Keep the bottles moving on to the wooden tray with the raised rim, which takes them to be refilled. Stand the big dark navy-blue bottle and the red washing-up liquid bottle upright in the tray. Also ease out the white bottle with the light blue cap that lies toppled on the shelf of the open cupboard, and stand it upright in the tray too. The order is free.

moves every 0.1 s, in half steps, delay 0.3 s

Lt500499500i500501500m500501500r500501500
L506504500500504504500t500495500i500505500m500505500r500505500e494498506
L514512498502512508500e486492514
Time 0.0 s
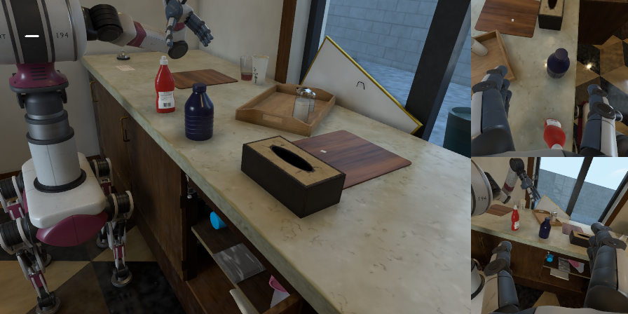C528 R368538435577507563562469428126t500425645i523574647m500574647r477574647e253507425 L463545552540577450420502440126t500576645i523426647m500426647r477426647e436563631

L526528496500522510500t500495500i500505500m500505500r500505500e476500516
L538548492498534514500t500497501i500501500m500501500r500501500
L540576486492540506500t500484504i500508502m500508502r500508502
L532602478482542494500t500495502i500503501m500503501r500503501
L518612476476540486500t500485503i500509502m500509502r500509502
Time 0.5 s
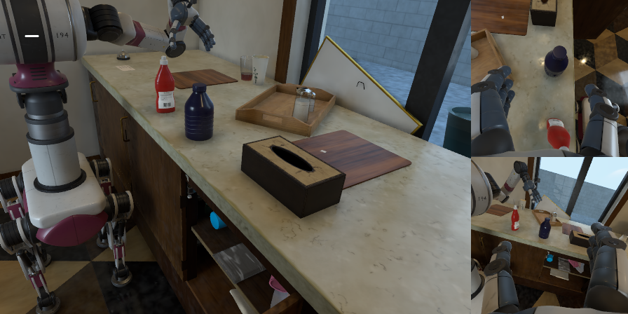C528 R368538435577507563562469428126t500425645i523574647m500574647r477574647e253507425 L468551551525579445412496453120t500570645i523432647m500432647r477432647e432563633

L510606476474538488500t500501500i500500499m500500499r500500499
L506586478478530490500t500491501i500505501m500505501r500505501
L502560480482518490500t500509496i500495498m500495498r500495498
L498532486488508492500
L498514494t500510497
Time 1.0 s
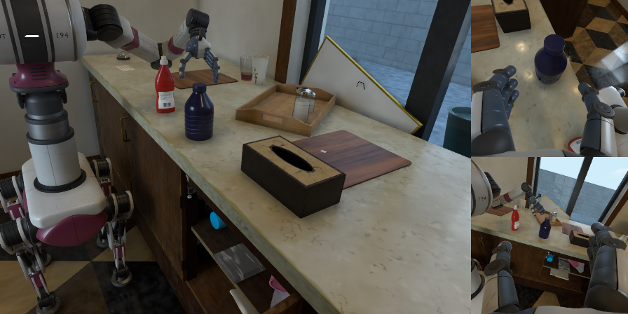C528 R368538435577507563562469428126t500425645i523574647m500574647r477574647e253507425 L473577545508566425401497487104t500560648i523438648m500438648r477438648e418581633

hold
hold
L500500498i500499500m500499500r500499500
L502510486e506486506
L504522470e510476512
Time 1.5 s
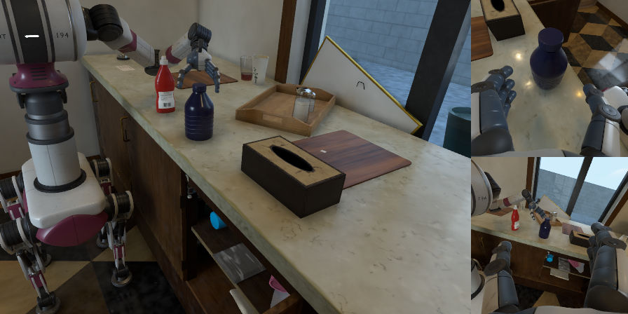C528 R368538435577507563562469428126t500425645i523574647m500574647r477574647e253507425 L473581543507562422400500491116t500568645i523434646m500434646r477434646e414585631

L504534456e516482504
L502540448
L504542446500500500500
L504540448
L504536454
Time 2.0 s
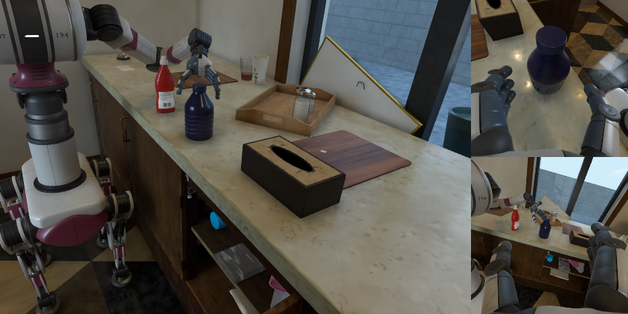C528 R368538435577507563562469428126t500425645i523574647m500574647r477574647e253507425 L474588534507562422400500491118t500569645i523433646m500433646r477433646e417581632

L502530462
L502524470
L502518476
L502510486
hold
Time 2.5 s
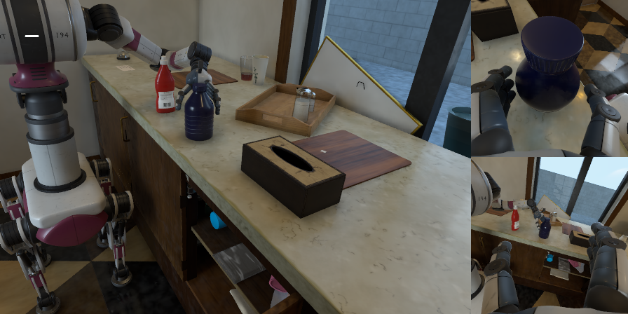C528 R368538435577507563562469428126t500425645i523574647m500574647r477574647e253507425 L475597523507562422400500491118t500569645i523433646m500433646r477433646e424582629

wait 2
Lt500495500i500505500m500505500r500505500
hold
Lt500495500i500505500m500505500r500505500
Li500505500m500505500r500505500
Lt500498500i500505500m500505500r500505500
Li500505500m500505500r500505500
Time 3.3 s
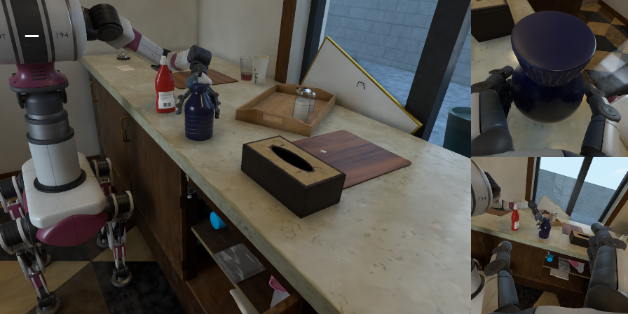C528 R368538435577507563562469428126t500425645i523574647m500574647r477574647e253507425 L475598521507562422400500491111t500565645i523437647m500437647r477437647e425582628

Lt500497500i500505500m500505500r500505500
Lt500497499i500505500m500505500r500505500
Lt500496499i500505500m500505500r500505500
Lt500496499i500505500m500505500r500505500
Lt500496500i500505500m500506500r500506500
Lt500499500i500505500m500506500r500506500
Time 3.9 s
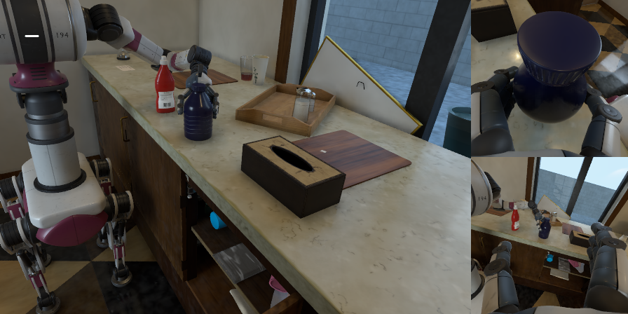C528 R368538435577507564562469428126t500425645i523574647m500574647r477574647e253507425 L475598521507562422400500491096t500560645i523446646m500446646r477446646e425582628

Lt500501500i500506500m500500501r500500501
Lt500494501i500502500m500502500r500502500
Lt500485501i500504500m500505500r500505500
Lt500477501i500507500m500510500r500510500
Li500509500m500511500r500510500
Lt500479500i500511500m500513500r500513500
Li500512500
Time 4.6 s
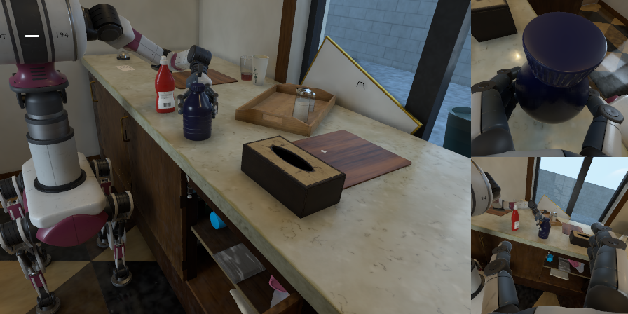C528 R368538435577507564562469428126t500425645i523574647m500574647r477574647e253507425 L475598521507562422400500491091t500557645i523450646m500448646r477448646e425582628

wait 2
L500484502
L502466504
L512452512500496500500
L522446522500492500500e508494500
L536438540500486500500i500509500m500514500
L550434554500480500500
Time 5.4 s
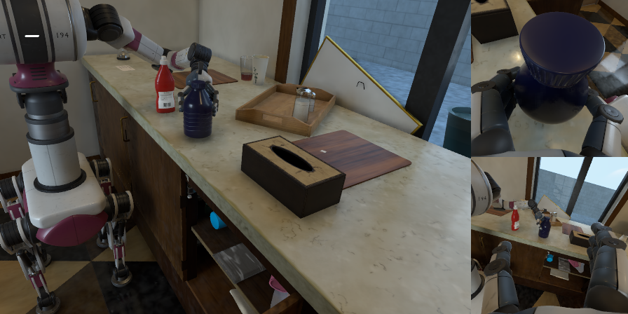C528 R368538435577507564562469428126t500425645i523574647m500574647r477574647e253507425 L475593522507562422400500491090t500556645i523451646m500448646r477449646e426580629

L560442564500476500500
L566454572500470500500i500505500
L568468576500466500500
L570476580500464500500
L572482582500462500500e490502504
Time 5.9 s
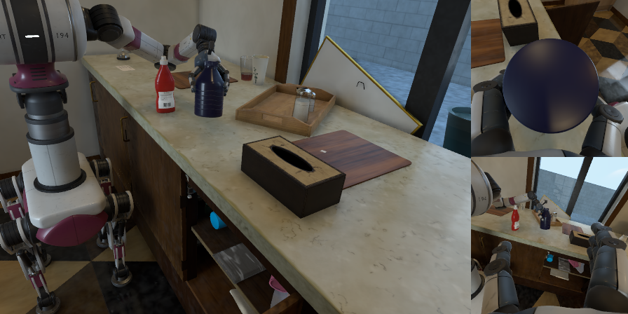C528 R368538435577507564562469428126t500425645i523574647m500574647r477574647e253507425 L487578535520562424403500474090t500556645i523454647m500448646r477449646e426578630

L572486582500462500500
L570490582502462500500
L570494582502462500500
L570498582500462500500
L570498584500462498500
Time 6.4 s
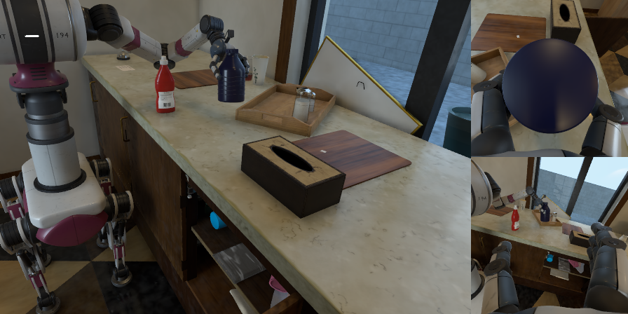C528 R368538435577507564562469428126t500425645i523574647m500574647r477574647e253507425 L506572556543562434417499445090t500556644i523454647m500448646r477449646e424577632

L570500584502464498500
L570500584502464500500e512496496
L570502584502464500500e516494494
L572504584502464498500
L570504584502466498500
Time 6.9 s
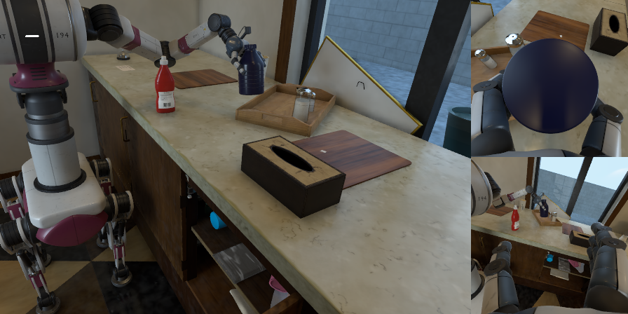C528 R368538435577507563562469428126t500425645i523574647m500574647r477574647e253507425 L525571579562562452439499421090t500556644i523454647m500448646r477449646e425575632

L570508584502466500500
L570508584502466500500
L570510584502464500500
L570514584502464498500
L570518582502464498500
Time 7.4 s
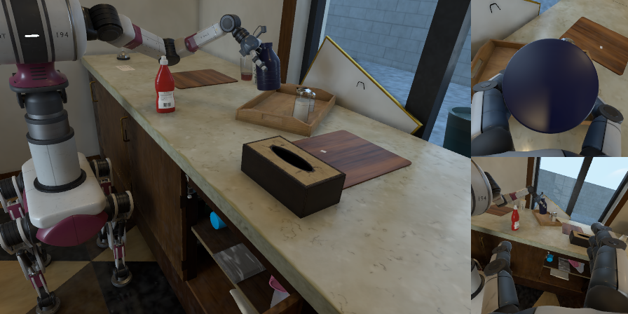C528 R368538435577507563562469428126t500425645i523574647m500574647r477574647e253507425 L543573601573563473466499406090t500556644i523454647m500448646r477449646e431570631

L566522578502466498500
L558524572502470498500e540482478
L544522554502476500500
L530516536502482500500
L514508518
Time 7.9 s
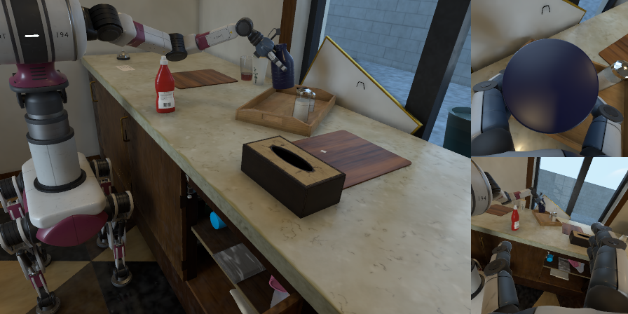C528 R368538435577507563562469428126t500425645i523574647m500574647r477574647e253507425 L561577623578562496495499400090t500556644i523454647m500448646r477449646e440564627

L504502506
hold
hold
hold
L500518500
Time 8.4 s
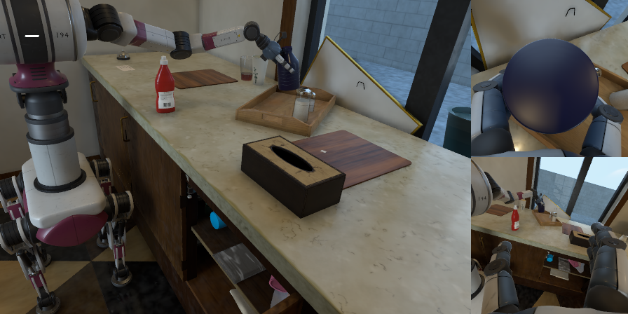C528 R368538435577507563562469428126t500425645i523574647m500574647r477574647e253507425 L566580630578562504505500400090t500556644i523454647m500448646r477449646e443563625

L500536500
L500550500500498498500
L500554498
L500546498
L500534500
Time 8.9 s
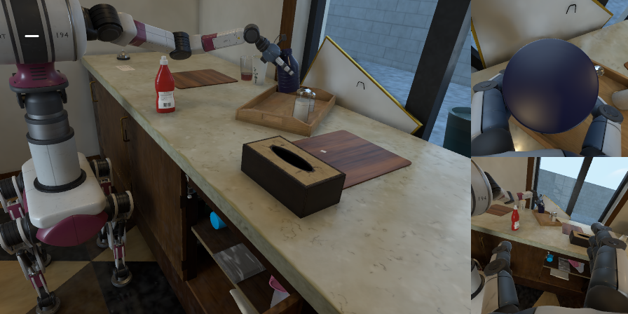C528 R368538435577507563562469428126t500425645i523574647m500574647r477574647e253507425 L566585630578562505506500400090t500556644i523454647m500448646r477449646e442565625

L500526500
L498520500
L498520502
hold
Li500506500m500516501r500514501
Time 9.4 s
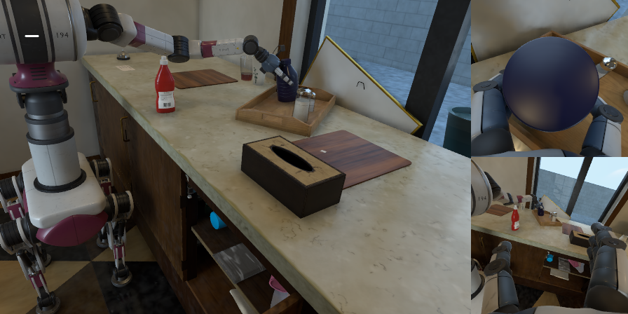C528 R368538435577507563562469428126t500425645i523574647m500574647r477574647e253507425 L566594629579561505506500400090t500556644i523453647m500448646r477449646e441567625

hold
Lt500485501i500505500m500512501r500510501
Lt500495500i500502500m500504500r500504500
Lt500501500i500499500m500499500r500499500
Lt500502500i500498500m500498500r500498500
Lt500503500i500497500m500497500r500496500
Lt500504500i500496500m500496500r500495500
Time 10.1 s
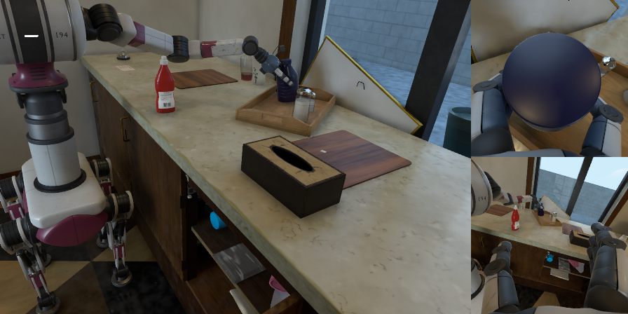C528 R368538434577507564562469428126t500425645i523574647m500574647r477574647e253507425 L566595629579561505506501400092t500557644i523453647m500447646r477448647e441567625

Lt500511500i500484500m500489500r500489500
Li500484500m500489500r500489500
Lm500492500
Lt500502501
hold
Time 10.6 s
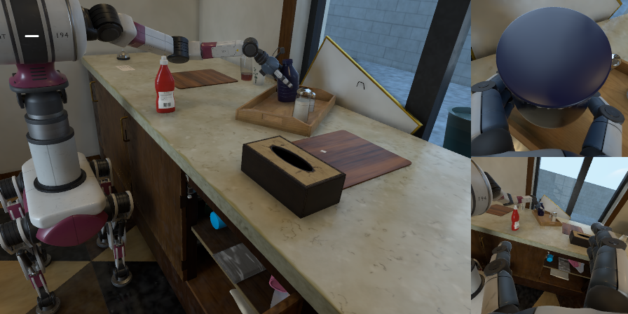C528 R368538435577507563562469428126t500425645i523574647m500574647r477574647e253507425 L566596630579562505506500400107t500564644i523442647m500439647r477440647e441568625

hold
hold
hold
hold
hold
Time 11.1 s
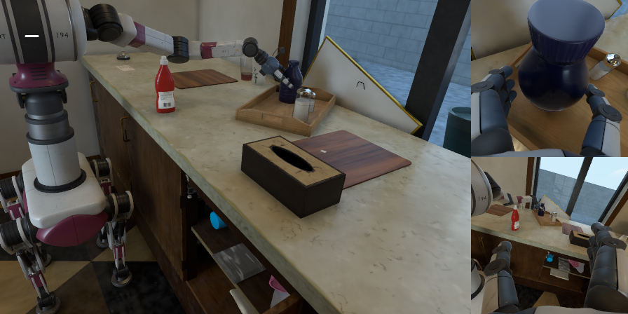C528 R368538435577507563562469428126t500425645i523574647m500574647r477574647e253507425 L566596630579562505506500400116t500568645i523434647m500434647r477434647e441568625

L486488498
L470474498
L456460498e466516520
L448454492498500502500t500495500i500504500m500504500r500504500
L446454474494498506500i500505500m500505500r500505500
L444458452488496512500t500495500m500505500
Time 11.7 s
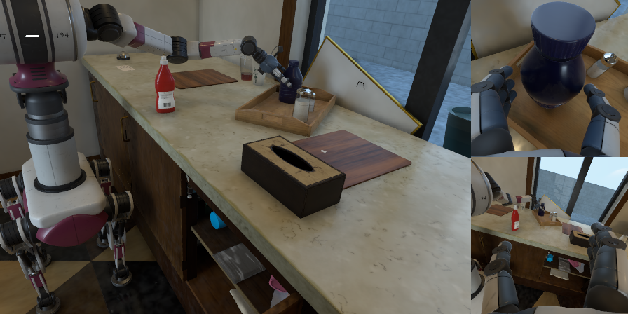C528 R368538435577507564562469428126t500425645i523574647m500574647r477574647e253507425 L562592630579562505506500400116t500568645i523434647m500434647r477434647e437569628

L442464426480494520500i500505500m500505500r500504500
L440468404474494526500t500498500i500505500m500505500r500505500
L444478390472496530500t500498500
L450486386470500532500t500497500e532490482
L456494382470506534500t500497500
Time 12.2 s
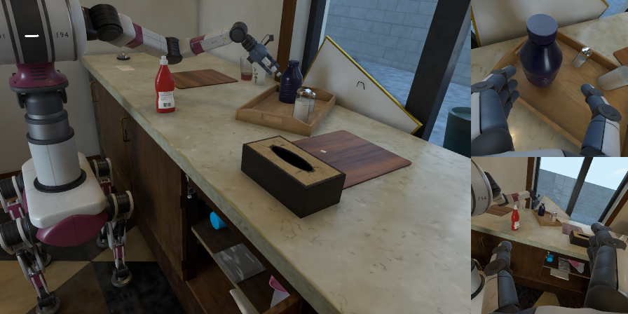C528 R368538435577507564562469428126t500425645i523574647m500574647r477574647e253507425 L547582617572570501510490401105t500563645i523440647m500440647r477440647e432570631

L460498380470510534500t500499500m500501500
L462500380470514534500t500494500i500504500m500504500r500504500
L464502380470516532500t500498500i500501500m500502500r500501500
L464504378470518530500t500491501i500505501m500505501r500505501
L464506378470520530500t500501499i500498500m500498500r500498500e530474482
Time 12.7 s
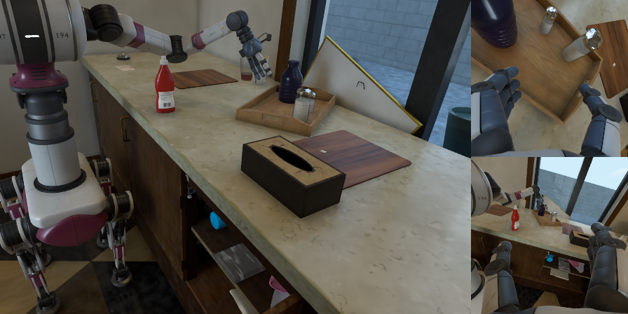C528 R368538435577507563562469428126t500425645i523574647m500574647r477574647e253507425 L534579587550584479514469406099t500560646i523443647m500443647r477443647e441566626

L462508380472520532500e532466482
L462514382472518532500t500503499
L462518380472516532500
L462522382474514532500e534458476
L458530384480512534500e538444472
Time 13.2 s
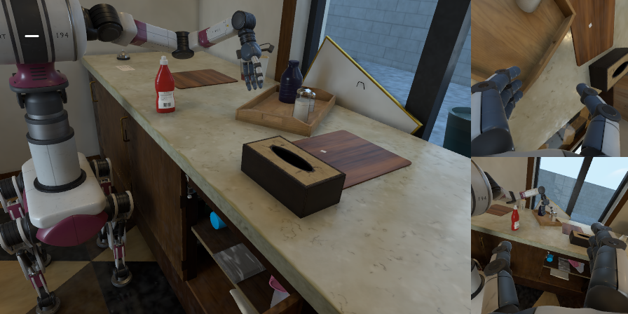C528 R368538435577507563562469428126t500425645i523574647m500574647r477574647e253507425 L524581555521585452510450414095t500557645i523444647m500445647r477445647e449560620

L456536388486510536500
L452540390494506534500
L450542392504504532500
L442540394518502528500
L436534396530498520500
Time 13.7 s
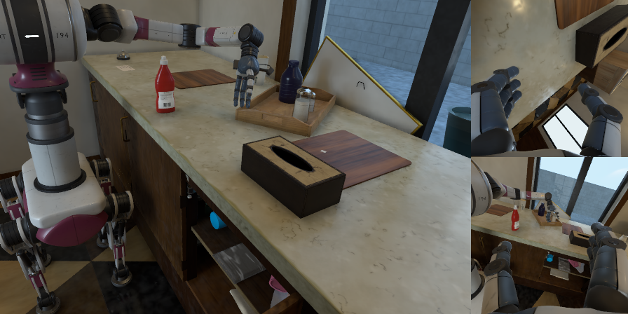C528 R368538435577507563562469428126t500425645i523574647m500574647r477574647e253507425 L513589525490578438518440422096t500558645i523443647m500444647r477444647e459546612

L426528398540496510500
L420520404546494502500
L418512412548490492500
L418508422546486484500
L422506434544482478500e472404356
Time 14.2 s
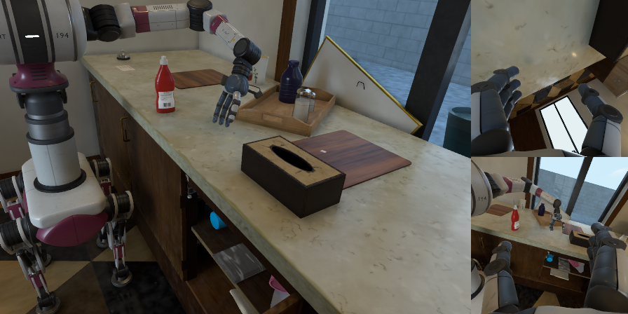C528 R368538435577507563562469428126t500425645i523574647m500574647r477574647e253507425 L495598498476587457528464411096t500558645i523443647m500444647r477444647e470521584

L426506444542480476500
L432506454536476472500
L438510464534474470500
L446510470532474468500
L450512474530474466500
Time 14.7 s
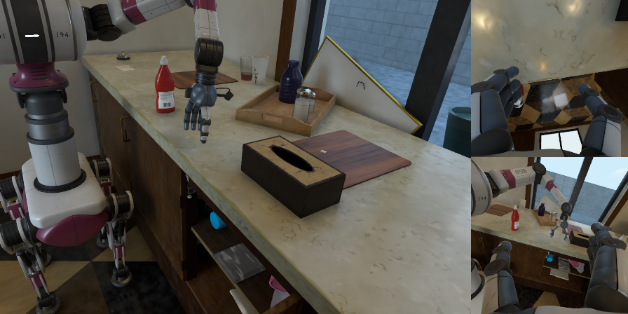C528 R368538435577507564562469428126t500425645i523574647m500574647r477574647e253507425 L475601480495600494539496408096t500558645i523443647m500444647r477444647e462498546

L456516478528472464500
L460518482526472464500
L464524486526472464500
L468528488526474464500
L470532490528476466500
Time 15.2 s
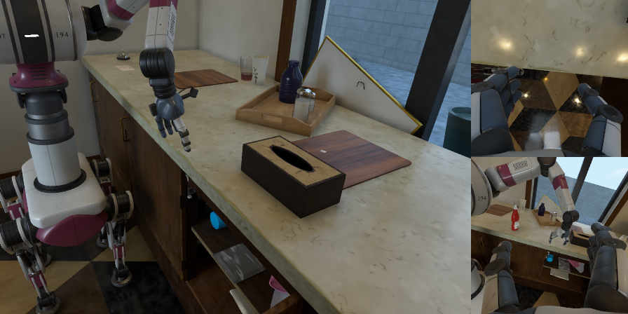C528 R368538435577507563562469428126t500425645i523574647m500574647r477574647e253507425 L462604474523595524561505421096t500558645i523443647m500444647r477444647e441493513

L472534494526480470500
L478530496520484476500
L486520498514490484500
L492510500508496492500
hold
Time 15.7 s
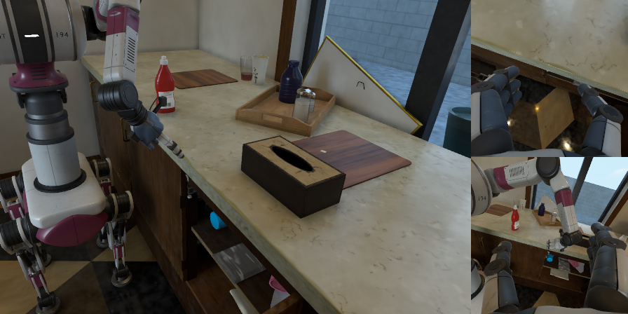C528 R368538435577507563562469428126t500425645i523574647m500574647r477574647e253507425 L455612472540576551578501437096t500558645i523443647m500444647r477444647e424508492

L500500500
L500500500500500500500
R500502500 L500502500
R502510498e498514496 L500512500e506510496
R502526496502500500500e498534490 L502528500502500502500e518524496
R504542494502500502500e494552484 L502544500e530538492
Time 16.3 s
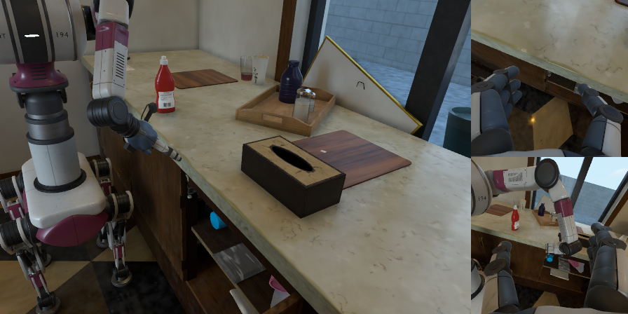C528 R368538435577507563562469428126t500425645i523574647m500574647r477574647e253507425 L453613472543571556580500440096t500558645i523443647m500444647r477444647e422511490

R504552494502500502500e494560482 L502552498e534544490
R500556498e494562482 L498556502502500500500e532548486
R500548498e494556484 L500548500e528540486
R500542498500500500500e492554484 L500544500e524534484
R500544500e492558484 L500544500e526534484
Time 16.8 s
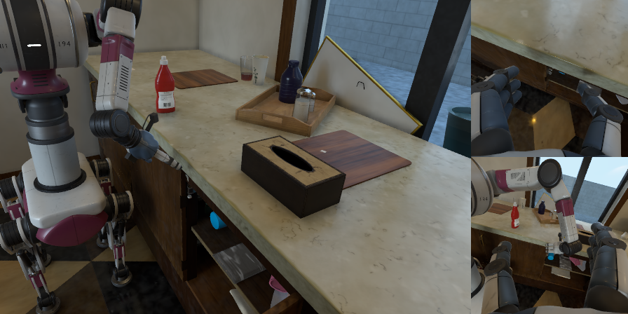C528 R368548434577507564563471428126t500425645i523574647m500574647r477574647e252520421 L453624472542571557580501440096t500558645i523443647m500444647r477444647e429521488

R500544500502500500500e492560484 L500544500e526536484
R500538500e492554486 L500538500e524530484
R500538502e492556486 L500538500e524530484
R500538500e490558486 L500538500e524530484
R500534500e490558488 L500534500e524528484
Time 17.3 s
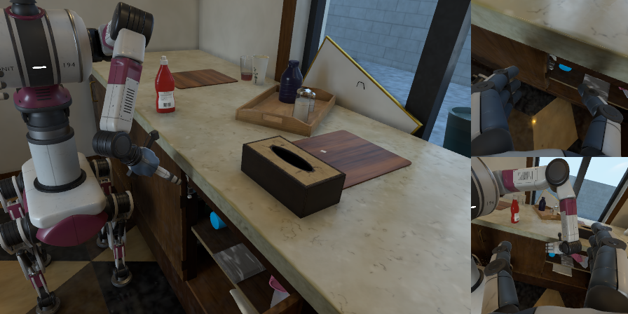C528 R369560433577507564562472427126t500425645i523574647m500574647r477574647e250534417 L453636472542570558580502440096t500558645i523443647m500444647r477444647e436530484

R498532504498500500500e488560490 L500532500e526526486
R496528506498500498500e486564492 L500526498498500500500e526524488
R496516504496500498500e486556494 L502514498e524514494
R496502506e490530498 L502500500498500498500e514502500
R498496506498498498500 L500494500
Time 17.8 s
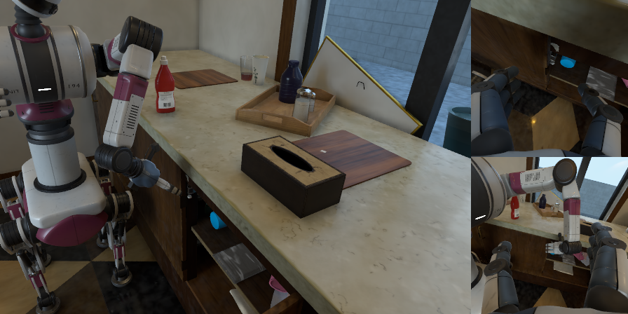C528 R368570434577507563562471427126t500425645i523574647m500574647r477574647e247550414 L453646472542570557580501440096t500558645i523443647m500444647r477444647e442538480

R498498502
hold
hold
L506514492506496496500
L512524486512492492500
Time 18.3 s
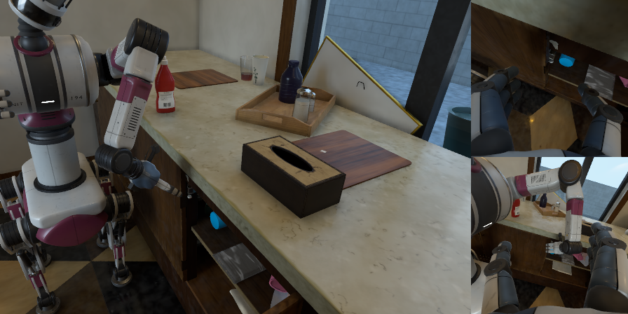C528 R368570435577507564562469428126t500425645i523574647m500574647r477574647e246554414 L453645472543571556580500439096t500558645i523443647m500444647r477444647e444538480

L520536480524486486500
L524540478530482480500
R500500500 L522542478534480476500
L522542478534478474500
L520544480532480476500
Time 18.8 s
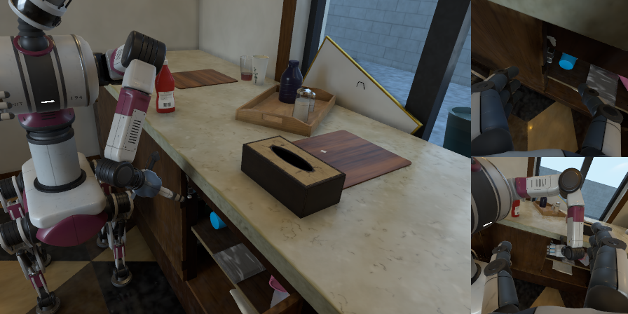C528 R368570435577507564562469428126t500425645i523574647m500574647r477574647e246554414 L457651469543560568584501446096t500558645i523443647m500444647r477444647e441553472

L518542484528484480500
L514540488524488484500
L514540490518494486500
L520546492512506492500
L530550494504518500500
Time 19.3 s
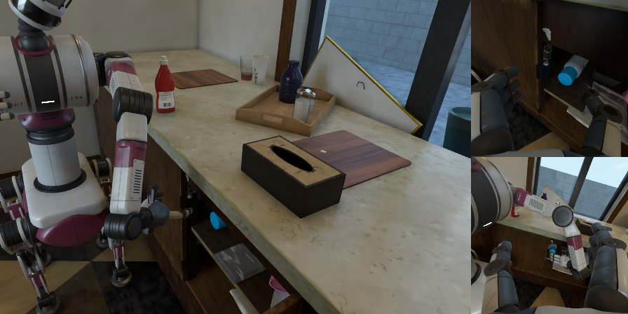C528 R368570435577507564562469428126t500425645i523574647m500574647r477574647e246554414 L462661464537530588593497462096t500558645i523443647m500444647r477444647e432589467

L540548498498528508500
L546540502492534512500
L540528504490530510500
L526518502492522508500
L512510500496512506500
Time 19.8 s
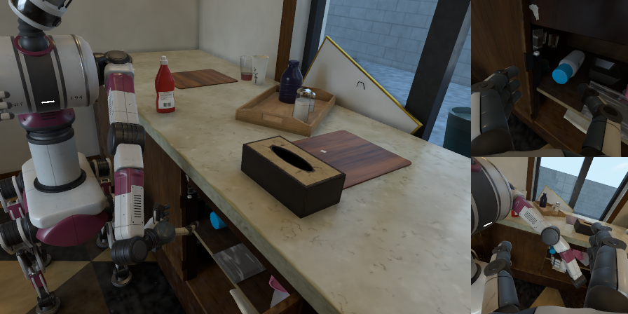C528 R368570435577507564562469428126t500425645i523574647m500574647r477574647e246554414 L469672463547524585588498452096t500558645i523443647m500444647r477444647e429602470

hold
hold
hold
Le488500496
Le478498492
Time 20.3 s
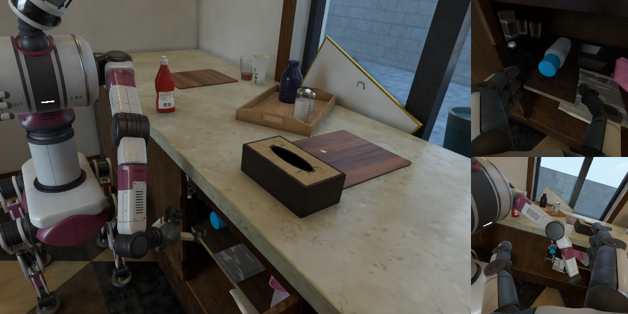C528 R368570435577507564562469428126t500425645i523574647m500574647r477574647e246554414 L474675463557531576580500440096t500558645i523443647m500444647r477444647e431597469

Le476498490
hold
L500500500
hold
hold
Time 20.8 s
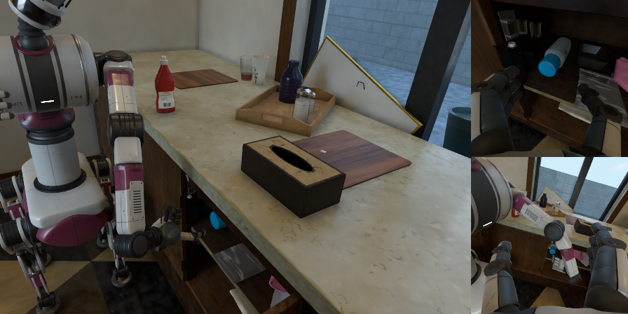C528 R368570435577507564562469428126t500425645i523574647m500574647r477574647e246554414 L474676463557531576580500440096t500558645i523443647m500444647r477444647e427596468

hold
L514500510504502496500
L530498522510504490500
L546498536516508486500e504520508
L556496542518510484500e506524510
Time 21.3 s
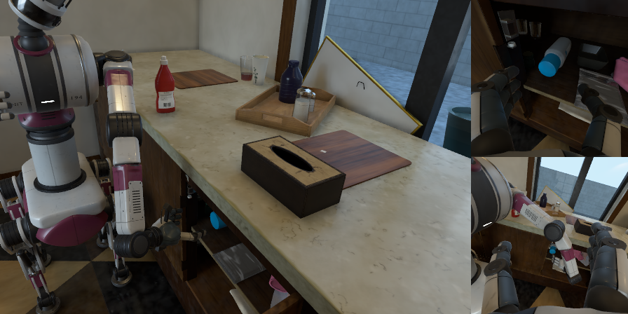C528 R368570435577507564562469428126t500425645i523574647m500574647r477574647e246554414 L475675464557530576580500440096t500558645i523443647m500444647r477444647e428597468

L560494544520510484500
L562496546520510482500
L558500548520510482500
L550504552518506486500
L534510552512498490500
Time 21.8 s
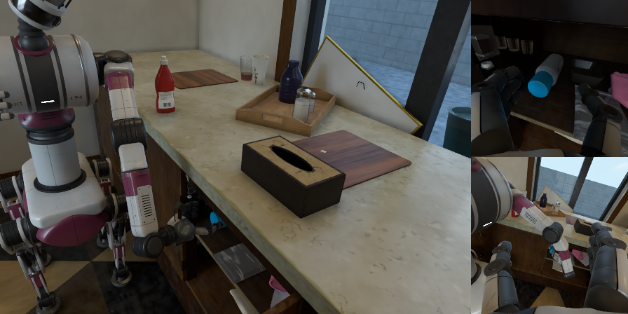C528 R368570435577507564562469428126t500425645i523574647m500574647r477574647e246554414 L489674475566509575575500434096t500558645i523443647m500444647r477444647e430604472

L516518552504492496500
L502526550500488500500
L496528548496488504500
L498528534490492508500
L500526518486496512500
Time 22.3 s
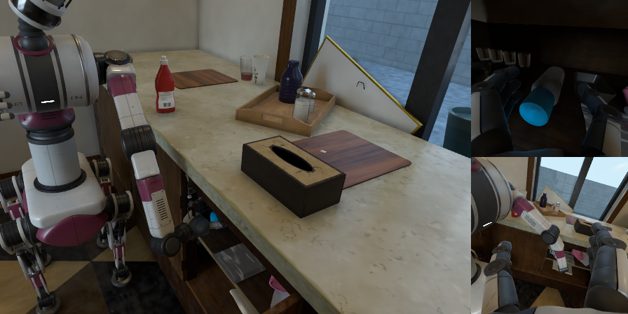C528 R368570435577507564562469428126t500425645i523574647m500574647r477574647e246554414 L497677488564497577577500436096t500558645i523443647m500444647r477444647e435611478

L504526510482500514500
L508528508478502518500
L508528504476504520500
L506528504476504520500e514458488
L506526504478502518500
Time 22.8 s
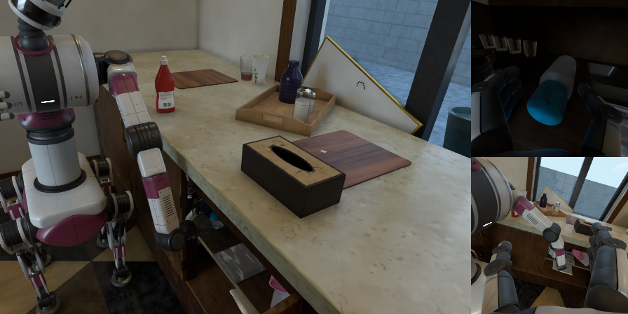C528 R368570435577507564562469428126t500425645i523574647m500574647r477574647e246554414 L497685494561514578579500438096t500558645i523443647m500444647r477444647e439606477

L506524504480502516500
L506520504484502514500
L504512502488502510500
L500506500
hold
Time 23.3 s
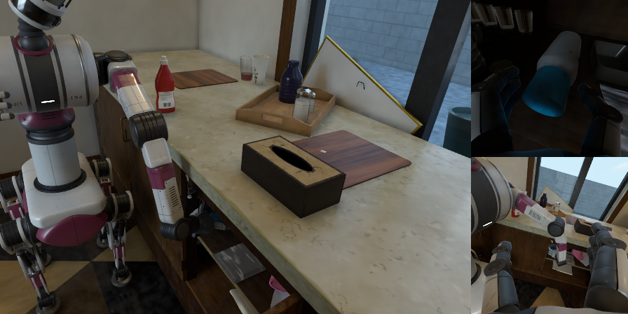C528 R368570435577507564562469428126t500425645i523574647m500574647r477574647e246554414 L499692495559537571577500436096t500558645i523443647m500444647r477444647e443597476

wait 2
Lt500494500i500504500m500504500r500504500
Lt500493500i500505500m500505500r500505500
Lm500505500
Lt500497500i500505500m500505500r500505500
Lt500499500i500505500m500505500r500505500
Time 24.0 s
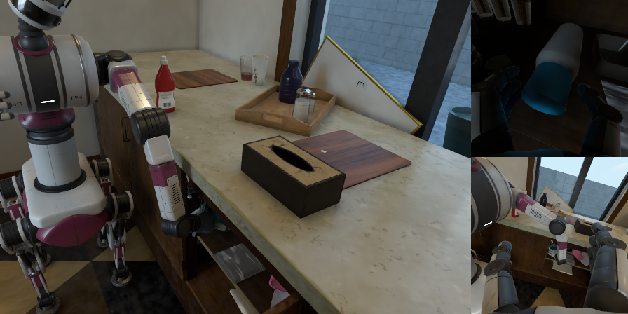C528 R368570435577507564562469428126t500425645i523574647m500574647r477574647e246554414 L499693495559540570576500436090t500554645i523446647m500446646r477446647e444595476

Li500505500m500505500r500505500
Lt500498500i500505500m500505500r500505500
Lt500497500i500505500m500505500r500505500
Lt500496500i500505500m500505500r500505500
Lt500496500i500505500m500505500r500505500
Lt500496500i500505500m500505500r500505500
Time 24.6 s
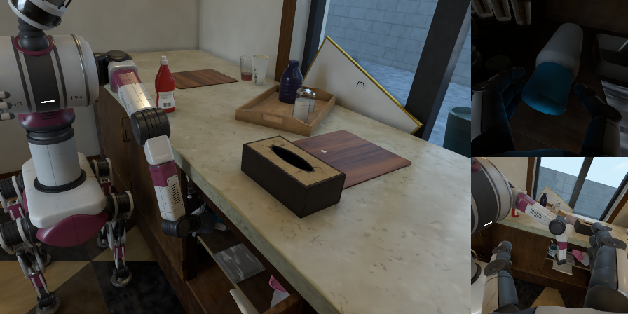C528 R368570435577507564562469428126t500425645i523574647m500574647r477574647e246554414 L499693495559540570576500436080t500552645i523453647m500454646r477453647e444595476

Lt500496500i500505500m500505500r500505500
Lt500496500i500505500m500505500r500505500
Lt500496500i500505500m500505500r500505500
Lt500501500i500505500m500500501r500505500
Lt500501500i500505500m500499500r500505500
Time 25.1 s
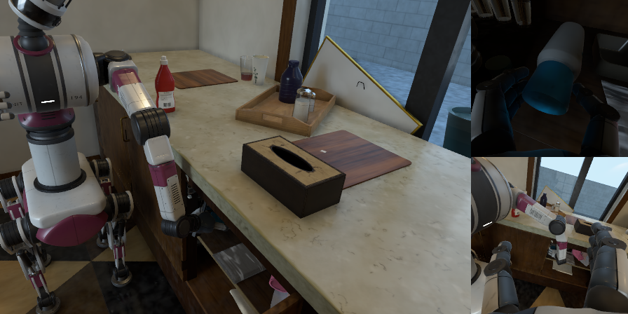C528 R368570435577507564562469428126t500425645i523574647m500574647r477574647e246554414 L499693495559540570576500436069t500547645i523460647m500460646r477460647e444596476

Li500505500r500505500
Li500505500r500505500
Li500505500r500505500
Li500505500r500499500
Lt500492500i500503500m500503500r500503500
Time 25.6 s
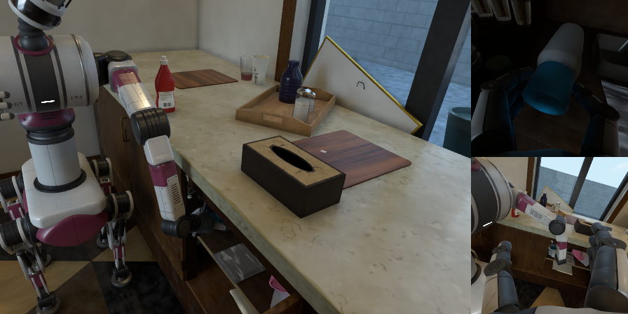C528 R368570435577507564562469428126t500425645i523574647m500574647r477574647e246554414 L499693495559540570576500436070t500547645i523467647m500460647r477467647e444596476

Lt500477498i500509498m500511499r500509498
Lt500463492i500516495m500518497r500517495
Lt500461490i500519494m500519496r500520494
Lt500461489i500522494m500520496r500521494
Lm500520496
hold
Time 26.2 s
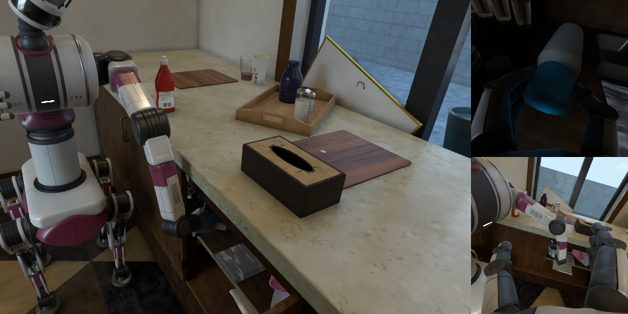C528 R368570435577507564562469428126t500425645i523574647m500574647r477574647e246554414 L499693495559540570576500436064t500544645i523469647m500463646r477469646e444596476

hold
L502486492
L500474482
L494468470504500498500
L486470462510502496500
L476472450516504494500
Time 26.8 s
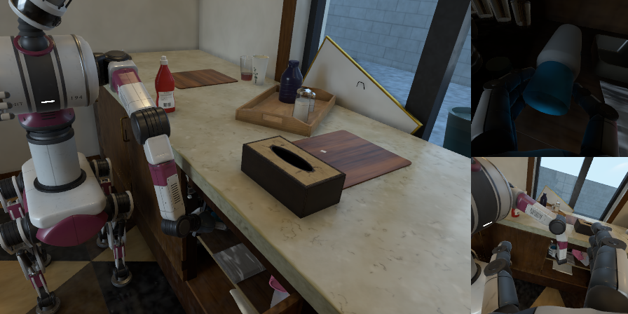C528 R368570435577507564562469428126t500425645i523574647m500574647r477574647e246554414 L499690493559540570576500435063t500544645i523469646m500463646r477470646e444593475

L466474442520504492500
L460474436522506492500
L458474436524508496500
L456472438522510506500
L456470438520514516500
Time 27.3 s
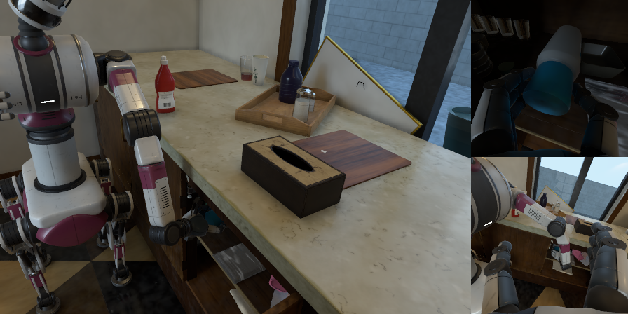C528 R368570435577507564562469428126t500425645i523574647m500574647r477574647e246554414 L492682480563527573574506433063t500544645i523469646m500463646r477470646e436597472

L460466438518520526500
L462466444516524532500
L470464452512528534500
L474466458510530534500e508418486
L478466460506532532500e522416496
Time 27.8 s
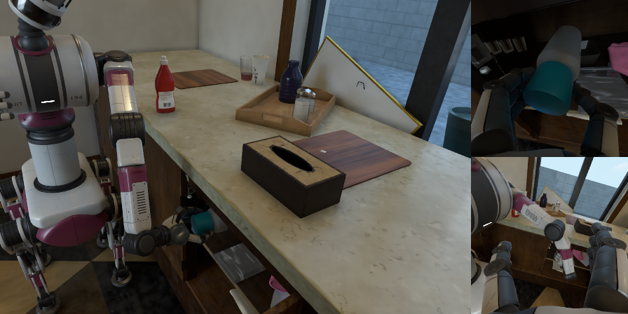C528 R368570435577507564562469428126t500425645i523574647m500574647r477574647e246554414 L482674463569527567560529426063t500544645i523469646m500463646r477470646e428593467

L478466464504534532500
L474462466504536530500
L472462470502536526500
L470462472502538524500
L470460472500540522500
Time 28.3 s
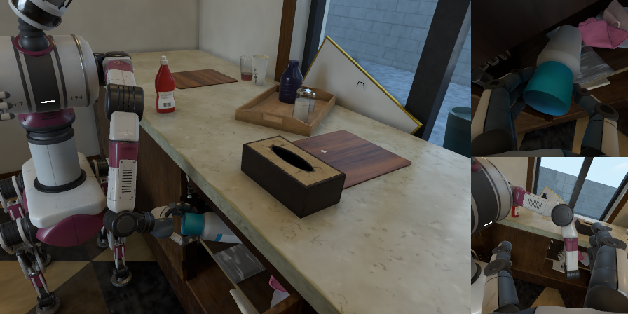C528 R368570435577507564562469428126t500425645i523574647m500574647r477574647e246554414 L475665453576545546523547415063t500544645i523469646m500463646r477470646e430570465

L468456474500540520500
L468454478500542518500
L470454480502542514500e508428526
L470452478500544510500e514438528
L476450476500546504500
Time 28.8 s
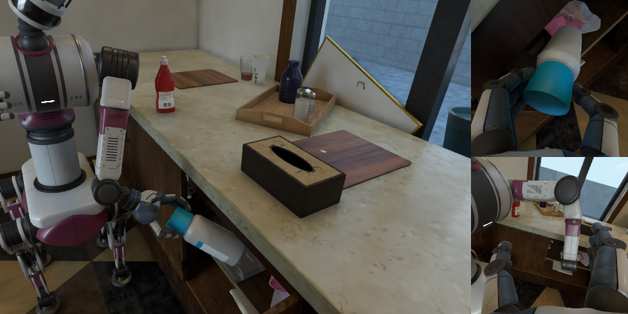C528 R368570435577507564562469428126t500425645i523574647m500574647r477574647e246554414 L467655445578560517481548414063t500544645i523469646m500463646r477470646e428548468

L480446478500546500500
L488444478498544494500
L500444478496542488500e496456524
L512442476496542480500e514472524
L522440476494538474500
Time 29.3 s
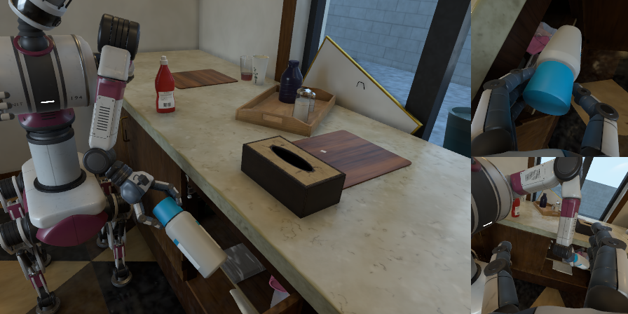C528 R368570435577507564562469428126t500425645i523574647m500574647r477574647e246554414 L461641438576563485447547430063t500544645i523469646m500463646r477470646e427531475

L530440478494536470500
L536440482492532468500
L542438488492530464500
L546438492492528462500
L548438498494526460500
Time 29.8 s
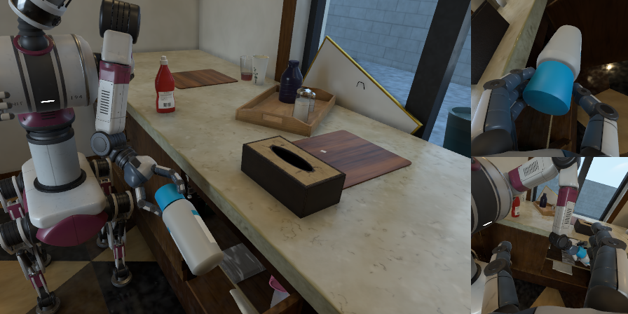C528 R368570435577507564562469428126t500425645i523574647m500574647r477574647e246554414 L467625432578544456438558448063t500544645i523469646m500463646r477470646e428524480

L550438506496524458500
L552438516498522458500
L552438526500520458500
L554436536504518458500r500520496
L554436544506518456500
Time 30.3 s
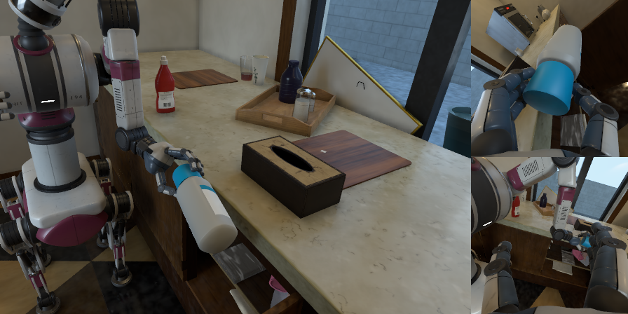C528 R368570435577507564562469428126t500425645i523574647m500574647r477574647e246554414 L480608432575514436451577459063t500544645i523469646m500463646r477470646e427522481

L554434556510516458500
L556434566514514458500
L558430576516510458500e502496504
L556430582518508460500e502500502
L554430586522506466500e508494512
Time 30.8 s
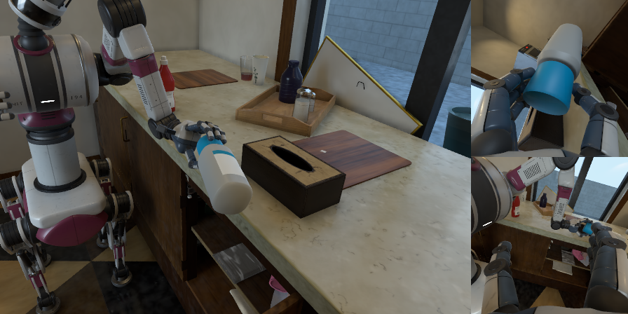C528 R368570435577507564562469428126t500425645i523574647m500574647r477574647e246554414 L494591445565493424478594473063t500544645i523469646m500463646r477470647e430520483

L554430592524502470500
L552432598524500472500
L550436598526500476500
L550440598528498480500e514500508
L546438600528496484500e512504502
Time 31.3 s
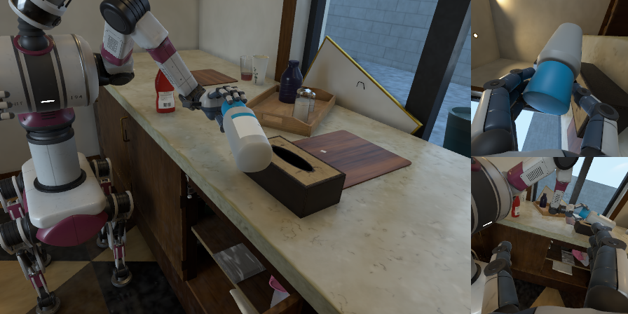C528 R368570435577507564562469428126t500425645i523574647m500574647r477574647e246554414 L508573468558491419507600494063t500544645i523469646m500463646r477470647e432517487

L544440600530494490500e516498512
L544440604532494494500
L542446608536492498500
L542450608538492502500
L538456608540490508500
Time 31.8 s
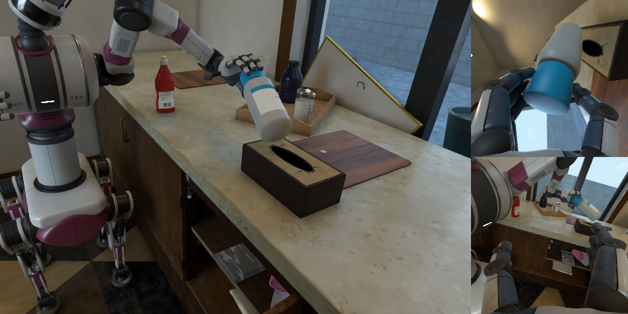C528 R368570435577507564562469428126t500425645i523574647m500574647r477574647e246554414 L519559492559505419518596519063t500544645i523469646m500463646r477470647e435516490

L534460608540488512500
L530466604540486516500e530502524
L528472598538486518500
L526478592538484520500
L524480590536482520500
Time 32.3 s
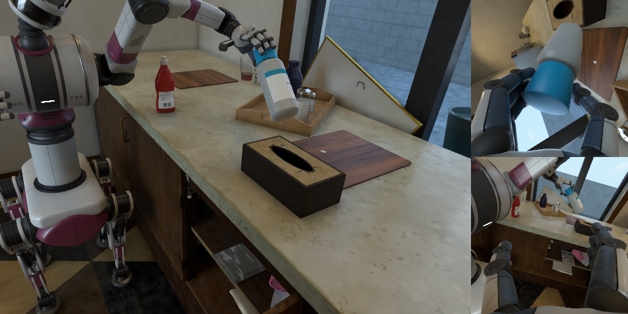C528 R368570435577507564562469428126t500425645i523574647m500574647r477574647e246554414 L529547524563541434507582557063t500544645i523469646m500463646r477470647e443513500

L522484590536480522500
L524490590534478524500
L524496596532476524500
L526500602530476522500
L528508608524474520500
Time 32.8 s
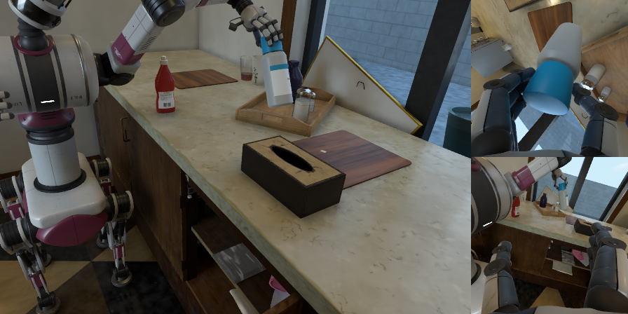C528 R368570435577507564562469428126t500425645i523574647m500574647r477574647e246554414 L535543549559572463481557580063t500544645i523469646m500463646r477470647e453515508

L530516614518472516500
L532522616514472512500
L534524614510474510500
L538522606508476506500
L538518594508478504500
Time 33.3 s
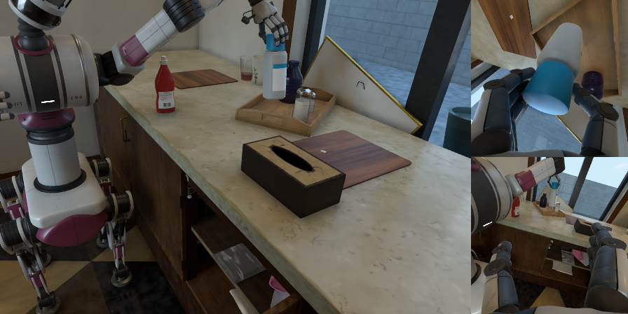C528 R368570435577507564562469428126t500425645i523574647m500574647r477574647e246554414 L543546578550586492453534581063t500544645i523469646m500463646r477470647e466521524

L530512570506484502500
L520506544506490500500
L510502522504494500500
hold
hold
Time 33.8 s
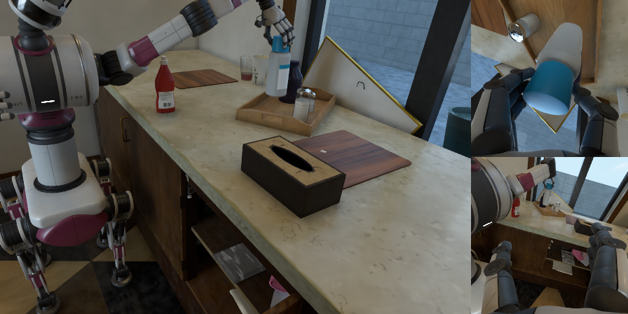C528 R368570435577507564562469428126t500425645i523574647m500574647r477574647e246554414 L551550600545589506438527574063t500544645i523469646m500463646r477470647e473526543

L500498498500500498500
hold
hold
L500518498
L498536498
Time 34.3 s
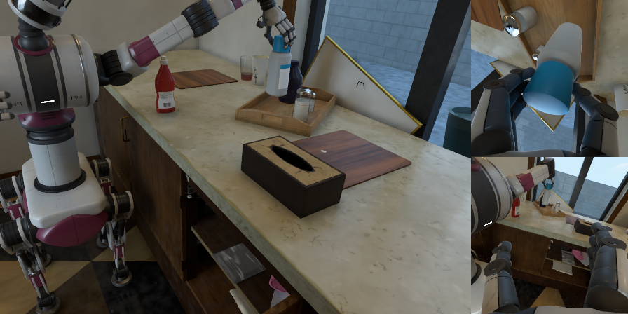C528 R368570435577507564562469428126t500425645i523574647m500574647r477574647e246554414 L551550601546589507437527573063t500544645i523469646m500463646r477470647e473526543

L498550498
L498554498
L498546500
L498536500
L500526498
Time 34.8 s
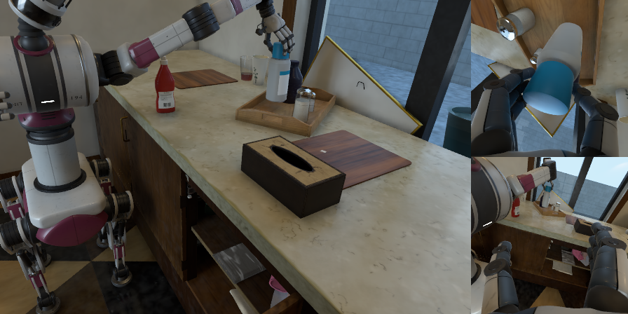C528 R368570435577507564562469428126t500425645i523574647m500574647r477574647e246554414 L551560601546589507437527573063t500544645i523469646m500463646r477470647e475530538

L500520498
L500512500
hold
hold
hold
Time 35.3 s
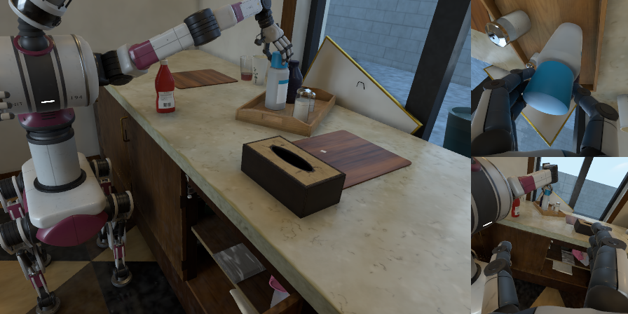C528 R368570435577507564562469428126t500425645i523574647m500574647r477574647e246554414 L551566601546589507438527573063t500544645i523469646m500463646r477470647e476532536

Lt500480497i500512498m500510499r500510498
Lt500501500i500501500m500501500r500501500
Lt500501500i500499500m500499500r500499500
Lt500502500i500497500m500497500r500497500
Lt500503500i500496500m500496500r500496500
Lt500507500i500488500m500492500r500488500
Lt500517500i500478500m500485500r500475499
Lt500514500i500479500m500485500
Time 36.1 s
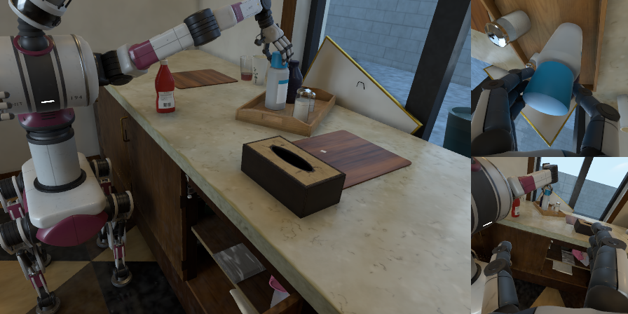C528 R368570435577507564562469428126t500425645i523574647m500574647r477574647e246554414 L551567601546589507437527573069t500547645i523466647m500460646r477467647e476533536

Lt500508500r500485499
Lt500501500
Lr500499500
hold
hold
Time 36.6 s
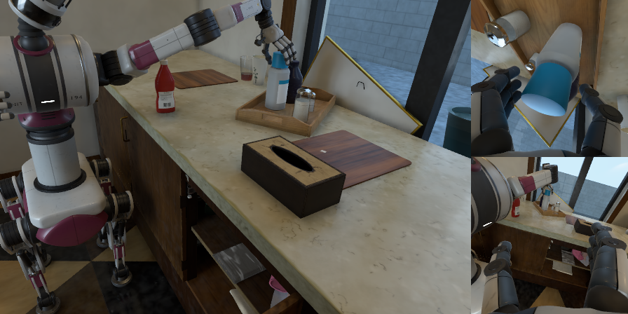C528 R368570435577507564562469428126t500425645i523574647m500574647r477574647e246554414 L551567601546589507437527573097t500559645i523443647m500444646r477443646e476533536

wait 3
L492484498
L484466498
L474450496
L466442496498500504500t500495500i500504500m500505500r500505500
L452442494498500512500t500494500i500505500r500506500
L434448490496502520500m500506500
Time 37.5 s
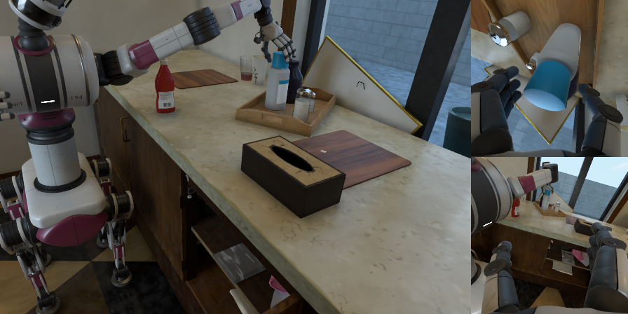C528 R368570435577507564562469428126t500425645i523574647m500574647r477574647e246554414 L548562600546589507437527573098t500559645i523443647m500443646r477443646e474530535

L410468488494500526500i500505500m500504500r500504500
L394488488490500530500
L386508488490502530500t500498500
L386524492492504530500t500497500
L386534492494506528500t500495500i500504500m500505500r500505500
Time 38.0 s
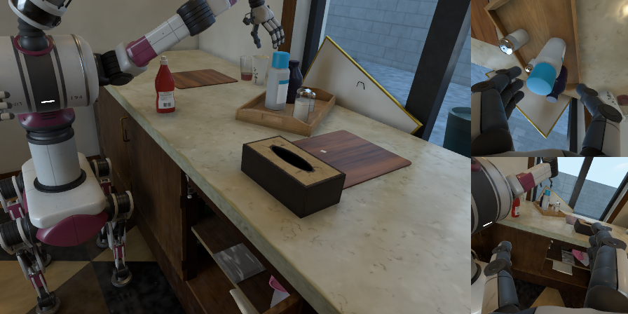C528 R368570435577507564562469428126t500425645i523574647m500574647r477574647e246554414 L534550598535594504435521573087t500554645i523448647m500449646r477449646e471523535

L386538494494508530500t500498500i500501500m500501500r500501500
L386538496492508532500t500493500i500504500m500504500r500504500
L386538496492508534500t500501500i500499500m500498500r500499500
L386538496488508538500t500501500
R500500500 L388536494482508542500
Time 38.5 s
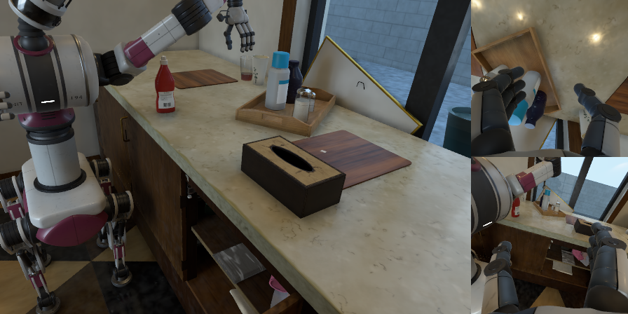C528 R368570435577507564562469428126t500425645i523574647m500574647r477574647e246554414 L500557596508600496434508575080t500551645i523452647m500452646r477452646e468523527

L396534494478506544500
L406530492474504544500
L418528492470502544500
L428526492468500542500e512506538
L438522492468500538500
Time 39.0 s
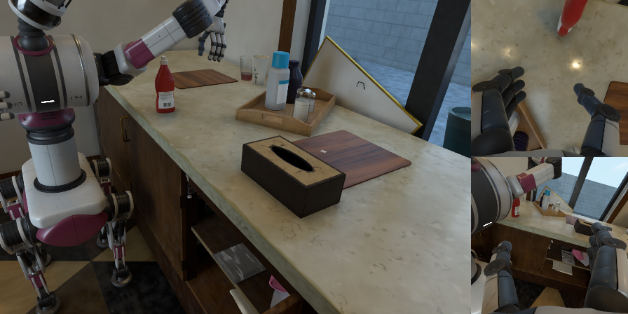C528 R368570435577507564562469428126t500425645i523574647m500574647r477574647e246554414 L471566594475595482438499579082t500551645i523451647m500451646r477452646e470525528

L448518490470500534500
L462514492478498526500
L476510496484498518500
L488504498492500510500
hold
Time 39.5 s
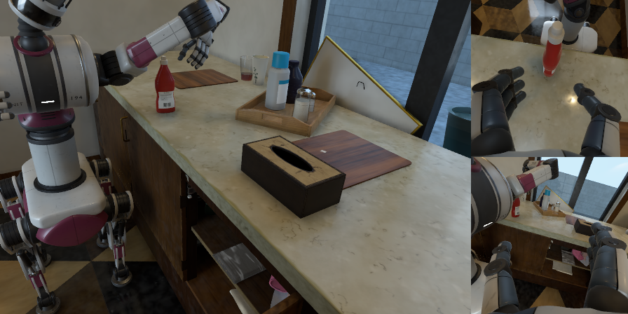C528 R368570435577507564562469428126t500425645i523574647m500574647r477574647e246554414 L454571591446574459439500579082t500551645i523451647m500451646r477452646e473527537

hold
L500500500
L498502498i500499500r500499500
L488514492e508516488
L478526484e516534476
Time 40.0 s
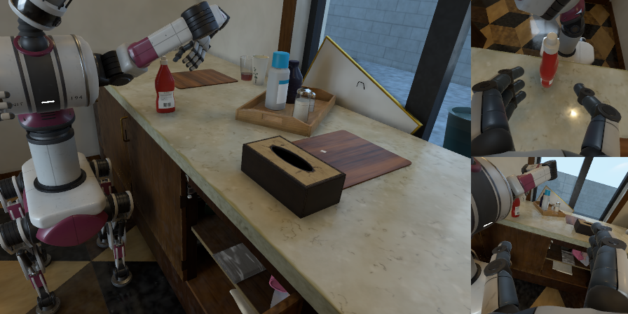C528 R368570435577507564562469428126t500425645i523574647m500574647r477574647e246554414 L451572590442568455438500579082t500551645i523451647m500451646r477452646e474528538

L466538476
L460546470
L458548468
L462544470
L468540474
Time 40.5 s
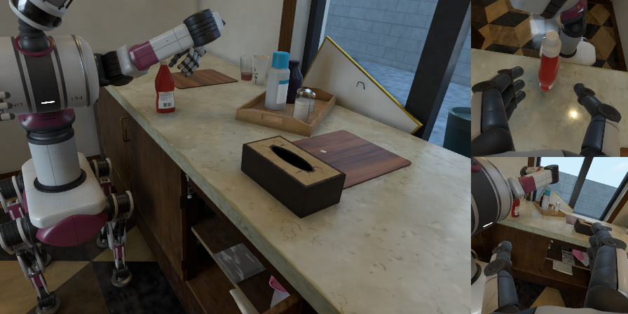C528 R368570435577507564562469428126t500425645i523574647m500574647r477574647e246554414 L446578586442568455438500579082t500551645i523451647m500451646r477451646e476533534

L472534478
L478526482
L482520486
L490512492
hold
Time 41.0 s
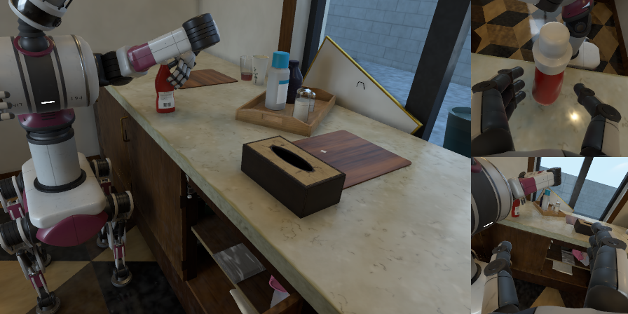C528 R368570435577507564562469428126t500425645i523574647m500574647r477574647e246554414 L436589579442568455438500579082t500551645i523451647m500451646r477451646e476535527

hold
Lt500496500i500504500m500505500r500505500
Lt500495500i500505500r500506500
Lm500506500
Li500505500m500505500r500505500
Lt500498500i500505500m500505500r500505500
Lt500498500i500505500m500505500r500505500
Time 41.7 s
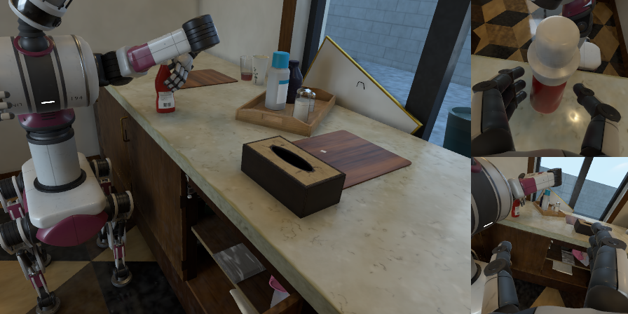C528 R368570435577507564562469428126t500425645i523574647m500574647r477574647e246554414 L435591578442568455438500579076t500548645i523454647m500454646r477455646e476536526

Lt500497500i500505500m500505500r500505500
Lt500496500i500505500m500505500r500505500
Lt500495500i500505500m500505500r500505500
Lt500495500i500505500m500505500r500505500
Lt500495500i500505500m500505500r500505500
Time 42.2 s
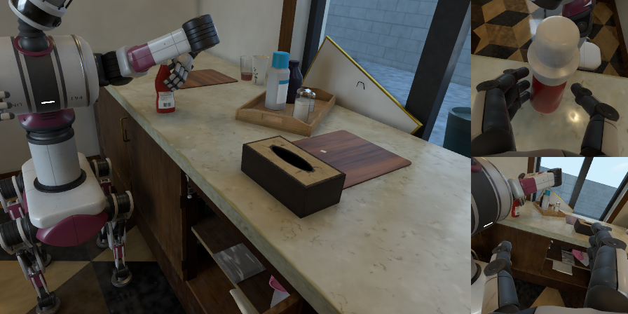C528 R368570435577507564562469428126t500425645i523574647m500574647r477574647e246554414 L435591578442568455438500579066t500545645i523460647m500461646r477462646e476536526

Lt500495500i500505500m500505500r500500501
Lt500495500i500505500m500505500r500499500
Lt500495500i500505500m500505500
Lt500495500i500505500m500499500
Lt500495500i500505500
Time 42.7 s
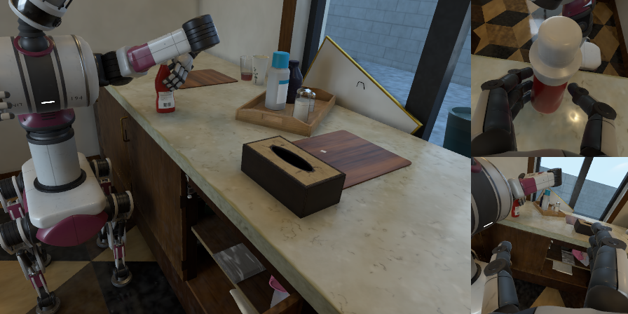C528 R368570435577507564562469428126t500425645i523574647m500574647r477574647e246554414 L435591578442568455438500579053t500539645i523467647m500467646r477465647e476536526

Lt500495500i500505500m500498500
Lt500495500i500505500
Lt500499500i500501500
Lt500492499i500504499m500504500r500504500
Lt500485496i500508498m500508499r500508499
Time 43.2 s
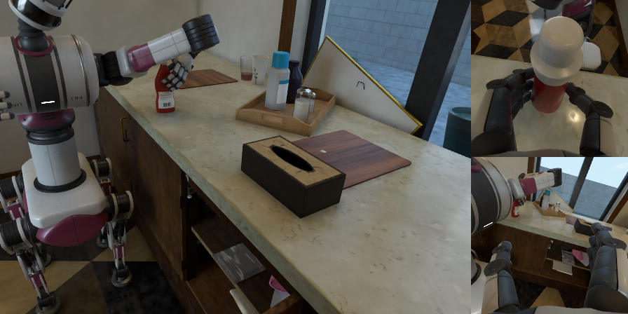C528 R368570435577507564562469428126t500425645i523574647m500574647r477574647e246554414 L435591578442568455438500579048t500533645i523473647m500467647r477464646e476536526

Lt500480494i500511497m500511498r500511499
Li500511497
Lt500480494i500513497m500512498r500510498
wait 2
L502484500500498500500
L504468496500496500500
L512460486500488500500
L524462476500480500500
L534470466500472500500
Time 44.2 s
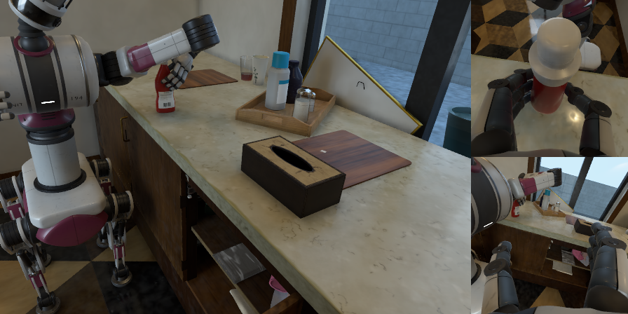C528 R368570435577507564562469428126t500425645i523574647m500574647r477574647e246554414 L436589577443568454438500578044t500531645i523474647m500469647r477467646e475535526

L540478460500464500500e496496490
L544484454500462500500e478464492
L548488454500462500500e456428494
L552492454498460500500e448418498
L556498452498460500500e450430498
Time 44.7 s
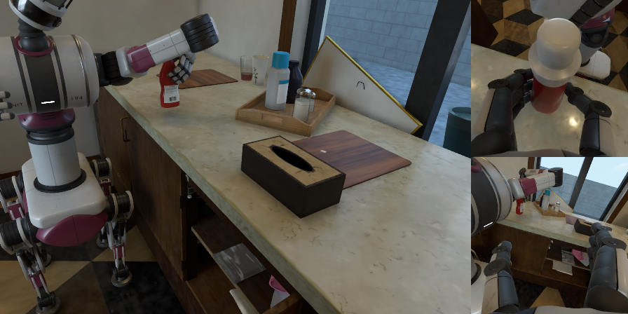C528 R368570435577507564562469428126t500425645i523574647m500574647r477574647e246554414 L444581569455569443421500562044t500531645i523474647m500469647r477467646e473532523

L562500452500460498500e458450494
L562498456500460498500e466464488
L564496458500460498500e474478486
L566494460498460498500e478484482
L568492464498460500500e482490480
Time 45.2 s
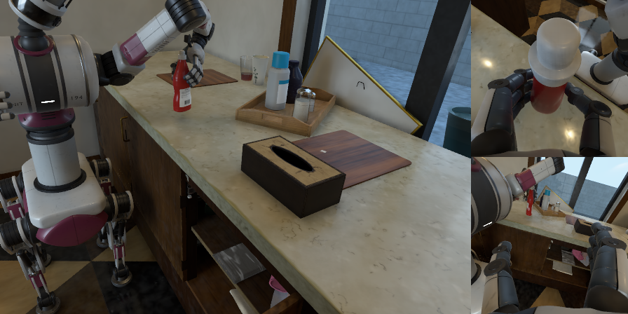C528 R368570435577507564562469428126t500425645i523574647m500574647r477574647e246554414 L459581557477569431405500531044t500531645i523474647m500469647r477467646e462517521

L568488468500460500500e482494476
L570484474500460498500e486500472
L570482476500462498500e480492478
L572478482500462498500e472480486
L574472488500460498500e478488484
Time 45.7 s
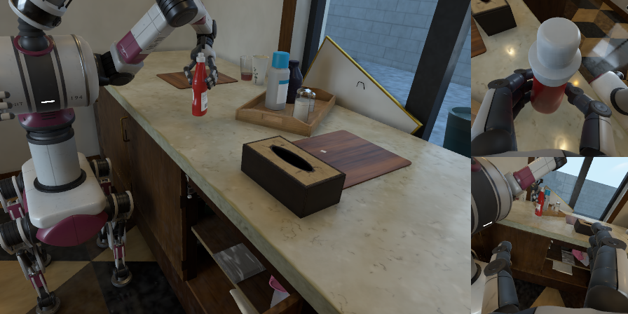C528 R368570435577507564562469428126t500425645i523574647m500574647r477574647e246554414 L477579547502568427400499496044t500531645i523474647m500469647r477467646e458516515

L576468494500458498500
L578468502500460498500
L582462514500460498500
L584458526500460498500
L584458540500460498500
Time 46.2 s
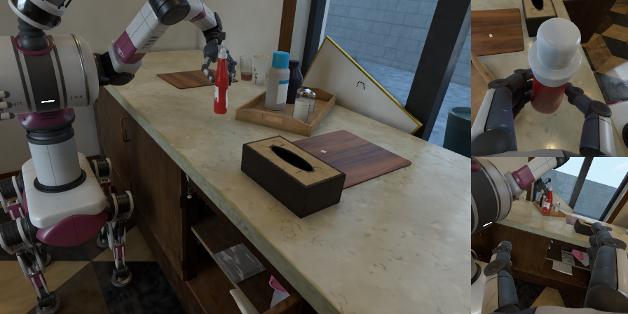C528 R368570435577507564562469428126t500425645i523574647m500574647r477574647e246554414 L497573544527568432407500462044t500531645i523474647m500469647r477467646e454515510

L584464552500464498500
L582476568500468498500e538520532
L576492578500470498500
L566518576500476498500
L552534568500482498500
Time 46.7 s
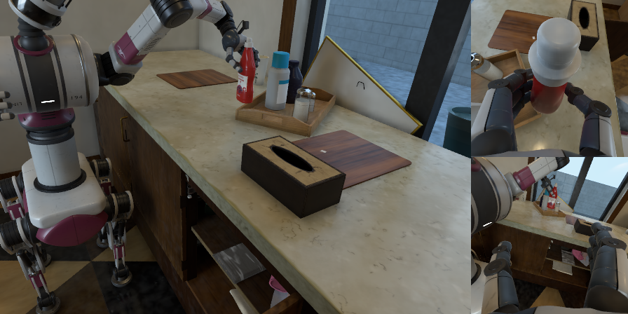C528 R368570435577507564562469428126t500425645i523574647m500574647r477574647e246554414 L519564553548568445424500434044t500531645i523474647m500469647r477467646e459517515

L536538550502488498500
L522532532502492498500
L508516514
L502504506500498498500
hold
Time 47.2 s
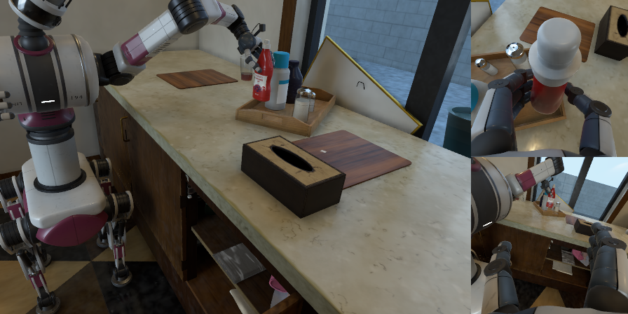C528 R368570435577507564562469428126t500425645i523574647m500574647r477574647e246554414 L533570569556569453436500423044t500531645i523474647m500469647r477467646e468522525

hold
L498516500
L498534498
L498550500500498500500
L498554500
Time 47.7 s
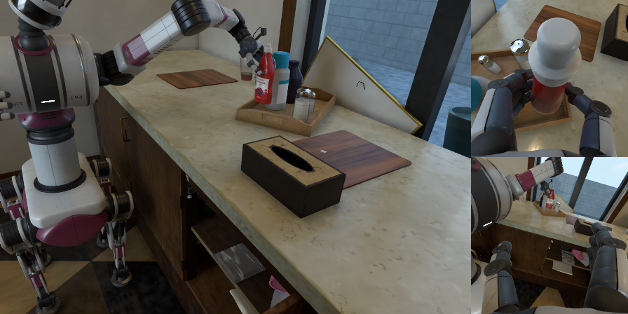C528 R368570435577507564562469428126t500425645i523574647m500574647r477574647e246554414 L534572571557568454437500422044t500531645i523474647m500469647r477467646e468523525

L498546500
L498534500
L498524500
L498518500
L498510500
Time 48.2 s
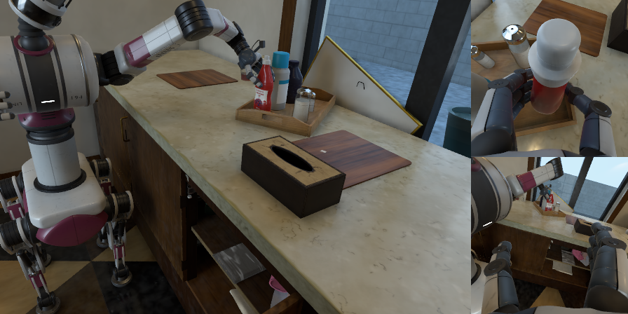C528 R368570435577507564562469428126t500425645i523574647m500574647r477574647e246554414 L533585570558568454438500422044t500531645i523474647m500469647r477467646e471527525

hold
hold
hold
L500502502t500490498i500506499m500506499r500505500
Lt500499500i500500501m500500501r500500501
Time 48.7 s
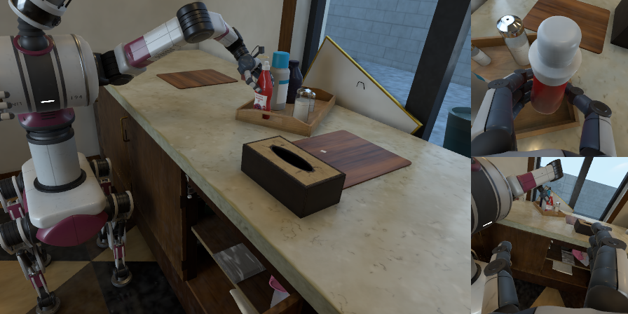C528 R368570435577507564562469428126t500425645i523574647m500574647r477574647e246554414 L533588570558568454438501422044t500531645i523474647m500469647r477467646e472528525

Lt500501500i500498500m500498500r500498500
Lt500502500i500497500m500497500r500497500
Lt500503499i500496499m500496499r500496499
L500502500t500508500i500488500m500493500r500492500
Lt500516500i500482500m500487500r500487500
Lt500513500i500485500m500490500r500491500
Lt500509500i500491499r500495500
Lt500503500
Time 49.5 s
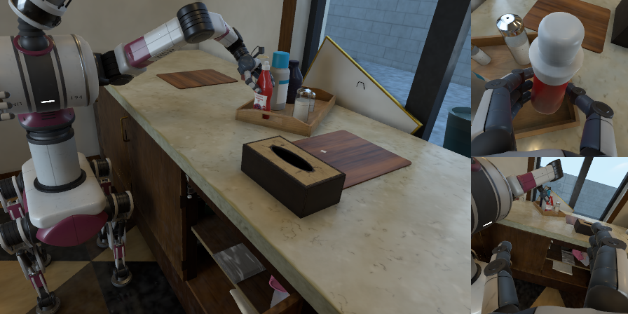C528 R368570435577507564562469428126t500425645i523574647m500574647r477574647e246554414 L533589570558568454438500422056t500537645i523466647m500463647r477461647e472528526

hold
hold
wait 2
L492488508
L482474516
L470460522
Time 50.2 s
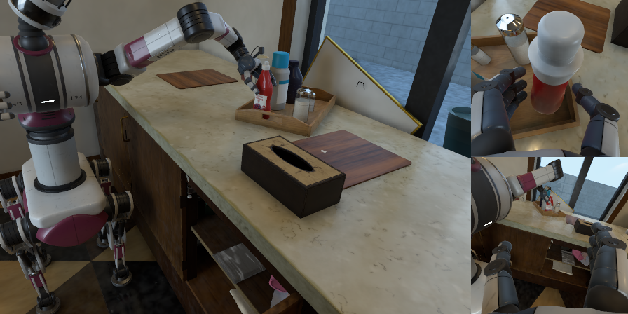C528 R368570435577507564562469428126t500425645i523574647m500574647r477574647e246554414 L533589570558568454438500422075t500547645i523454646m500454647r477454647e472528526

L464452526
L458442532
L454436538
L452434540
L454438538
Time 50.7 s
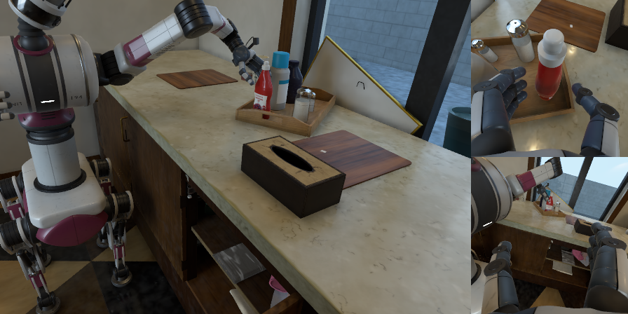C528 R368570435577507564562469428126t500425645i523574647m500574647r477574647e246554414 L525578576558568455438501422075t500547645i523454646m500454647r477454647e469523528

L464450530
L476466520
L488484510
hold
hold
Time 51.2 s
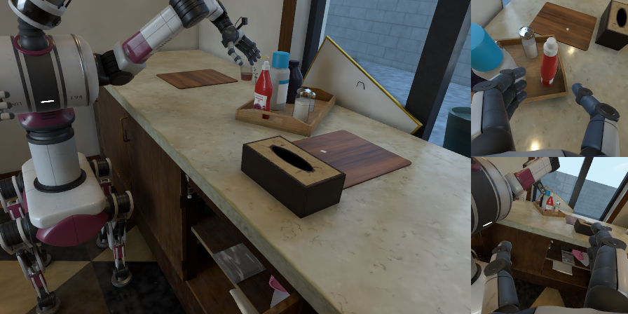C528 R368570435577507564562469428126t500425645i523574647m500574647r477574647e246554414 L515564585558568455438501422075t500547645i523454646m500454647r477454647e466518533

hold
hold
hold
hold
hold
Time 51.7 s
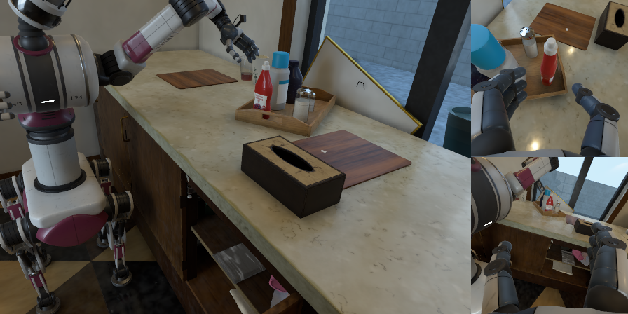C528 R368570435577507564562469428126t500425645i523574647m500574647r477574647e246554414 L514563585558568455438500422075t500547645i523454646m500454647r477454647e465517534

hold
hold
hold
hold
hold
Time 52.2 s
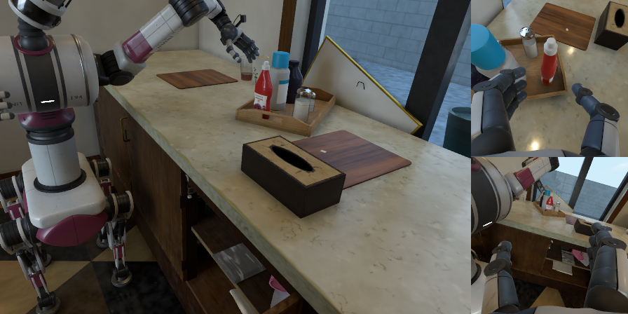C528 R368570435577507564562469428126t500425645i523574647m500574647r477574647e246554414 L514563585558568454438500422075t500547645i523454646m500454647r477454647e465517534

done
